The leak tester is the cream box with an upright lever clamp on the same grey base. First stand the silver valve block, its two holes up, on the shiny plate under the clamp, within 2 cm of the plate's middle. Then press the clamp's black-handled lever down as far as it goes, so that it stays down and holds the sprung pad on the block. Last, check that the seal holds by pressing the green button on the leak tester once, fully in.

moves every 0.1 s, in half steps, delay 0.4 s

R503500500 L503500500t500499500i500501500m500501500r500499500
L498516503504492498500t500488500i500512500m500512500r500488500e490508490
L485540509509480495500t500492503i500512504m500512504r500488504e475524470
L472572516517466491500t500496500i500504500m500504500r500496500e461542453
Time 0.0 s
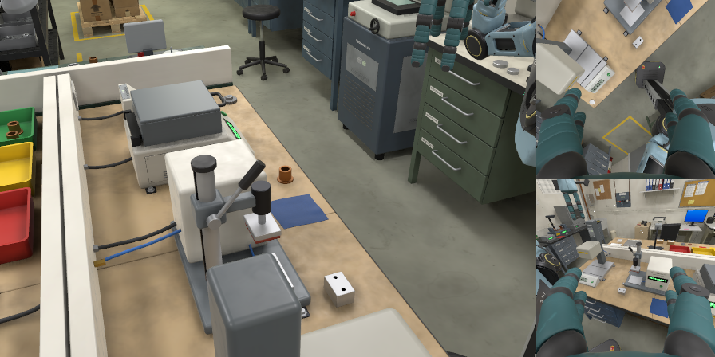C532 R603564538429529436435506575112t519434631i519566631m481566631r481434631e653615607 L560555424500600500542500591112t519566631i519434631m481434631r481566631e621537396

L459598523524454489500t500497499i500503499m500503499r500497499e459548452
L453618527528444487500t500500498i500499498m500499498r500501498e470546458
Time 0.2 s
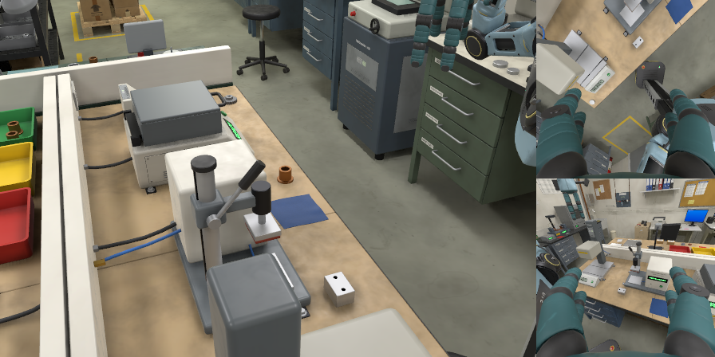C532 R603564538429529436435506575112t519434631i519566631m481566631r481434631e653615607 L560555424500600500542500591112t519565631i519434631m481434631r481566631e621537396

L451626530531440486500t500498499i500501499m500501499r500499499e479540465
L454630532531438486500t500499500i500502500m500502500r500498500
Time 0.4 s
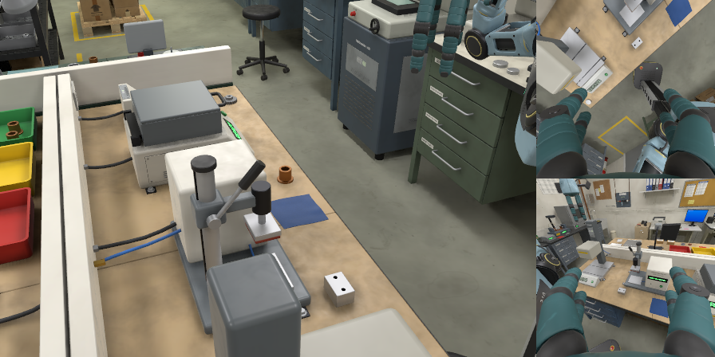C532 R604564538429529436435506575112t519434631i519566631m481566631r481434631e653615607 L559558425502600503537497593099t519558633i519443633m481443633r481557633e619538395

L457630535531436486500t500487502i500519502m500519502r500481502
L459630536531436486500t500499500i500501500m500501500r500499500
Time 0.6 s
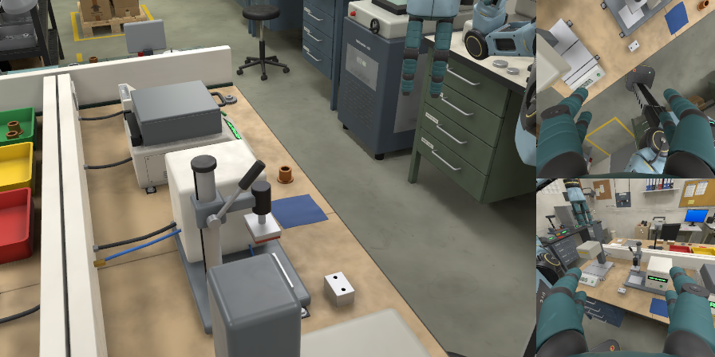C532 R604564538429529436435506575112t519434631i519566631m481566631r481434631e653615607 L555566427504599510524490597098t519557632i519443632m481443632r481557632e616542391

L459630536531434486500t500491501i500513501m500513501r500487501e491530480
L459632536532432489500t500504498i500493498m500493498r500507498e492524484
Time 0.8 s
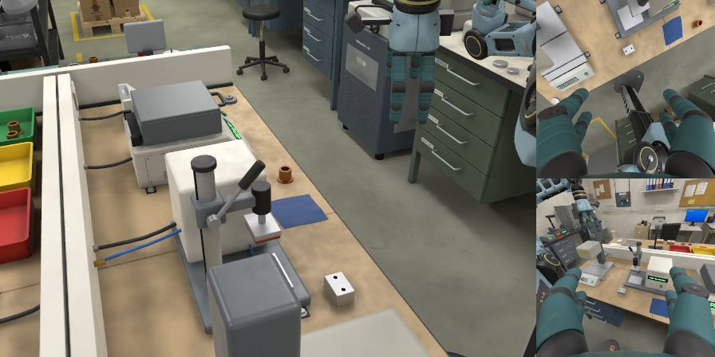C532 R603564538429529436435506575112t519434631i519566631m481566631r481434631e653615607 L552574429506598517511483598098t519557631i519443631m481443631r481557631e613545388

L461632536532430489500t500503499e493520487
L467630535532430489500e489520488
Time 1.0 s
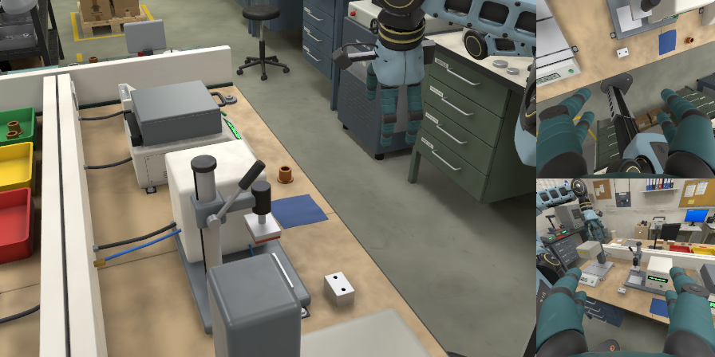C532 R603564538429529436435506575112t519434631i519566631m481566631r481434631e653615607 L547588433506596528488473595084t519551632i519450633m481450633r481550633e612548385

L473628534530430488500i500496499m500496499r500504499
L477624533530428488500
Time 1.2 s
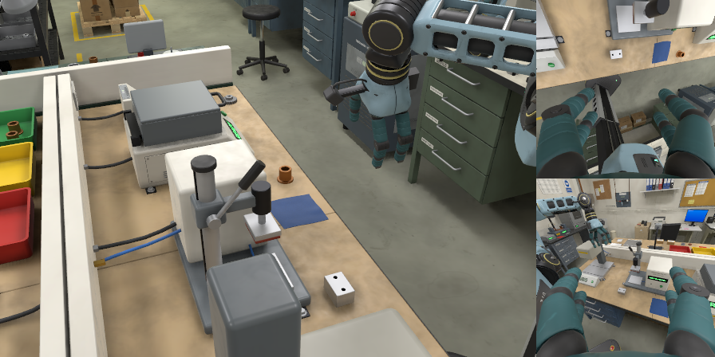C532 R603564538429529436435506575112t519434631i519566631m481566631r481434631e653615607 L543598436504593537470466589081t519550632i519452633m481452633r481548633e611551383

L479622532529428490500
L484618530529426490500
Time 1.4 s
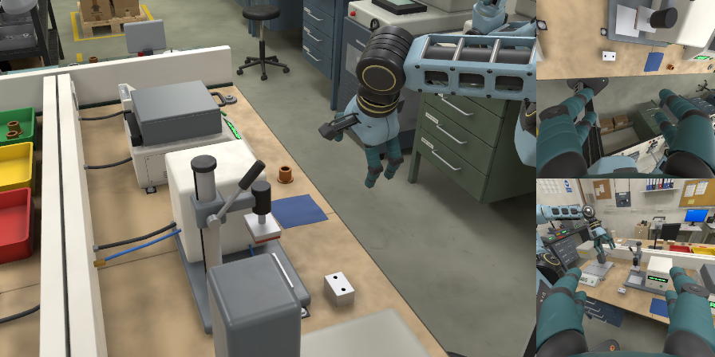C532 R603564538429529436435506575112t519434631i519566631m481566631r481434631e653615607 L539609439499589546452460578088t519553631i519448632m481448632r481552632e610553382

L489614530529426490500
L494610526527426488500
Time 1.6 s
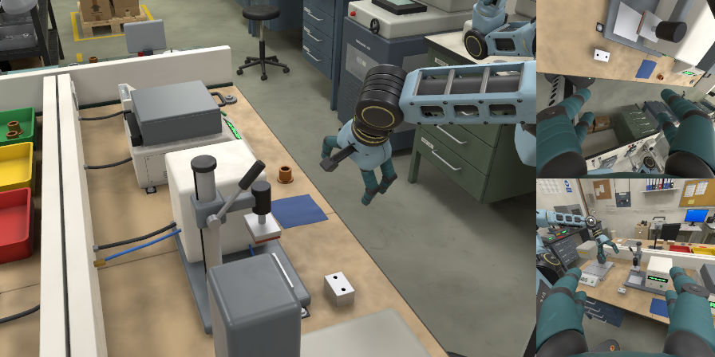C532 R603564538429529436435506575112t519434631i519566631m481566631r481434631e653615607 L537620442493585552437456564091t519554631i519446631m481446631r481554631e608555381

L499606527526426490500
L503600525526426490500
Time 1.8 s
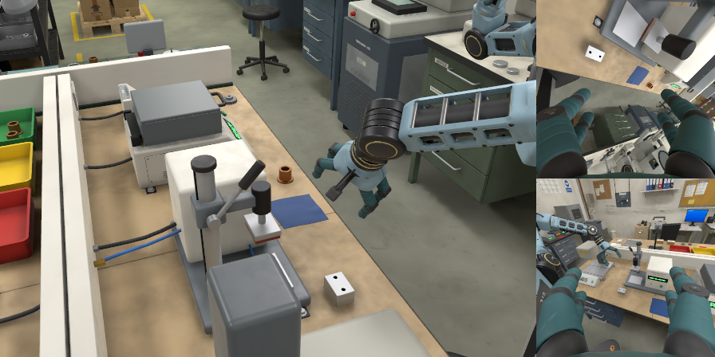C532 R603564538429529436435506575112t519434631i519566631m481566631r481434631e653615607 L535630445485581557424454546092t519554631i519446631m481446631r481554631e606556381

L506596525526426490500
L510590523523426490500
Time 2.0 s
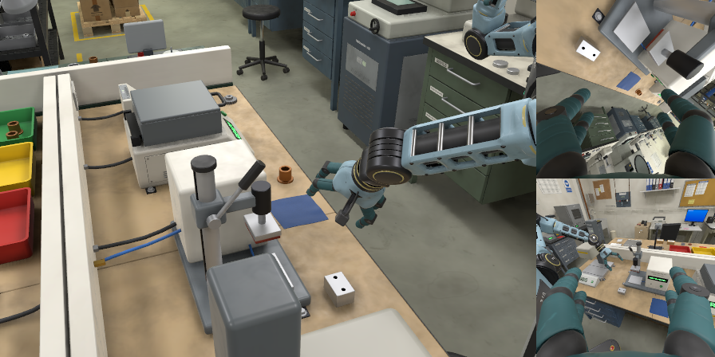C532 R603564538429529436435506575112t519434631i519566631m481566631r481434631e653615607 L533639448476577560415454526092t519554631i519446631m481446631r481554631e604558380

L514588521523426490500
L519582521522426489500
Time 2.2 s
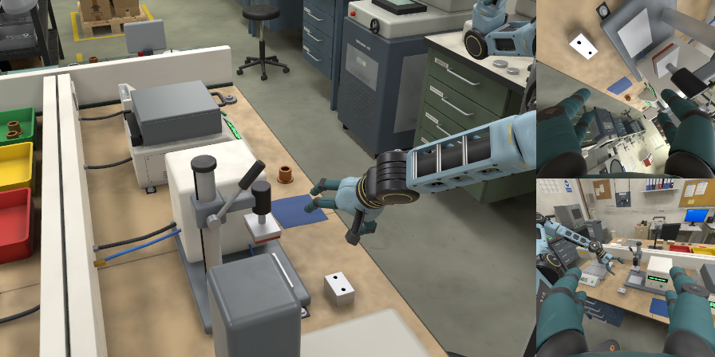C532 R603564538429529436435506575112t519434631i519566631m481566631r481434631e653615607 L533647450467573560411456505092t519554631i519446631m481446631r481554631e600560380

L522576517520426488500
L528570517518424487500
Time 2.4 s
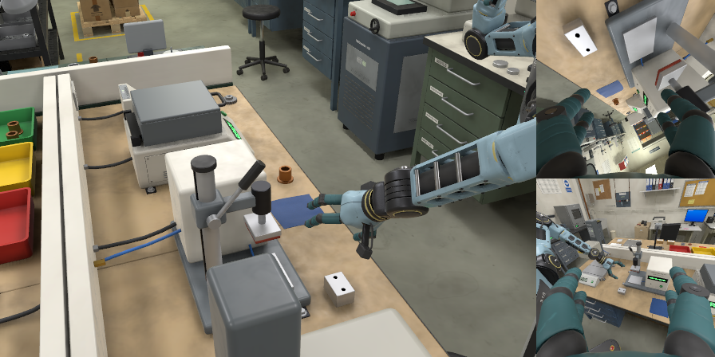C532 R603564538429529436435506575112t519434631i519566631m481566631r481434631e653615607 L533653452460570558410458488092t519554631i519446631m481446631r481554631e595562381

L532564515518424487500
L536558516518424487500
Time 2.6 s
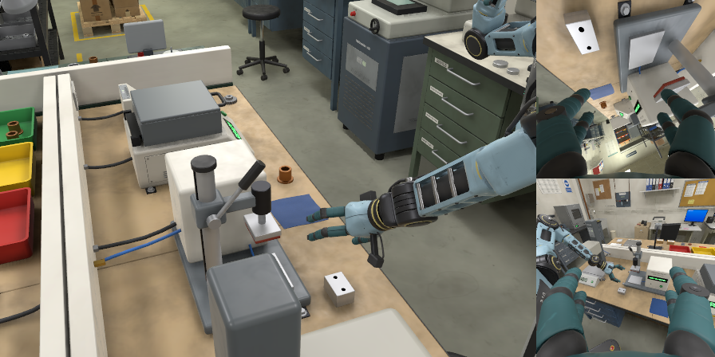C532 R603564538429529436435506575112t519434631i519566631m481566631r481434631e653615607 L533662455448567553415463463092t519554631i519446631m481446631r481554631e590567382

L538550517518426487500
L539544518517426485500e543676519
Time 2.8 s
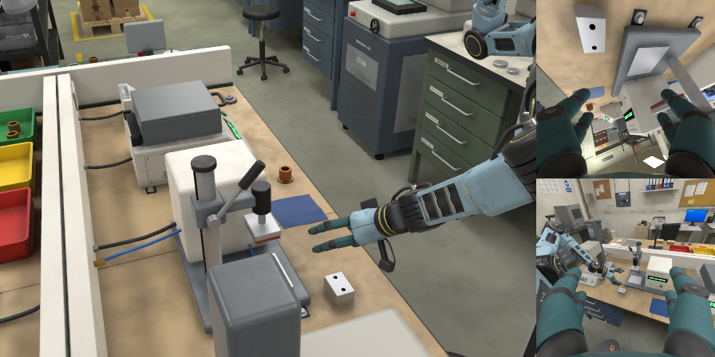C532 R603564538429529436435506575112t519434631i519566631m481566631r481434631e653615607 L534667456442566547421468448092t519554631i519446631m481446631r481554631e586575381

L541538520517426485500e545666536
L543534519516424487500e544656553
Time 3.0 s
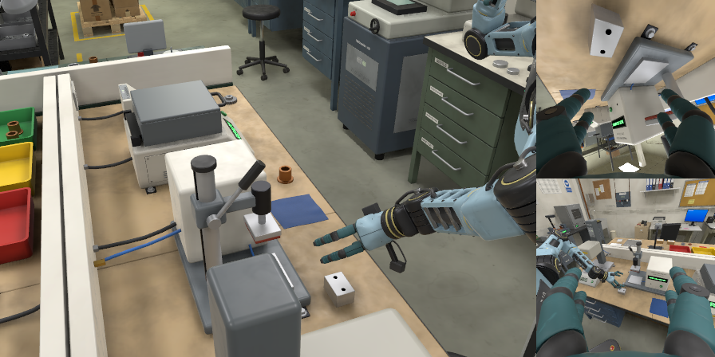C532 R603564538429529436435506575112t519434631i519566631m481566631r481434631e653615607 L536673458434566535436476427092t519554631i519446631m481446631r481554631e585587379

L543528519514424488500
L543522516514424488500
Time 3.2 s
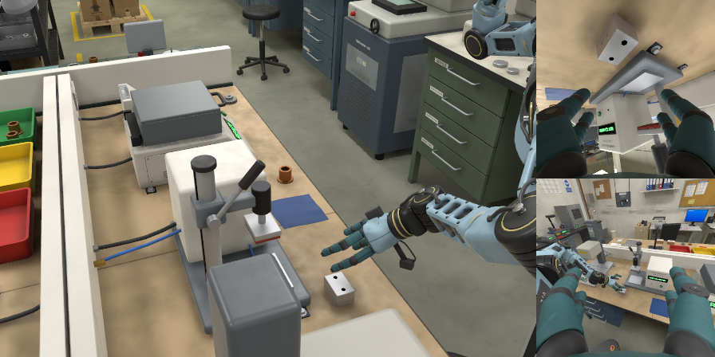C532 R603564538429529436435506575112t519434631i519566631m481566631r481434631e653615607 L539677458431567528448480417092t519554631i519446631m481446631r481554631e588602378

L540518517514426488500
L537514514513432490500
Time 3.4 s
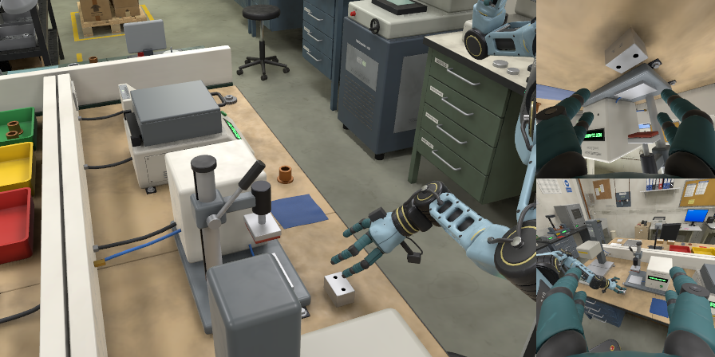C532 R603564538429529436435506575112t519434631i519566631m481566631r481434631e653615607 L542681460429569513470488405092t519554631i519446631m481446631r481554631e592615380

L531510512509442492500
L522506507507458495500
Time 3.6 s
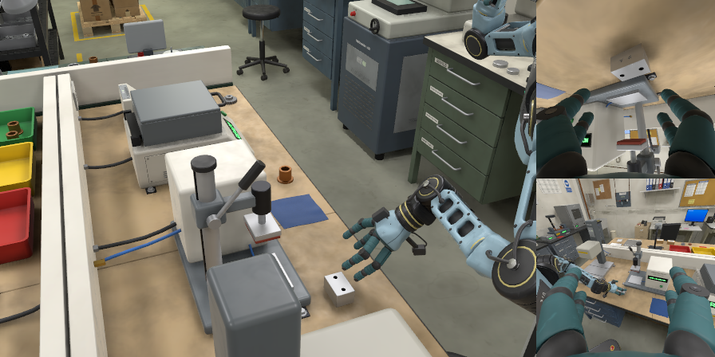C532 R603564538429529436435506575112t519434631i519566631m481566631r481434631e653615607 L546683461430571501491493401092t519554631i519446631m481446631r481554631e596627385

hold
hold
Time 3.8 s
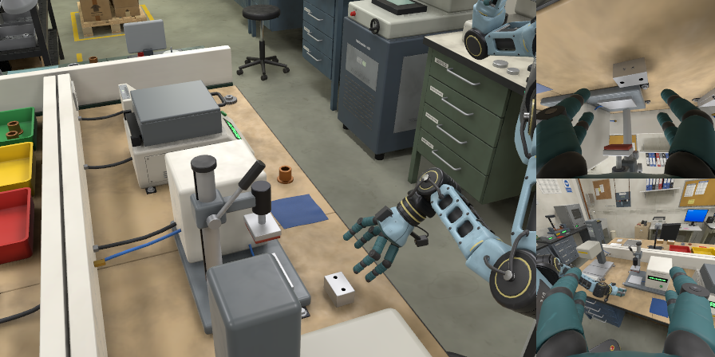C532 R603564538429529436435506575112t519434631i519566631m481566631r481434631e653615607 L549685462433574490512497401092t519554631i519446631m481446631r481554631e599637391

hold
hold
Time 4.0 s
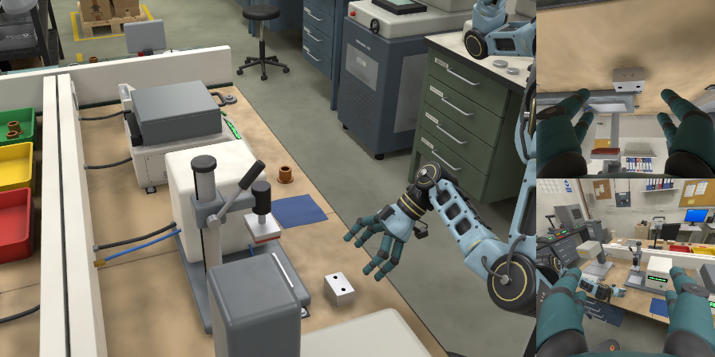C532 R604564538429529436435506575112t519434631i519566631m481566631r481434631e653615607 L551686463438576481528499404092t519554631i519446631m481446631r481554631e602644397

L501500498500500500500
L498504499t500495500i500506500m500506500r500494500
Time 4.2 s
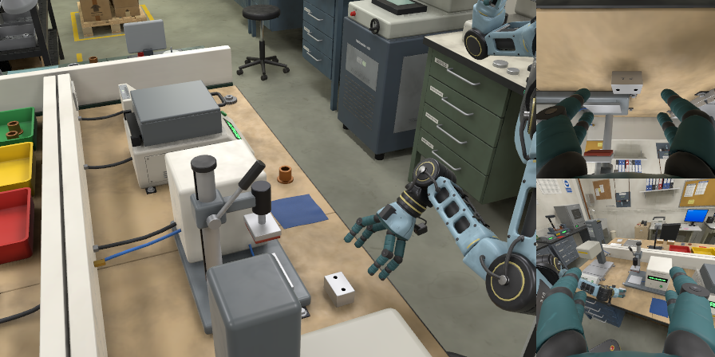C532 R604564538429529436435506575112t519434631i519566631m481566631r481434631e653615607 L552686463439577478534500406092t519554631i519446631m481446631r481554631e603647401

L488522493
L474540484t500497500i500501500m500501500r500499500
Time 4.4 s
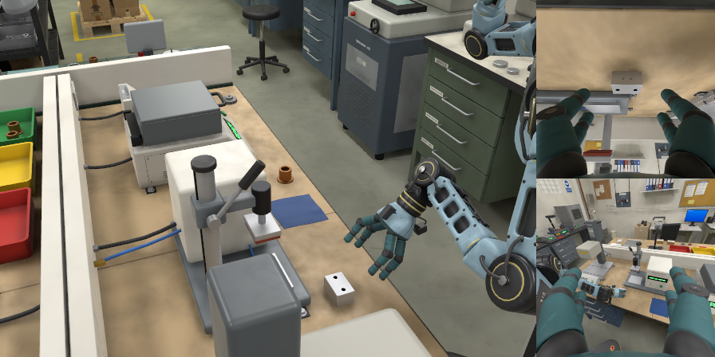C532 R604564538429529436435506575112t519434631i519566631m481566631r481434631e653615607 L552686463440577478534500406092t519554631i519446631m481446631r481554631e603647401

L462556480t500493501i500511501m500511501r500489501
L456562478t500499500i500501500m500501500r500499500
L459560480m500501500
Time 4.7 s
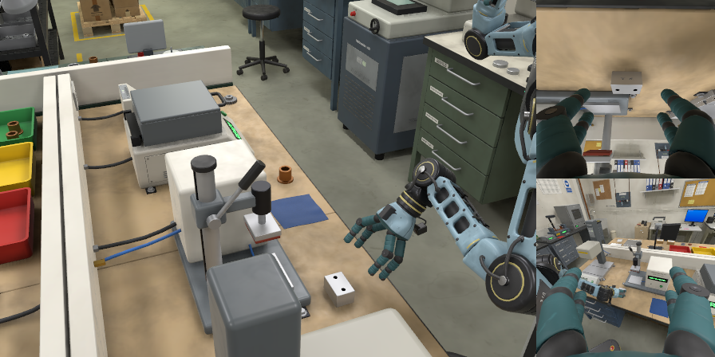C532 R604564538429529436435506575112t519434631i519566631m481566631r481434631e653615607 L552686463440577478534500406091t519553631i519446631m481446631r481554631e603647401

L462554483
L468544485
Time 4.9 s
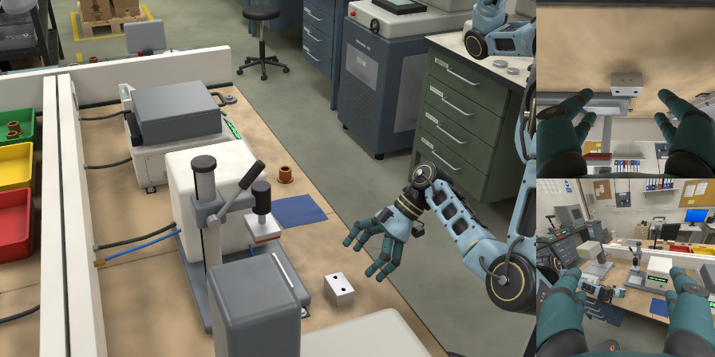C532 R604564538429529436435506575112t519434631i519566631m481566631r481434631e653615607 L551688463440577478534500406084t519550631i519450631m481450631r481550631e603647401

L473536489
hold
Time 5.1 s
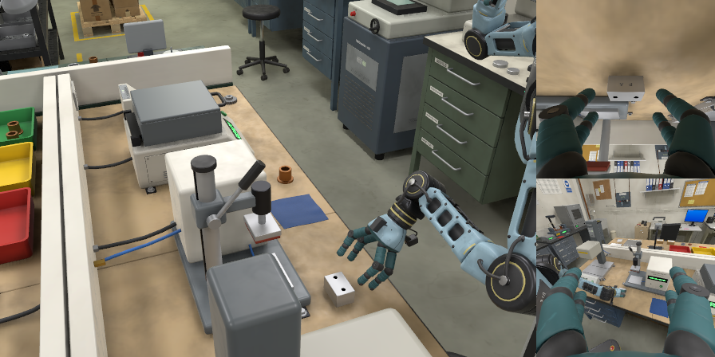C532 R604564538429529436435506575112t519434631i519566631m481566631r481434631e653615607 L547694461440576478534500406076t519547632i519454632m481454631r481546632e603646400

L494510495
L500502497
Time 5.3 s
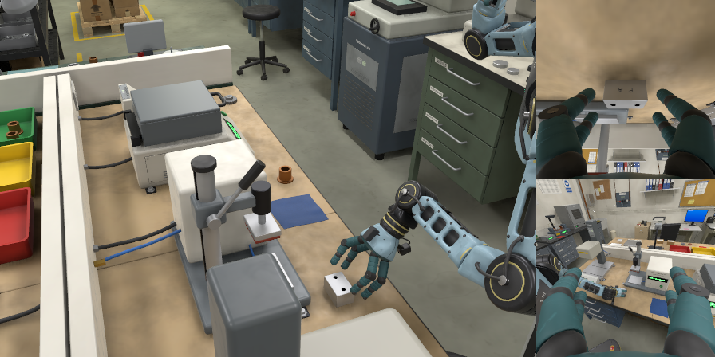C532 R603564538429529436435506575112t519434631i519566631m481566631r481434631e653615607 L543699459440576478534500406080t519548631i519452631m481452631r481548631e602646400

hold
hold
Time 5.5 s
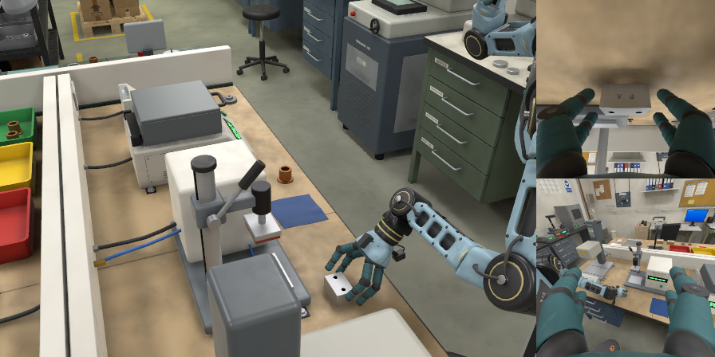C532 R603564538429529436435506575112t519434631i519566631m481566631r481434631e653615607 L541702458440576478534500406081t519549631i519452631m481452631r481548631e602646401

hold
hold
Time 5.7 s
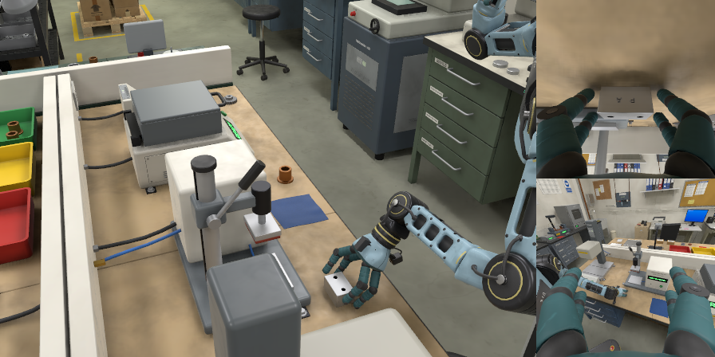C532 R603564538429529436435506575112t519434631i519566631m481566631r481434631e653615607 L540703458440577478534500406081t519549631i519452631m481452631r481548631e602646401

hold
L504498498
hold
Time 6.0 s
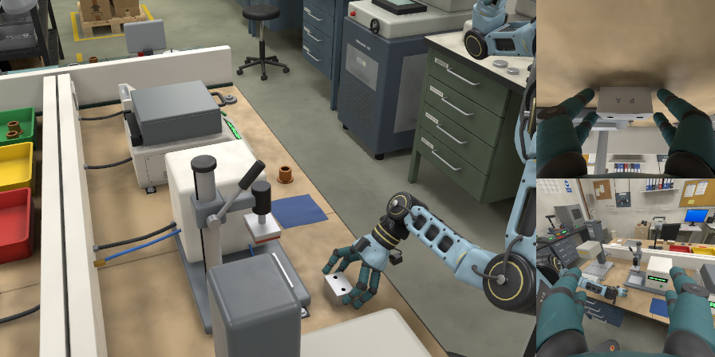C532 R604564538429529436435506575112t519434631i519566631m481566631r481434631e653615607 L540704458440577478534500406081t519549631i519452631m481452631r481548631e602646401

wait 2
Lt500493500i500508500m500507500r500492500
Lt500488500i500512500m500512500r500488500
Lt500488500i500512500m500512500r500488500
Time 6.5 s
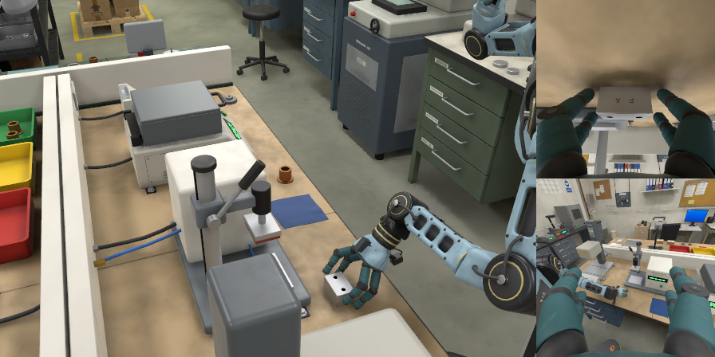C532 R604564538429529436435506575112t519434631i519566631m481566631r481434631e653615607 L540703458440577478534500406081t519549631i519452631m481452631r481548631e602646401

Lt500499500i500502500m500502500r500498500
Lt500494499i500511499m500510499r500489499
Lt500483497i500527495m500527495r500473495
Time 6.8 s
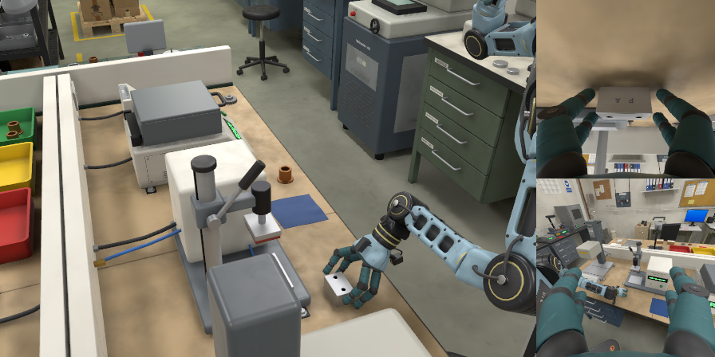C532 R603564538429529436435506575112t519434631i519566631m481566631r481434631e653615607 L540703458440577478534500406075t519546631i519454631m481454631r481546631e602646401

Lt500472494i500542488m500542488r500458488
Lr500459487
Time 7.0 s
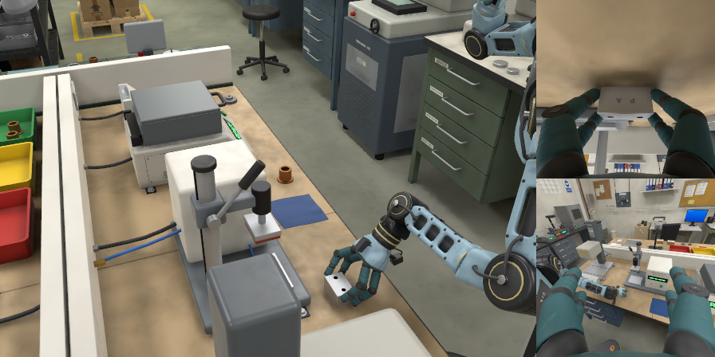C532 R603564538429529436435506575112t519434631i519566631m481566631r481434631e653615607 L540703458440577478534500406063t519539631i519460631m481460631r481540631e602646401

L503494500t500476495i500539489m500538489r500462489
L506472502t500478496i500536490m500536490r500464490
L508446503t500479496i500534491m500534491r500466491
L501418508t500480497i500533492m500532492r500468492
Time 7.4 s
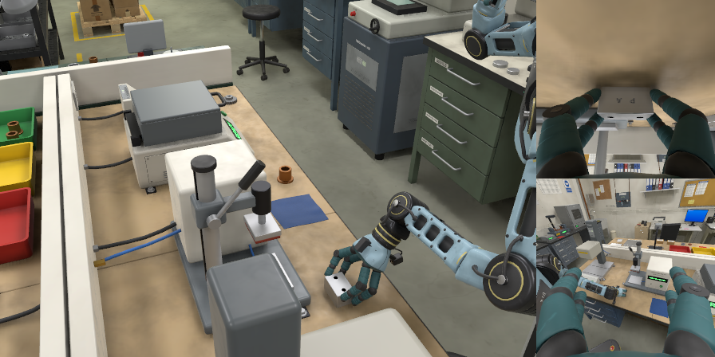C532 R603564538429529436435506575112t519434631i519566631m481566631r481434631e653615607 L540704458440577478534500406059t519538630i519462631m481462631r481537631e602646401

L488406516t500481497i500532492
L452418528m500531493r500469493
L419442538500498500500i500531493
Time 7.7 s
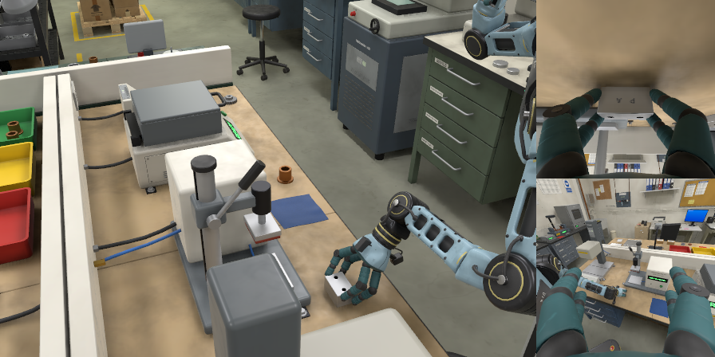C532 R603564538429529436435506575112t519434631i519566631m481566631r481434631e653615607 L540703458440577478534500406059t519538630i519462631m481462631r481538631e602646400

L391470544
L380486542
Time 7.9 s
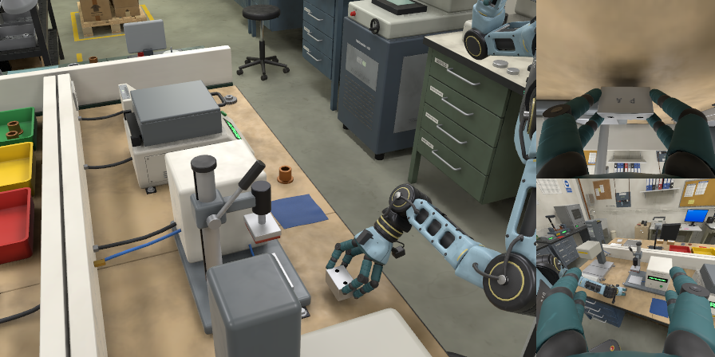C532 R603564538429529436435506575112t519434631i519566631m481566631r481434631e653615607 L541697458440577478534500406059t519538630i519462631m481462631r481538631e601645400

L380500532
L387508520
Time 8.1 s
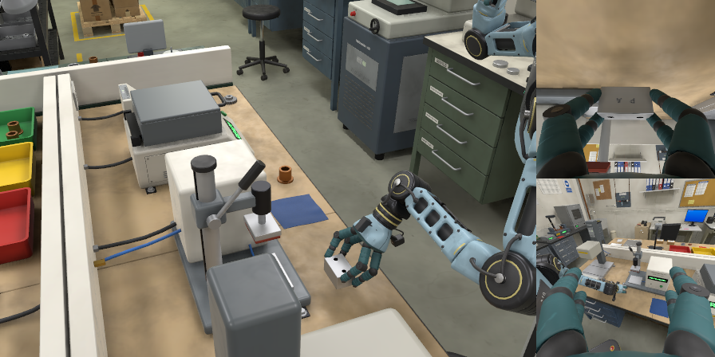C532 R604564538429529436435506575112t519434631i519566631m481566631r481434631e653615607 L538689460440577478534500406059t519538630i519462631m481462631r481538631e599645401

R505498497 L401514503
L416518490
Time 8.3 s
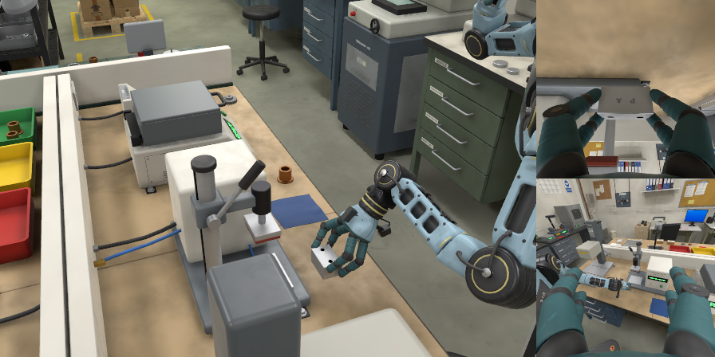C532 R604564538429529436435506575112t519434631i519566631m481566631r481434631e653615607 L530687464440577478535500406059t519538630i519462631m481462631r481538631e594647406

L434520480
L449520480
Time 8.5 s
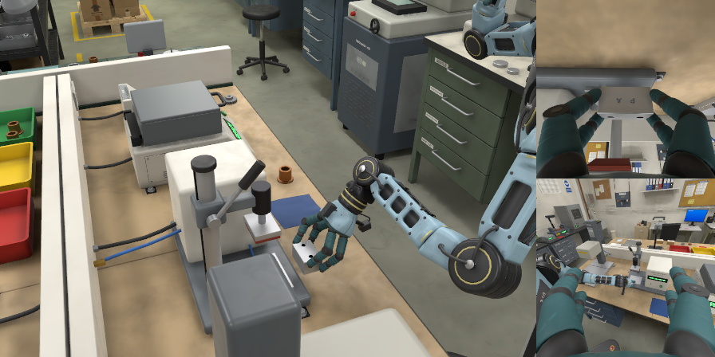C532 R603564538429529436435506575112t519434631i519566631m481566631r481434631e653615607 L520687467441577477535499406059t519538630i519462631m481462631r481538631e590647412

L466520485
L479518491
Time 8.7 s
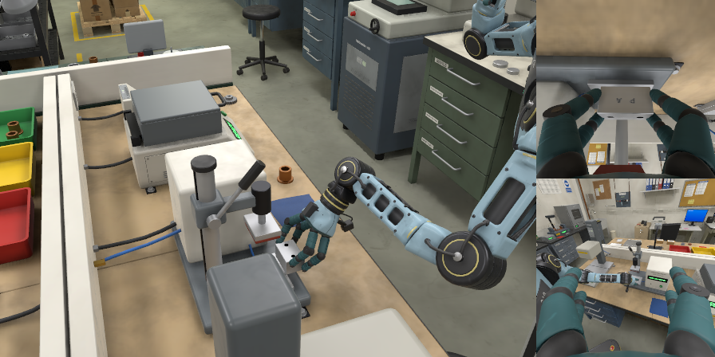C532 R603564538429529436435506575112t519434631i519566631m481566631r481434631e653615608 L513688468441577477535499406059t519538630i519462631m481462631r481538631e586647416

hold
hold
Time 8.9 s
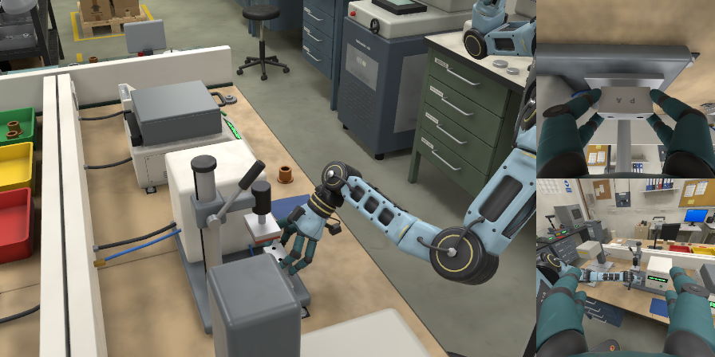C532 R603564538429529436435506575112t519434631i519566631m481566631r481434631e653615608 L504690466440577477535499406059t519538630i519462631m481462631r481538631e584646418

hold
hold
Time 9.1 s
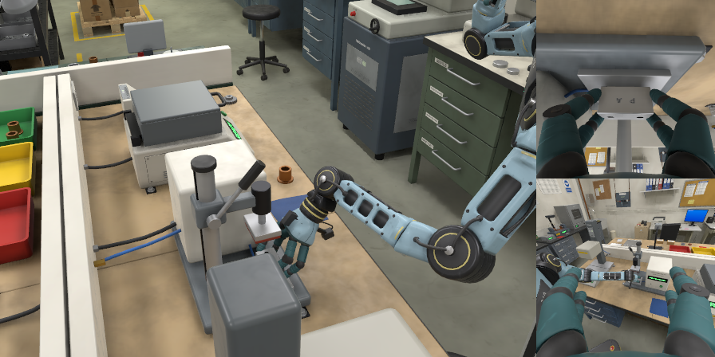C532 R603564538429529436435506575112t519434631i519566631m481566631r481434631e653615608 L501692465440577478535500406059t519538630i519462631m481462631r481538631e583646419

Lt500483498i500529494m500529494r500471494
L501502498t500492499i500514498m500514498r500486498
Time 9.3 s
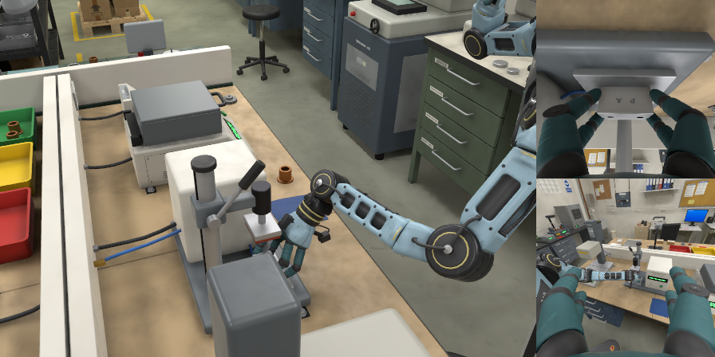C532 R603564538429529436435506575112t519434631i519566631m481566631r481434631e653615608 L499693465440577478535500406059t519538630i519462631m481462631r481538631e583646419

Lt500501500i500499500m500499500r500501500
Lt500502500i500498500m500498500r500502500
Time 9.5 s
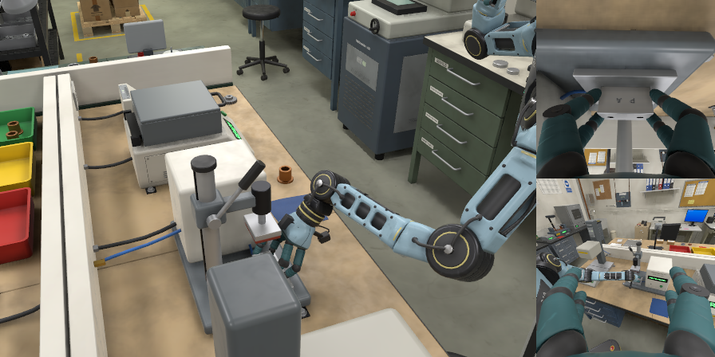C532 R604564538429529436435506575112t519434631i519566631m481566631r481434631e653615608 L499693465440577478535500406059t519538630i519462631m481462631r481538631e583646419

Lt500504500i500496500m500496500r500504500
Lt500507500i500494500m500494500r500507500
Li500494500m500493500
Li500493500m500496500r500504500
Lt500501500m500499500
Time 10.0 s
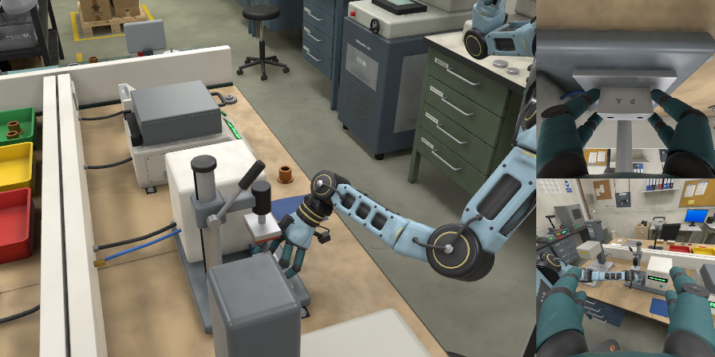C532 R604564538429529436435506575112t519434631i519566631m481566631r481434631e653615607 L500693465440577478535500406064t519540630i519459631m481459631r481540631e583646419

L512490502i500496500
L527480508
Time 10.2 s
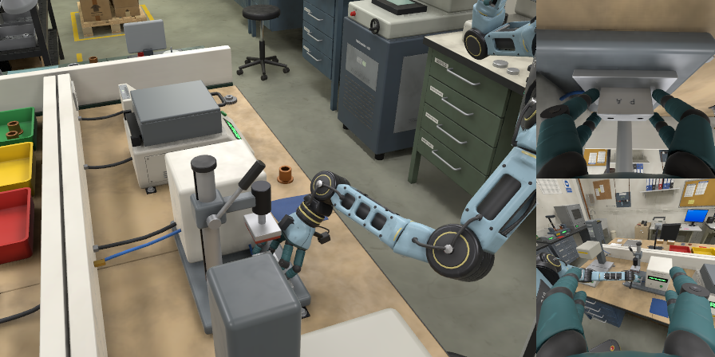C532 R603564538429529436435506575112t519434631i519566631m481566631r481434631e653615607 L499693465440577478535500406070t519544631i519457631m481457631r481543631e583646419

L541466512i500501500
L550456517i500503500
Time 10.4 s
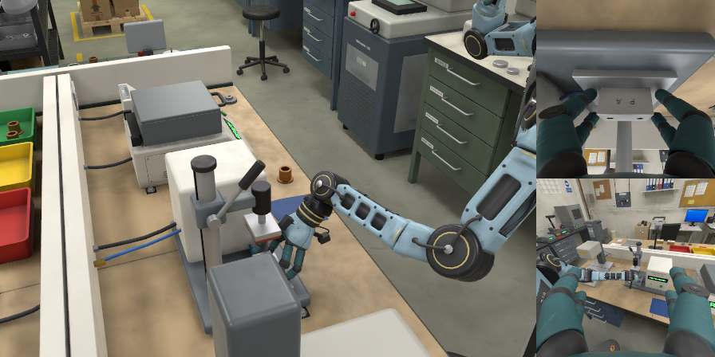C532 R603564538429529436435506575112t519434631i519566631m481566631r481434631e653615607 L499693465440577478535500406076t519546630i519454631m481454631r481545631e583646419

L553452517
L553452517
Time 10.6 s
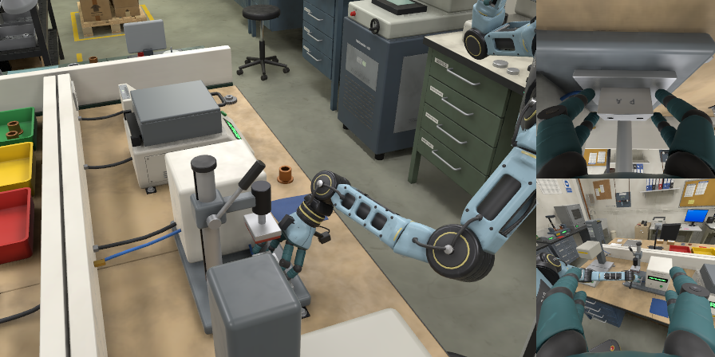C532 R603564538429529436435506575112t519434631i519566631m481566631r481434631e653615607 L500693465440577478535500406078t519546630i519452631m481454631r481545631e583646419

L541462512
L525476507
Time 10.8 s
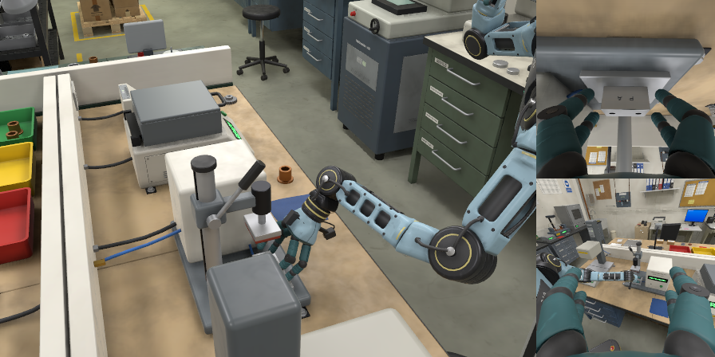C532 R603564538429529436435506575112t519434631i519566631m481566631r481434631e653615607 L503690466440577478535500406078t519546631i519452631m481454631r481545631e584646418

hold
hold
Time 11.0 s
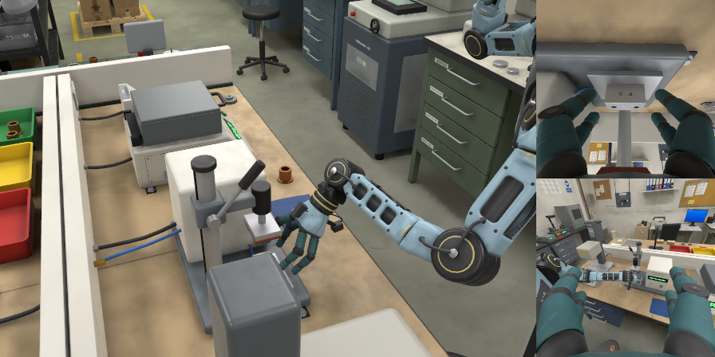C532 R604564538429529436435506575112t519434631i519566631m481566631r481434631e653615607 L508686468440577478535500406076t519546631i519454631m481454631r481545631e584646417

hold
L512474497t500491500i500508500m500507500r500493500
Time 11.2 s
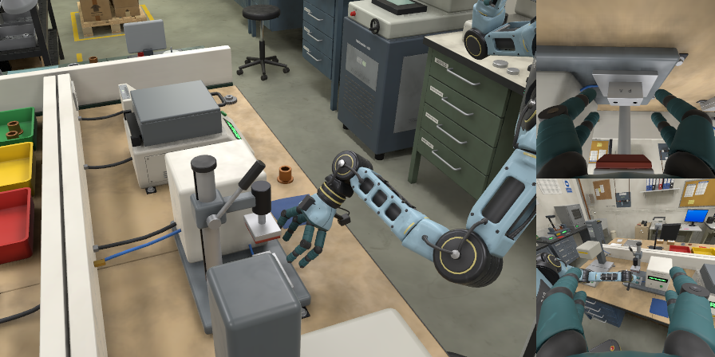C532 R604564538429529436435506575112t519434631i519566631m481566631r481434631e653615607 L511683469440577478535500406076t519546631i519454631m481454631r481545631e585646416

L524448496501500498500t500487500i500512500m500512500r500488500
L531424494501500496500t500487500i500512500m500512500r500488500e487486487
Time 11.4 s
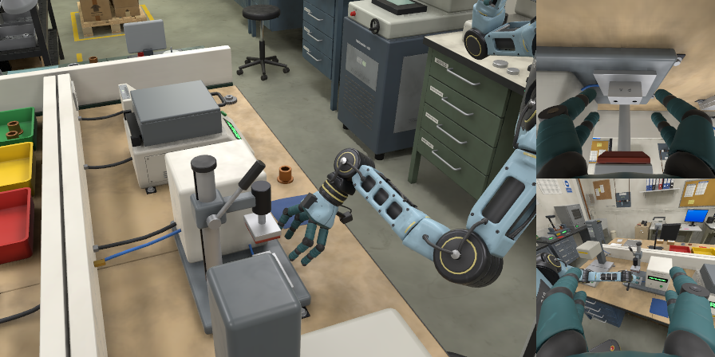C532 R604564538429529436435506575112t519434631i519566631m481566631r481434631e653615607 L512682469440577478535500406076t519546631i519454631m481454631r481545631e585647416

L532414492502500494500t500488500i500512500m500512500r500488500
L529408490502500494500t500488500i500512500m500512500r500488500
L523406487502500494500t500488500i500512500m500512500r500488500
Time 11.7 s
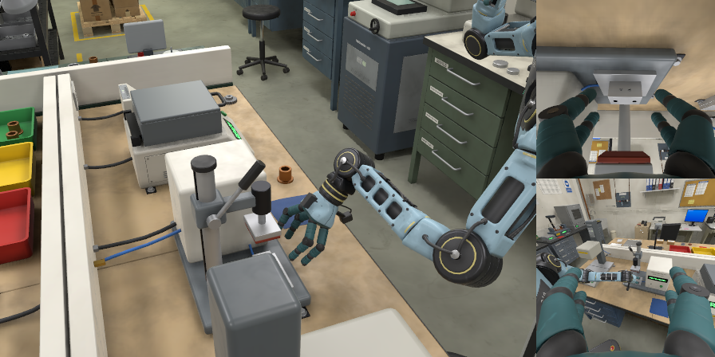C532 R603564538429529436435506575112t519434631i519566631m481566631r481434631e653615607 L512682469440577478535500406073t519545631i519455631m481455631r481545631e585646416

L514404486501500493500t500489500i500512500m500512500r500488500
L505404484501498493500t500489500i500512500m500512500r500488500
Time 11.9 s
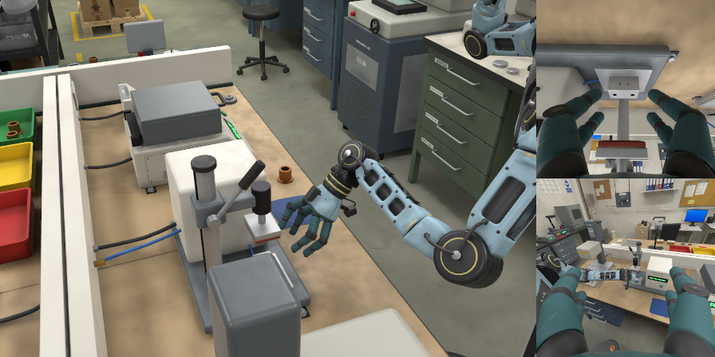C532 R603564538429529436435506575112t519434631i519566631m481566631r481434631e653615607 L514676469440577478535500406056t519535631i519463631m481463631r481537631e585646415

L499402482t500489500i500512500m500512500r500488500e459470506
L494402482501500496500t500499500i500504499m500504499r500496499e438428479
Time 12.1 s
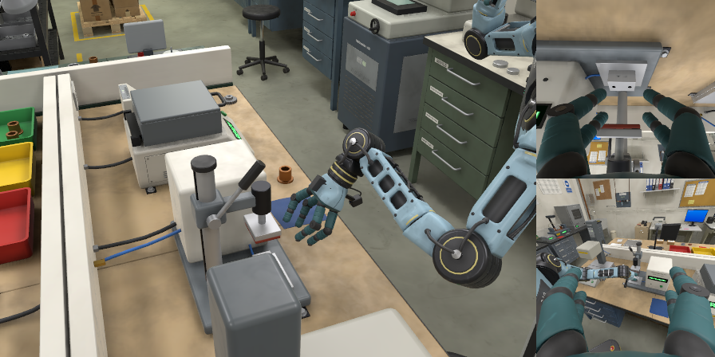C532 R604564538429529436435506575112t519434631i519566631m481566631r481434631e653615607 L517669468442579479534501406043t519529631i519469631m481469631r481531631e583644414

L491402480501500496500t500490497i500516494m500516494r500484494e425394456
L489404478502500494500t500498499i500505498m500505498r500495498e427372447
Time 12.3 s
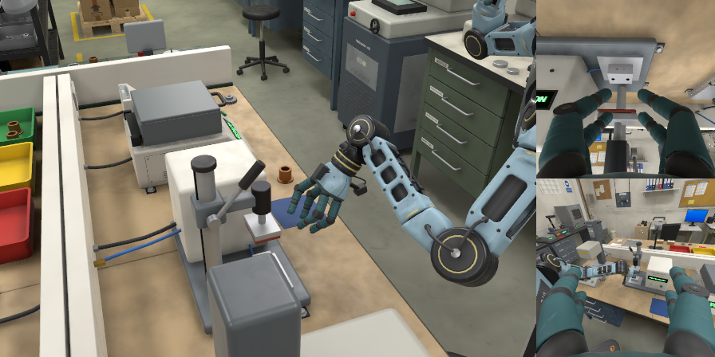C532 R603564538429529436435506575112t519434631i519566631m481566631r481434631e653615607 L518661467443580480534501406029t519521631i519476631m481476631r481524631e582643414

L492404475502498494500t500488496i500517493m500517493r500483493e442376454
L492404475502498494500t500501502i500498503m500498503r500502503e456384462
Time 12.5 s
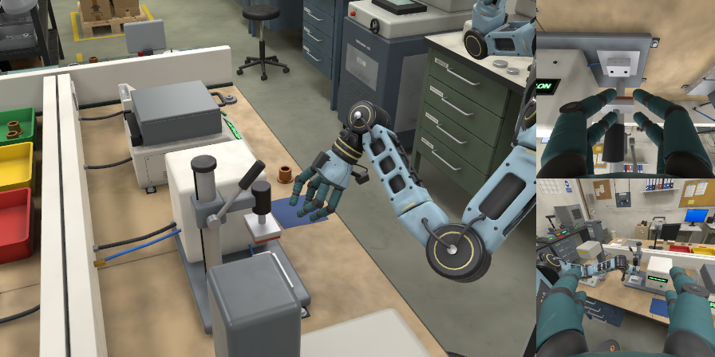C532 R603564538429529436435506575112t519434631i519566631m481566631r481434631e653615607 L518654466445581480535500406016t519515631i519482631m481482631r481517631e579641414

L492402475502498494500t500497499i500505499m500505499r500495499e467394471
L490402477503500492500t500503502i500495503m500496503r500504503e475402480
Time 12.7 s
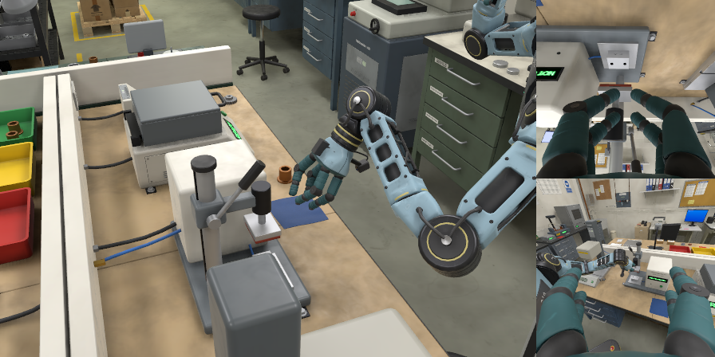C532 R603564538429529436435506575112t519434631i519566631m481566631r481434631e653615607 L517646465445581480534500406011t519514630i519486630m481486630r481514630e573634411

L486404476t500498499i500502499m500503499r500497499e484410482
L479408475502500494500t500503502i500496502m500497502r500504502e486420492
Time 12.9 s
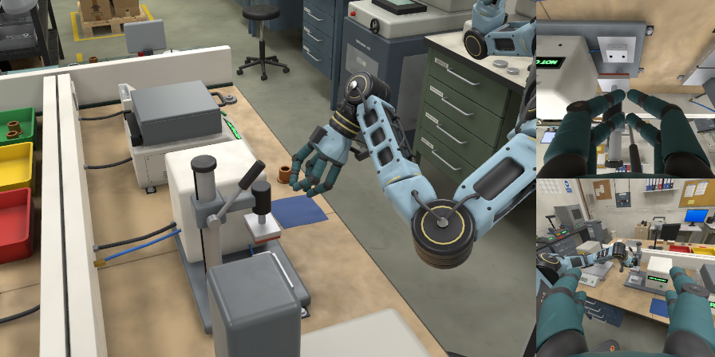C532 R603564538429529436435506575112t519434631i519566631m481566631r481434631e653615607 L516638463446582480534500406000t519509629i519493628m481492628r481507628e568624407

L468414472502500494500t500502501e488434498
L457420471e490448503
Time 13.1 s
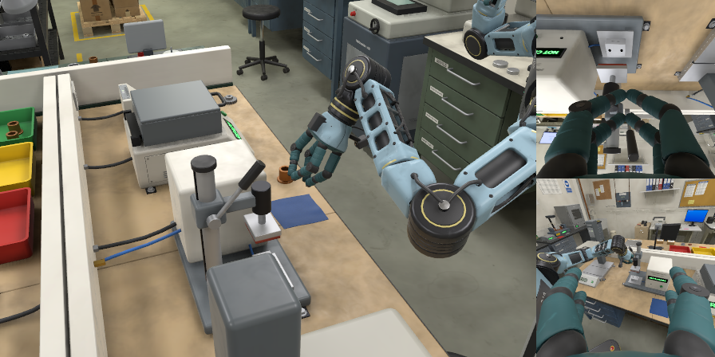C532 R603564538429529436435506575112t519434631i519566631m481566631r481434631e653615608 L516631461447583480535500406000t519509630i519493629m481492629r481507629e565615405

L442434470502500497500e492452504
L431448468e494452501
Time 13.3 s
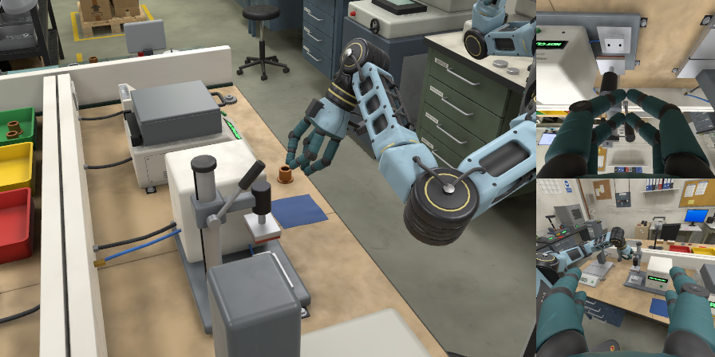C532 R603564538429529436435506575112t519434631i519566631m481566631r481434631e653615608 L515623460449584481535500406000t519509630i519492629m481492630r481508630e563607403

L422462466501500498500m500499500e493458505
L418476465e493470509
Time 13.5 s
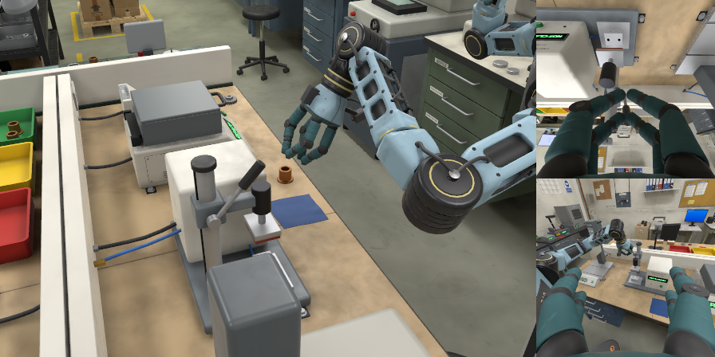C532 R604564538429529436435506575112t519434631i519566631m481566631r481434631e653615607 L512616458451585481535500406002t519510631i519491630m481491630r481509630e562601402

L424498467
L433522472500500500500
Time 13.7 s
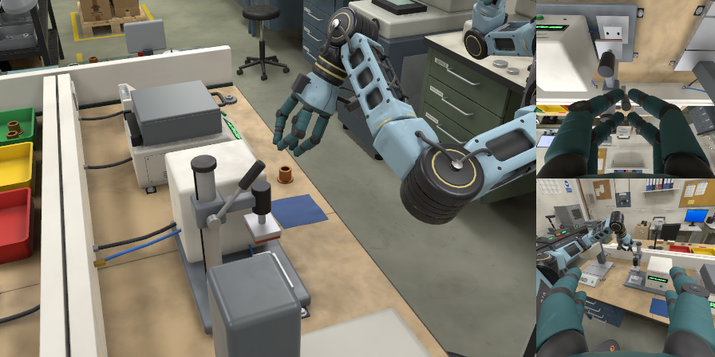C532 R603564538429529436435506575112t519434631i519566631m481566631r481434631e653615607 L508610455452586482535500406004t519511631i519490631m481490631r481510631e562597403

L455542482
L479554491500500503500
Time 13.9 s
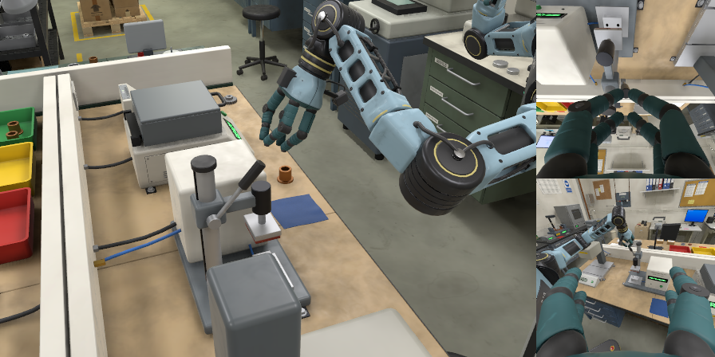C532 R603564538429529436435506575112t519434631i519566631m481566631r481434631e653615608 L502607453453586482535500406004t519511631i519490631m481490631r481511631e561594403

L503558500501500506500
L522556505503500510500
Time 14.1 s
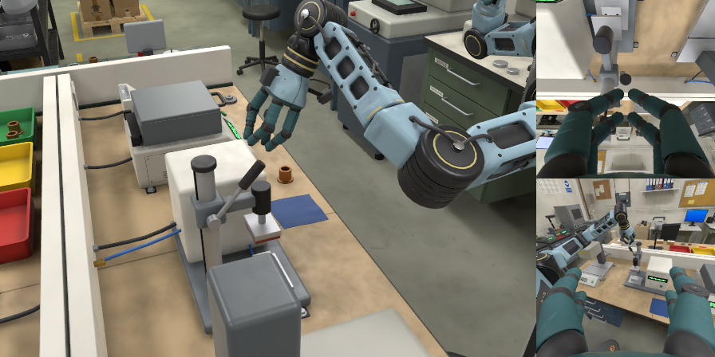C532 R603564538429529436435506575112t519434631i519566631m481566631r481434631e653615608 L495605450454587482535500406004t519511631i519490631m481490631r481511631e561592404

L534558509503500512500
L543564511504500514500
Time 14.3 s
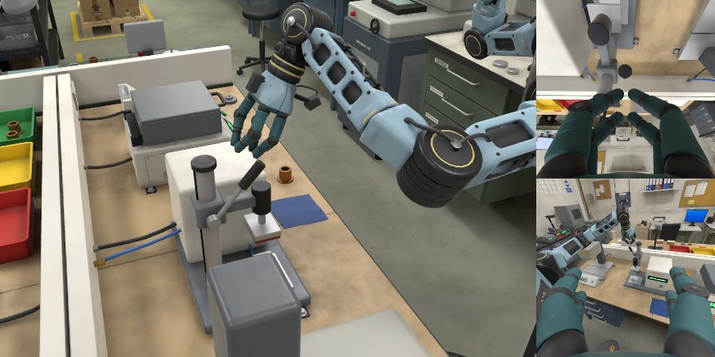C532 R603564538429529436435506575112t519434631i519566631m481566631r481434631e653615608 L491607448454587482535500406004t519511631i519490631m481489631r481511631e560592404

L547578512505500517500
L551592513505500519500
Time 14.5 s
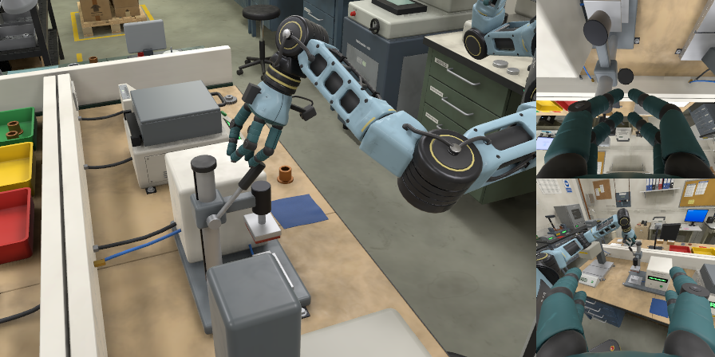C532 R603564538429529436435506575112t519434631i519566631m481566631r481434631e653615608 L489613448453587483535500406004t519511631i519490631m481489631r481511631e561594403

L551602513507500521500
L550608511508500522500i500500501
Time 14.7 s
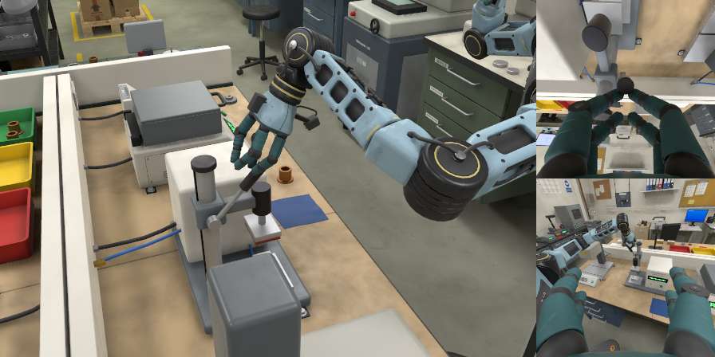C532 R603564538429529436435506575112t519434631i519566631m481566631r481434631e653615608 L491617448450585483535502406005t519511631i519490631m481489631r481511631e563596400

L545612508508498522500i500500501
L541614507508498522500
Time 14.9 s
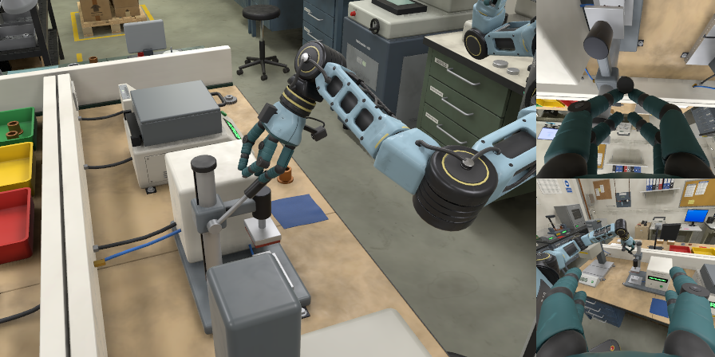C532 R604564538429529436435506575112t519434631i519566631m481566631r481434631e653615608 L494623449446583484535505407005t519511631i519490631m481489631r481511631e565597397

L535618505507498521500
L527618504507498521500
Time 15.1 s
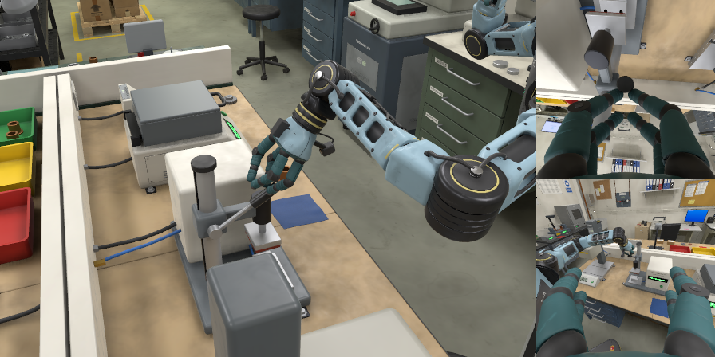C532 R604564538429529436435506575112t519434631i519566631m481566631r481434631e653615608 L498630450441579485535508407005t519511631i519489631m481489631r481511631e569599393

L522616502507498521500
L517612501507498521500i500503499
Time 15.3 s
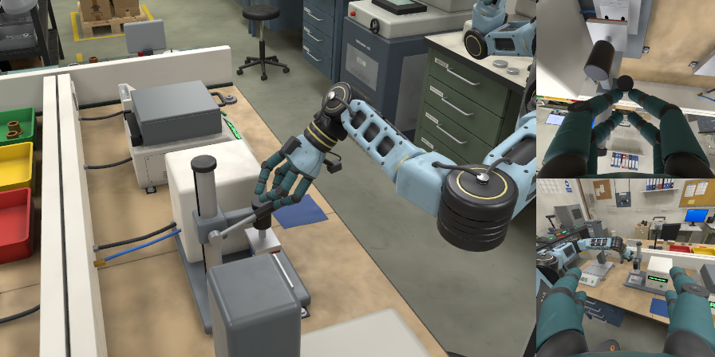C532 R603564538429529436434506575112t519434631i519566631m481566631r481434631e653615608 L501639451436576486535513407006t519511631i519489631m481489631r481511631e571601391

L513602500506498518500
L508588496506498515500
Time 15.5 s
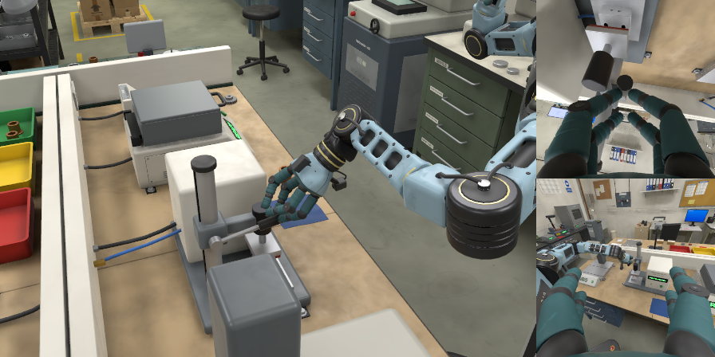C532 R604564538429529436435506575112t519434631i519566631m481566631r481434631e653615608 L504648452431572487535517408007t519511631i519488632m481489631r481511631e573603389

L505574497504498511500t500499500i500504498
L502560497501498508500i500505498
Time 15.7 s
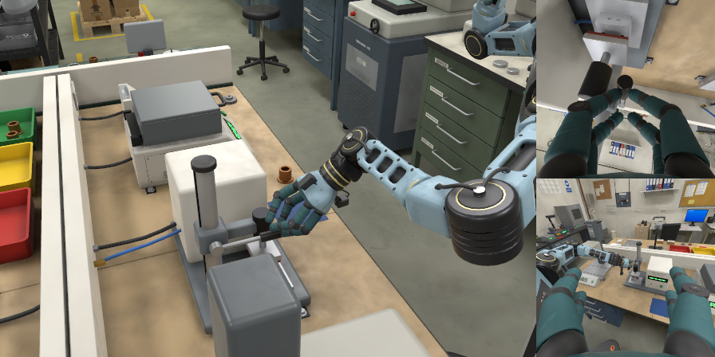C532 R603564538429529436435506575112t519434631i519566631m481566631r481434631e653615608 L505655452428569487535519408007t519511631i519487632m481489631r481511631e574605389

L501550498
L500540497500500503500i500507498
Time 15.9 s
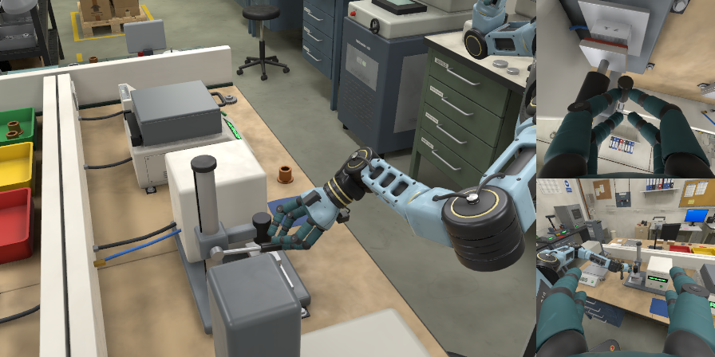C532 R603564538429529436435506575112t519434631i519566631m481566631r481434631e653615608 L506665452424564488534524409008t518511631i519487632m481489631r481511631e574609390

Li500507497
L501518498i500508497
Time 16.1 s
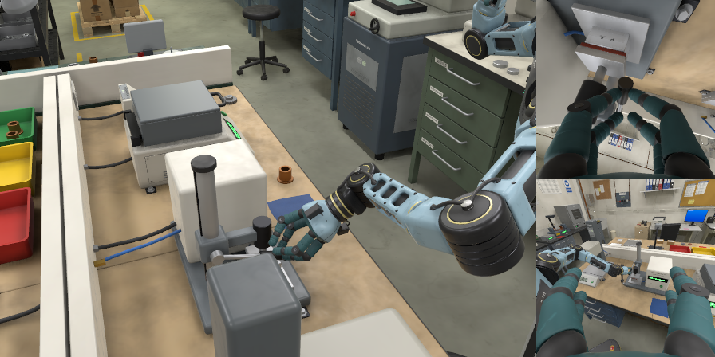C532 R603564538429529436435506575112t519434631i519566631m481566631r481434631e653615608 L506671452422561488534526410008t518511631i519487632m481489631r481511631e575611391

Lt501498499
Li500509497
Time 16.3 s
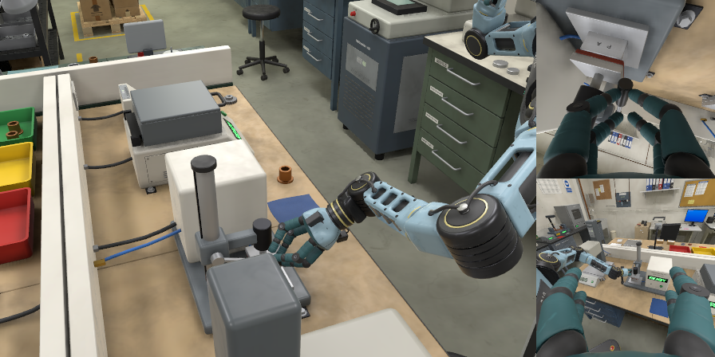C532 R604564538429529436435506575112t519434631i519566631m481566631r481434631e653615608 L506675452420559488534527410008t518511631i519486632m481489631r481511631e574614392

hold
Li500510497
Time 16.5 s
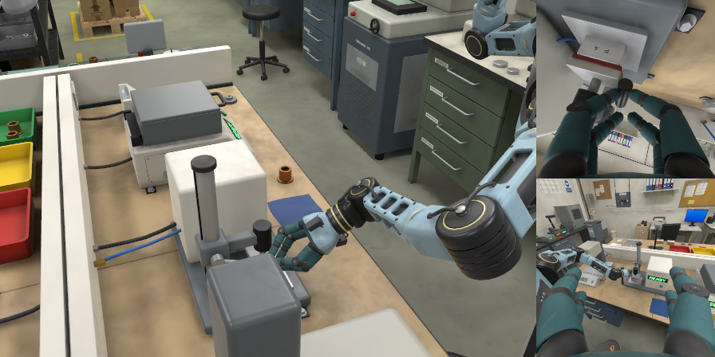C532 R604564538429529436435506575112t519434631i519566631m481566631r481434631e653615608 L505677451420559488533528410008t518511631i519486632m481489631r481511631e574615392

L509498502t501500500i500508497m500498500r500502500
L522476507
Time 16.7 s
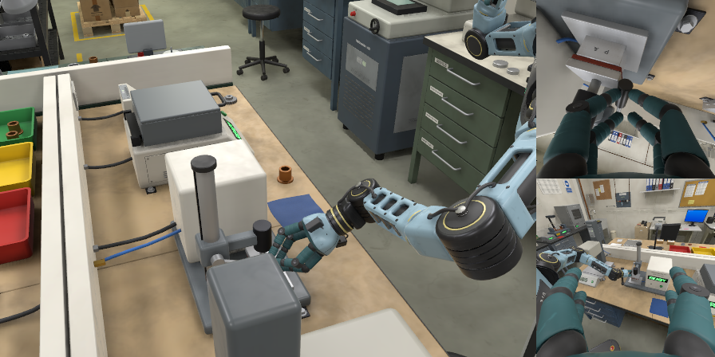C532 R604564538429529436435506575112t519434631i519566631m481566631r481434631e653615607 L505677451420558489533528410008t518511631i519486632m481489631r481511631e575615392

L541462522497502498500t501500499
L562460541496502499500i500506497
L576476565493504499500t500501500i500497501e483522528
L580496586493506499500t499501501i500494502e476544553
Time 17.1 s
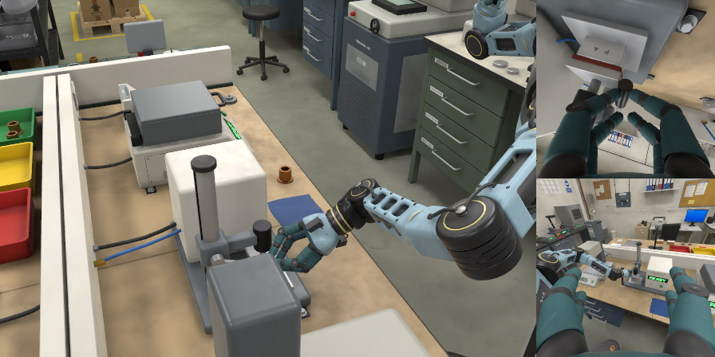C532 R604564538429529436435506575112t519434631i519566631m481566631r481434631e653615607 L505677452420559489533528410009t518512631i519487632m481489631r481511631e575615392

L563512604490510500500e467556576
L538522620488512498500
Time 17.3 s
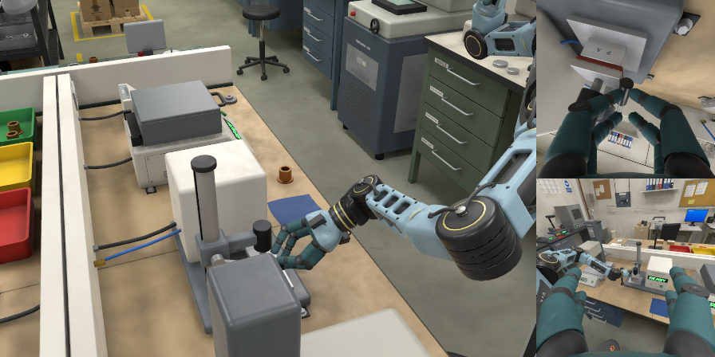C532 R603564538429529436435506575112t519434631i519566631m481566631r481434631e653615608 L508675453420559489533528410003t519512631i519492630m481488631r481512631e575614392

L510528628487512497500
L491530631485512496500
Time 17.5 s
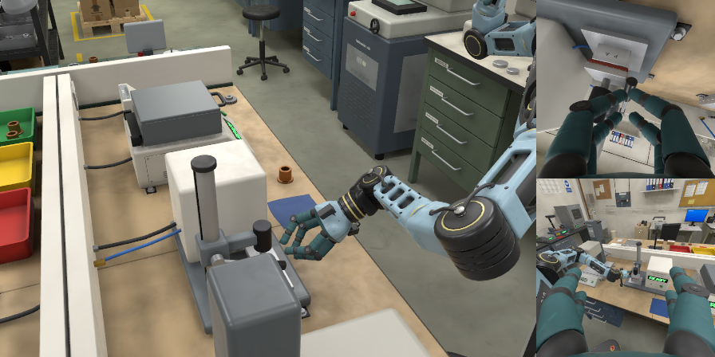C532 R603564538429529436435506575112t519434631i519566631m481566631r481434631e653615608 L514673457420559489532526409001t519512630i519494629m481488631r481512631e574615393

L479530629487512497500
L473530627487514497500
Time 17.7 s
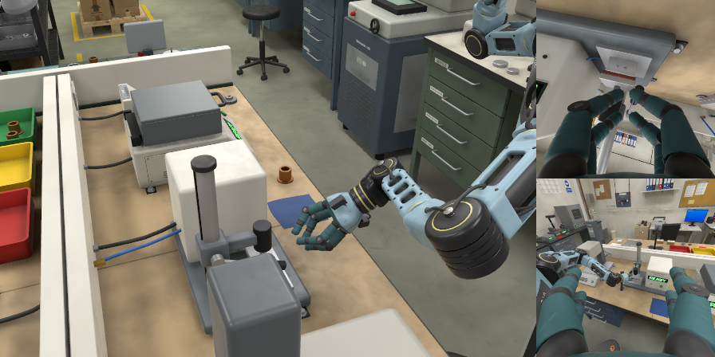C532 R604564538429529436435506575112t519434631i519566631m481566631r481434631e653615608 L518673463420559489531525408006t519512631i519490630m481487631r481513631e572619398

L470530624488514496500
L470530622488514496500
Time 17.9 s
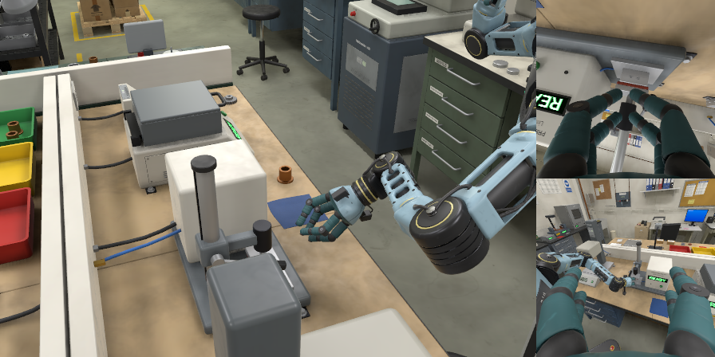C532 R604564538429529436435506575112t519434631i519566631m481566631r481434631e653615608 L521675472420559490528521406008t518512631i519488631m481487631r481513631e569624407

L471528620488514496500
L471528617490514497500e504498623
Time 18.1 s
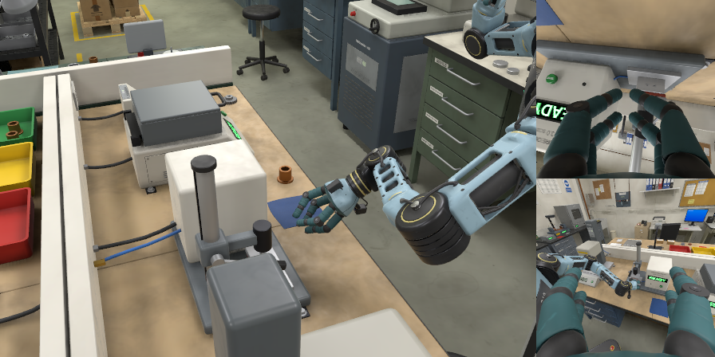C532 R603564538429529436435506575112t519434631i519566631m481566631r481434631e653615608 L519678486421560489525516404008t518512631i519488631m481487631r481512631e566629417

L467528612490514497500
L457528602491512498500
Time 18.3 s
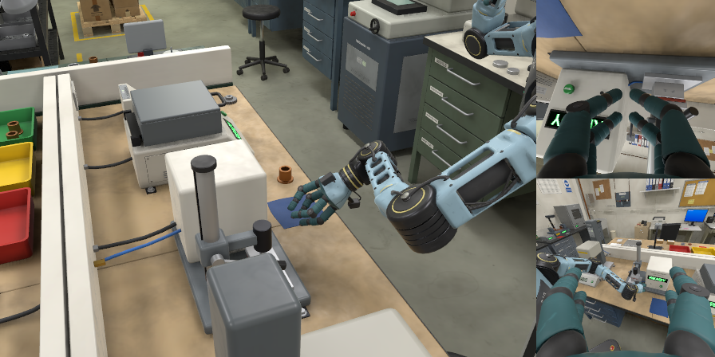C532 R603564538429529436435506575112t519434631i519566631m481566631r481434631e653614608 L517680493421560490522513403008t518512631i519488631m481487631r481513631e565631427

L448524581491512498500
L441520555
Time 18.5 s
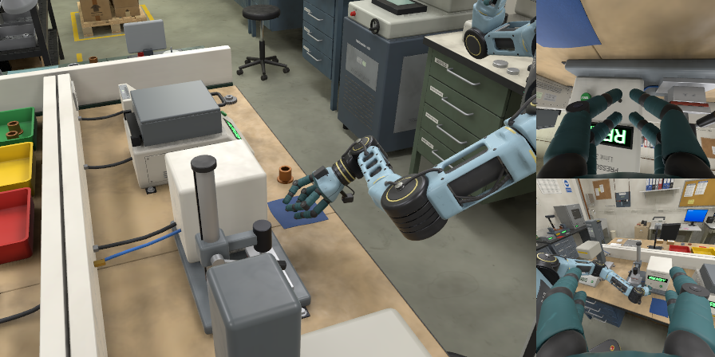C532 R604564538429529436435506575112t519434631i519566631m481566631r481434631e653614608 L514683506421561490518508402008t518512631i519488631m481487631r481513631e565633437

L444514529
L450510509
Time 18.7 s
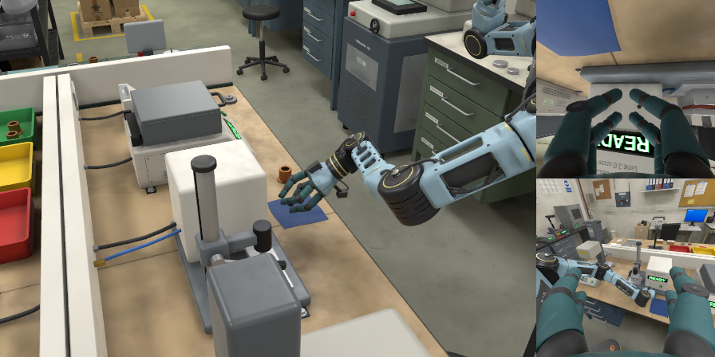C532 R603564538429529436435506575112t519434631i519566631m481566631r481434631e653614608 L511686516421561491515504401008t518512631i519488631m481487631r481513631e566632447

L460504496
L467502489
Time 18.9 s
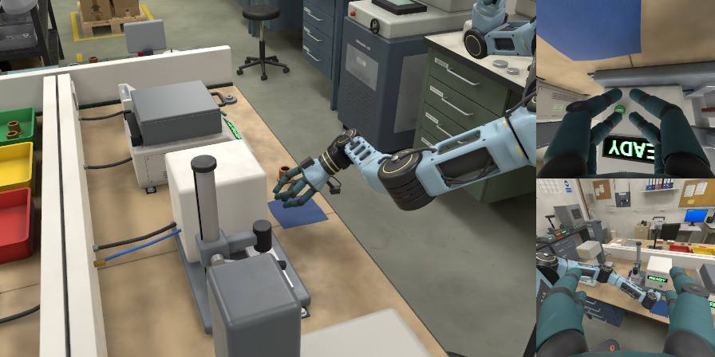C532 R604564538429529436435506575112t519434631i519566631m481566631r481434631e653614608 L507688524421561491512501401008t518512631i519488631m481487631r481513631e568631457

L474500487500502500500
L479500488
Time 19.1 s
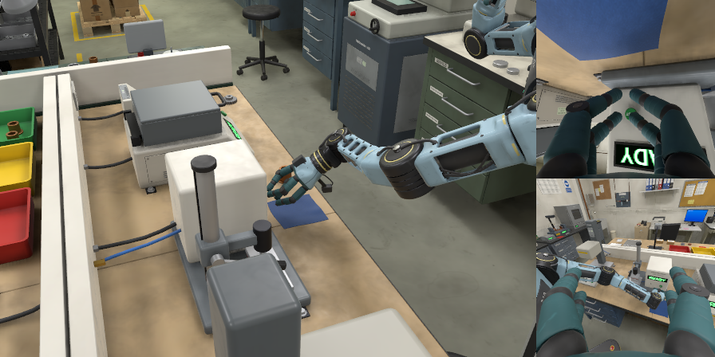C532 R604564538429529436435506575112t519434631i519566631m481566631r481434631e653614608 L502690527421561491511500401008t518512631i519488631m481487631r481513631e569630463

L486498492
L491498493
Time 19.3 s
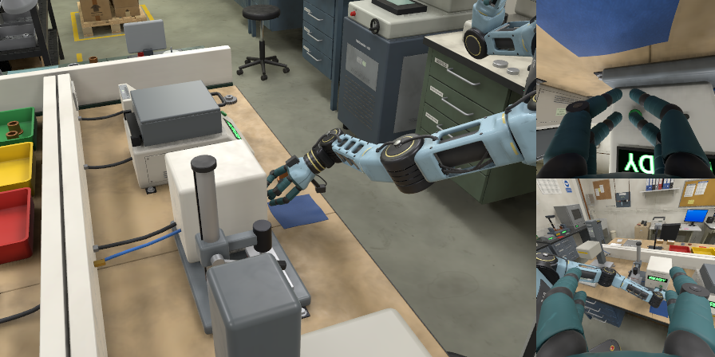C532 R604564538429529436435506575112t519434631i519566631m481566631r481434631e653615608 L498690528421561492510500401008t518512631i519488631m481487631r481513631e570629466

hold
Lr500502501
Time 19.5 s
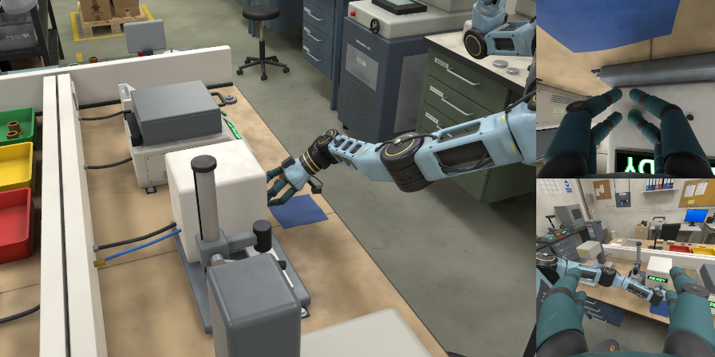C532 R604564538429529436435506575112t519434631i519566631m481566631r481434631e653615608 L496690527421561492510500400008t518512631i519488631m481487631r481512631e570629466

hold
hold
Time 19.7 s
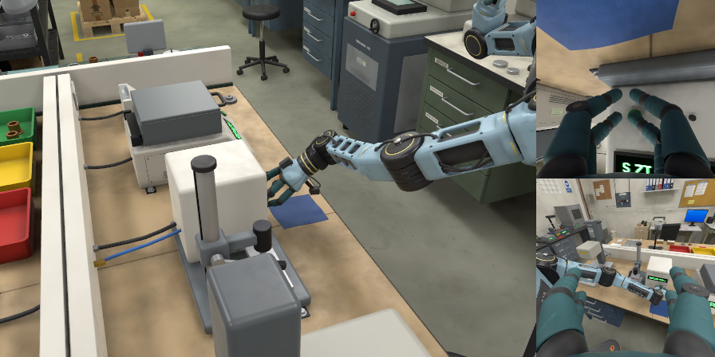C532 R604564538429529436435506575112t519434631i519566631m481566631r481434631e653615608 L495690526421561492509500400008t518512631i519488631m481487631r481512631e570628466

L519496502r500503502
L544492512r500504502
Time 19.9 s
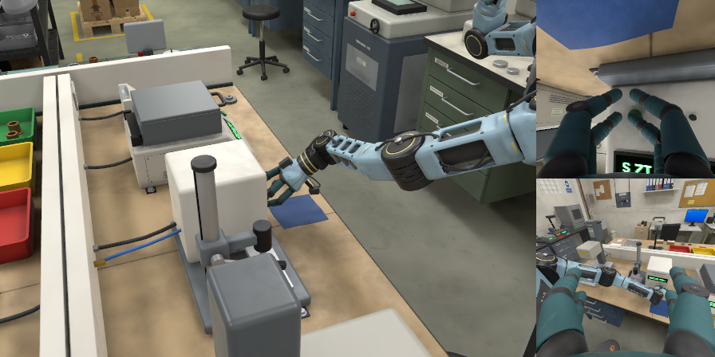C532 R604564538429529436435506575112t519434631i519566631m481566631r481434631e653615608 L495690526421561492509500400008t518512631i519488631m481487631r481511630e570628467

L575478524
L592460529
L592432529r500499500
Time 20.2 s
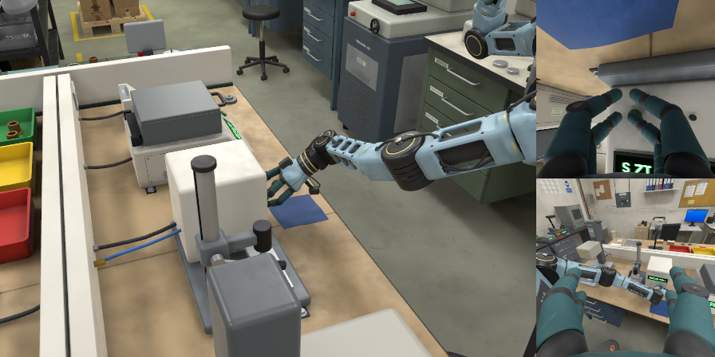C532 R604564538429529436435506575112t519434631i519566631m481566631r481434631e653615608 L495690526421561492509500400008t518512631i519488631m481487631r481511630e570628467

L580410525r500499499e483484492
L563394520
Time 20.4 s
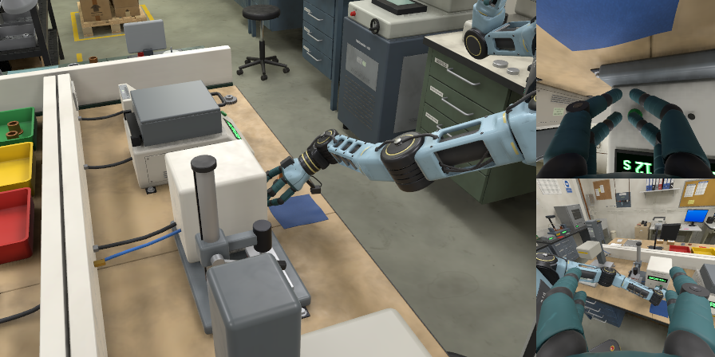C532 R603564538429529436435506575112t519434631i519566631m481566631r481434631e653615608 L497690527421561492509500400008t518512631i519488631m481487631r481512631e570629466

L550394514
L538406510
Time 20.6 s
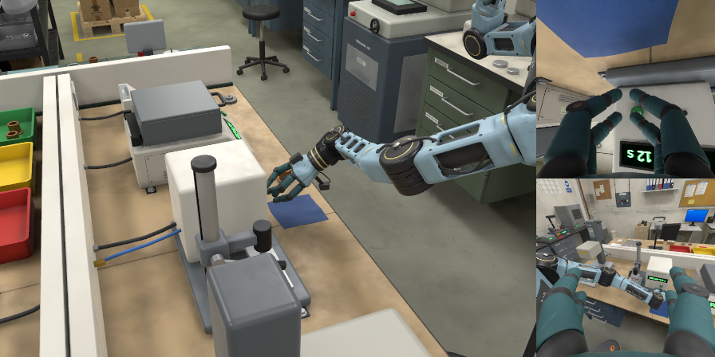C532 R603564538429529436435506575112t519434631i519566631m481566631r481434631e653615608 L504688530421561493509500400008t518512631i519488631m481487631r481514632e569630464

L527426504
L517452501
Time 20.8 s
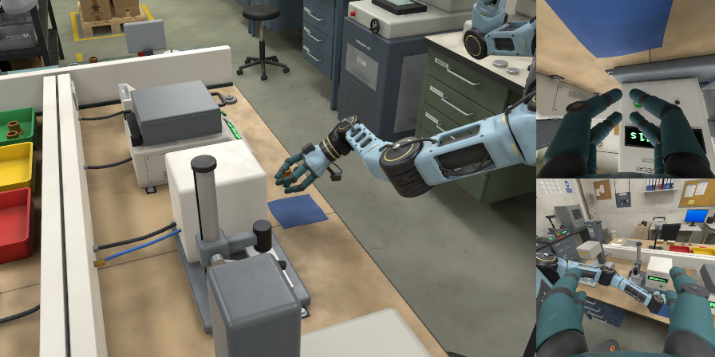C532 R604564538429529436435506575112t519434631i519566631m481566631r481434631e653615608 L511681532421561493509500400008t518512631i519488631m481487631r481513632e568629463

hold
hold
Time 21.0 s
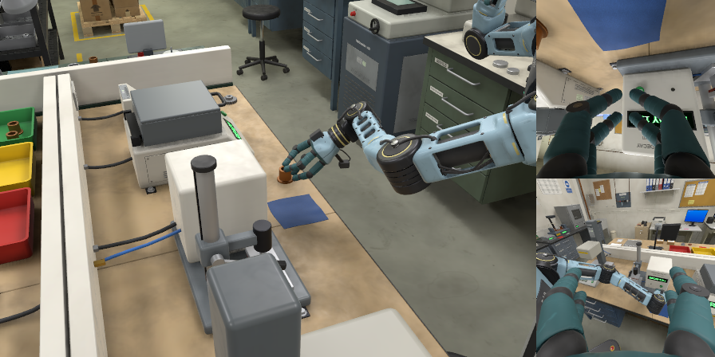C532 R604564538429529436435506575112t519434631i519566631m481566631r481434631e653615608 L515673534421561493509500400008t518512631i519488631m481487631r481513631e567627462

L501498498
hold
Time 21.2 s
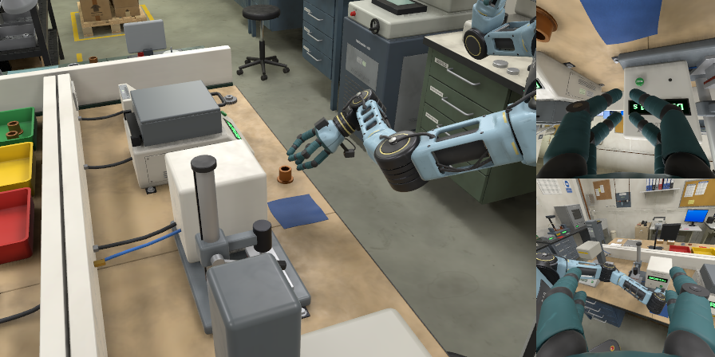C532 R604564538429529436435506575112t519434631i519566631m481566631r481434631e653615608 L518666535421561493509500400008t518512631i519488631m481487631r481513631e566625462

hold
Lt500512500i500488500m500488500r500511500
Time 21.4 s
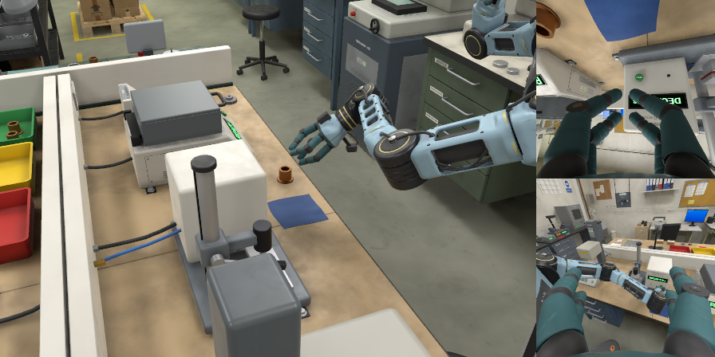C532 R604564538429529436435506575112t519434631i519566631m481566631r481434631e653615608 L519663535421561493509500400008t518512631i519488631m481487631r481513631e565625462

Lt500524500i500476500m500477500r500523500
Lt500533500i500466500m500466500r500534500
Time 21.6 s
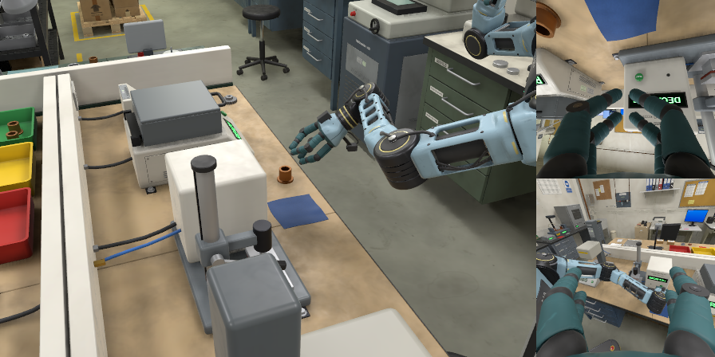C532 R604564538429529436435506575112t519434631i519566631m481566631r481434631e653615608 L519663535421561493509500400008t518512631i519488631m481487631r481513631e565624463

Lt500537499i500461500m500461500r500539500
Lt500530499i500468500m500468500r500532500
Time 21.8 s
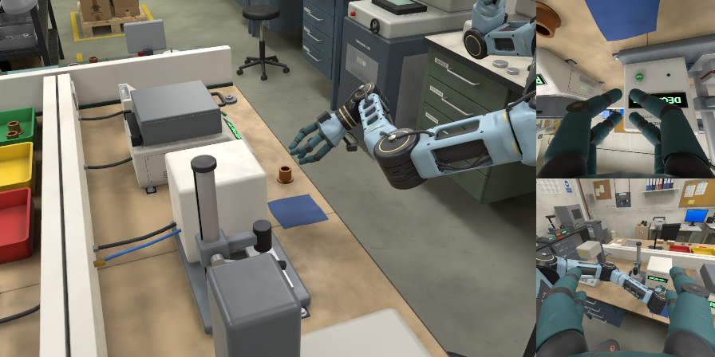C532 R604564538429529436435506575112t519434631i519566631m481566631r481434631e653615608 L519663535421561493509500400008t518512631i519488631m481487631r481513631e565624463

Lt500519500i500476499m500476499r500524499
Lt500511500
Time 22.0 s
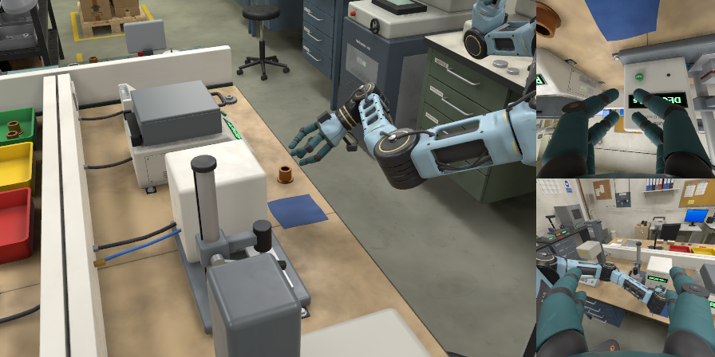C532 R604564538429529436435506575112t519434631i519566631m481566631r481434631e653615608 L519663535421561492509500400026t518522632i519479631m481479631r481520631e565624463

Lt500505500i500493499m500493499r500507499
hold
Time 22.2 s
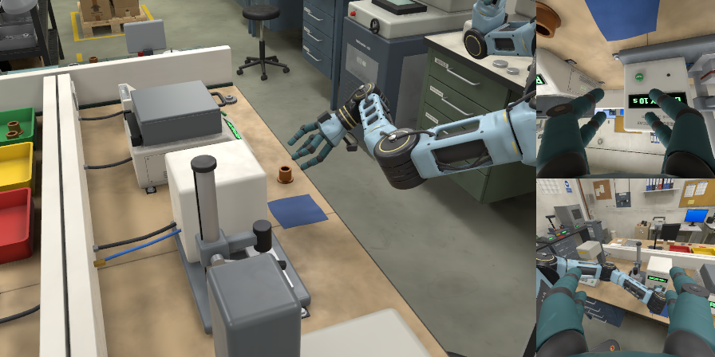C532 R604564538429529436435506575112t519434631i519566631m481566631r481434631e653615608 L519663535421561492509500400069t518544632i519458632m481458632r481542632e565624463

hold
hold
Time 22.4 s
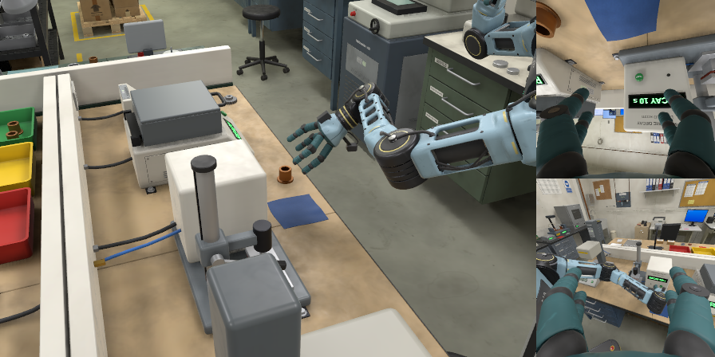C532 R604564538429529436435506575112t519434631i519566631m481566631r481434631e653615608 L519663535421561492509500400103t518561632i519441632m481441632r481559632e565624463

hold
hold
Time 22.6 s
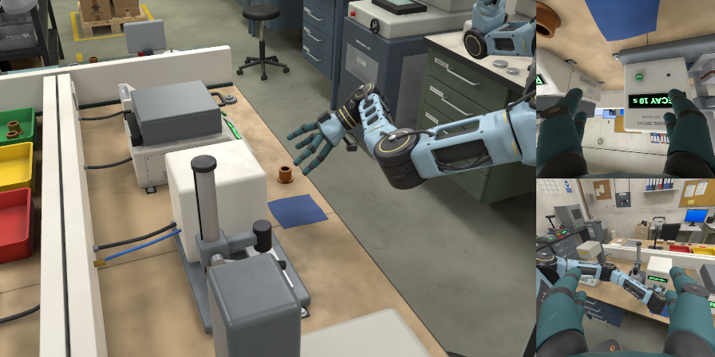C532 R604564538429529436435506575112t519434631i519566631m481566631r481434631e653615608 L519663535421561492509500400112t518564632i519436631m481436631r481564631e565624463

hold
L501498496
hold
hold
L501498496
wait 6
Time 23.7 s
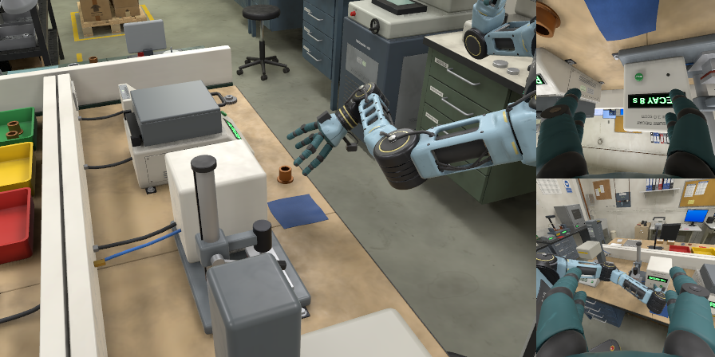C532 R604564538429529436435506575112t519434631i519566631m481566631r481434631e653615608 L519663535421561492509500400112t518566632i519434631m481434631r481566631e565624463

hold
hold
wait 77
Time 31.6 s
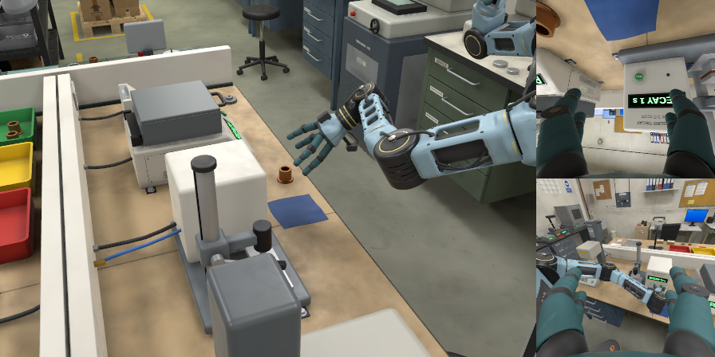C532 R604564538429529436435506575112t519434631i519566631m481566631r481434631e653615608 L519663535421561492509500400112t518566632i519434631m481434631r481566631e565624463

hold
hold
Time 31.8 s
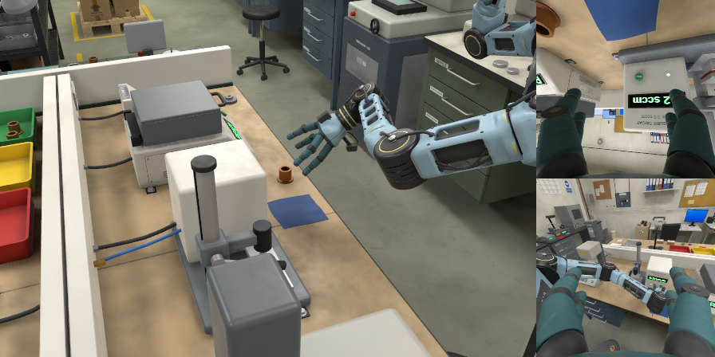C532 R604564538429529436435506575112t519434631i519566631m481566631r481434631e653615608 L519663535421561492509500400112t518566632i519434631m481434631r481566631e565624463

hold
hold
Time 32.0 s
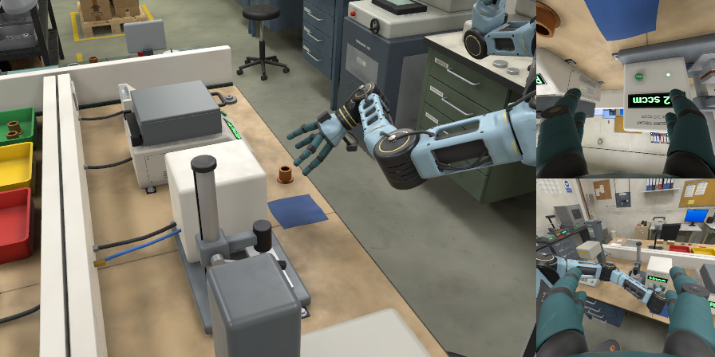C532 R604564538429529436435506575112t519434631i519566631m481566631r481434631e653615608 L519663535421561492509500400112t518566632i519434631m481434631r481566631e565624463

hold
hold
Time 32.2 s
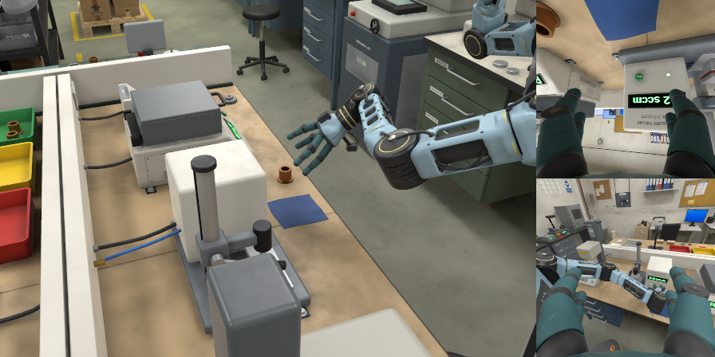C532 R604564538429529436435506575112t519434631i519566631m481566631r481434631e653615608 L519663535421561492509500400112t518566632i519434631m481434631r481566631e565624463

hold
hold
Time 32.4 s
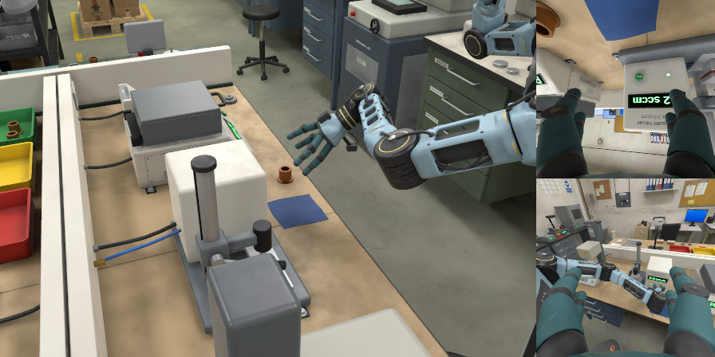C532 R604564538429529436435506575112t519434631i519566631m481566631r481434631e653615608 L519663535421561492509500400112t518566632i519434631m481434631r481566631e565624463

done
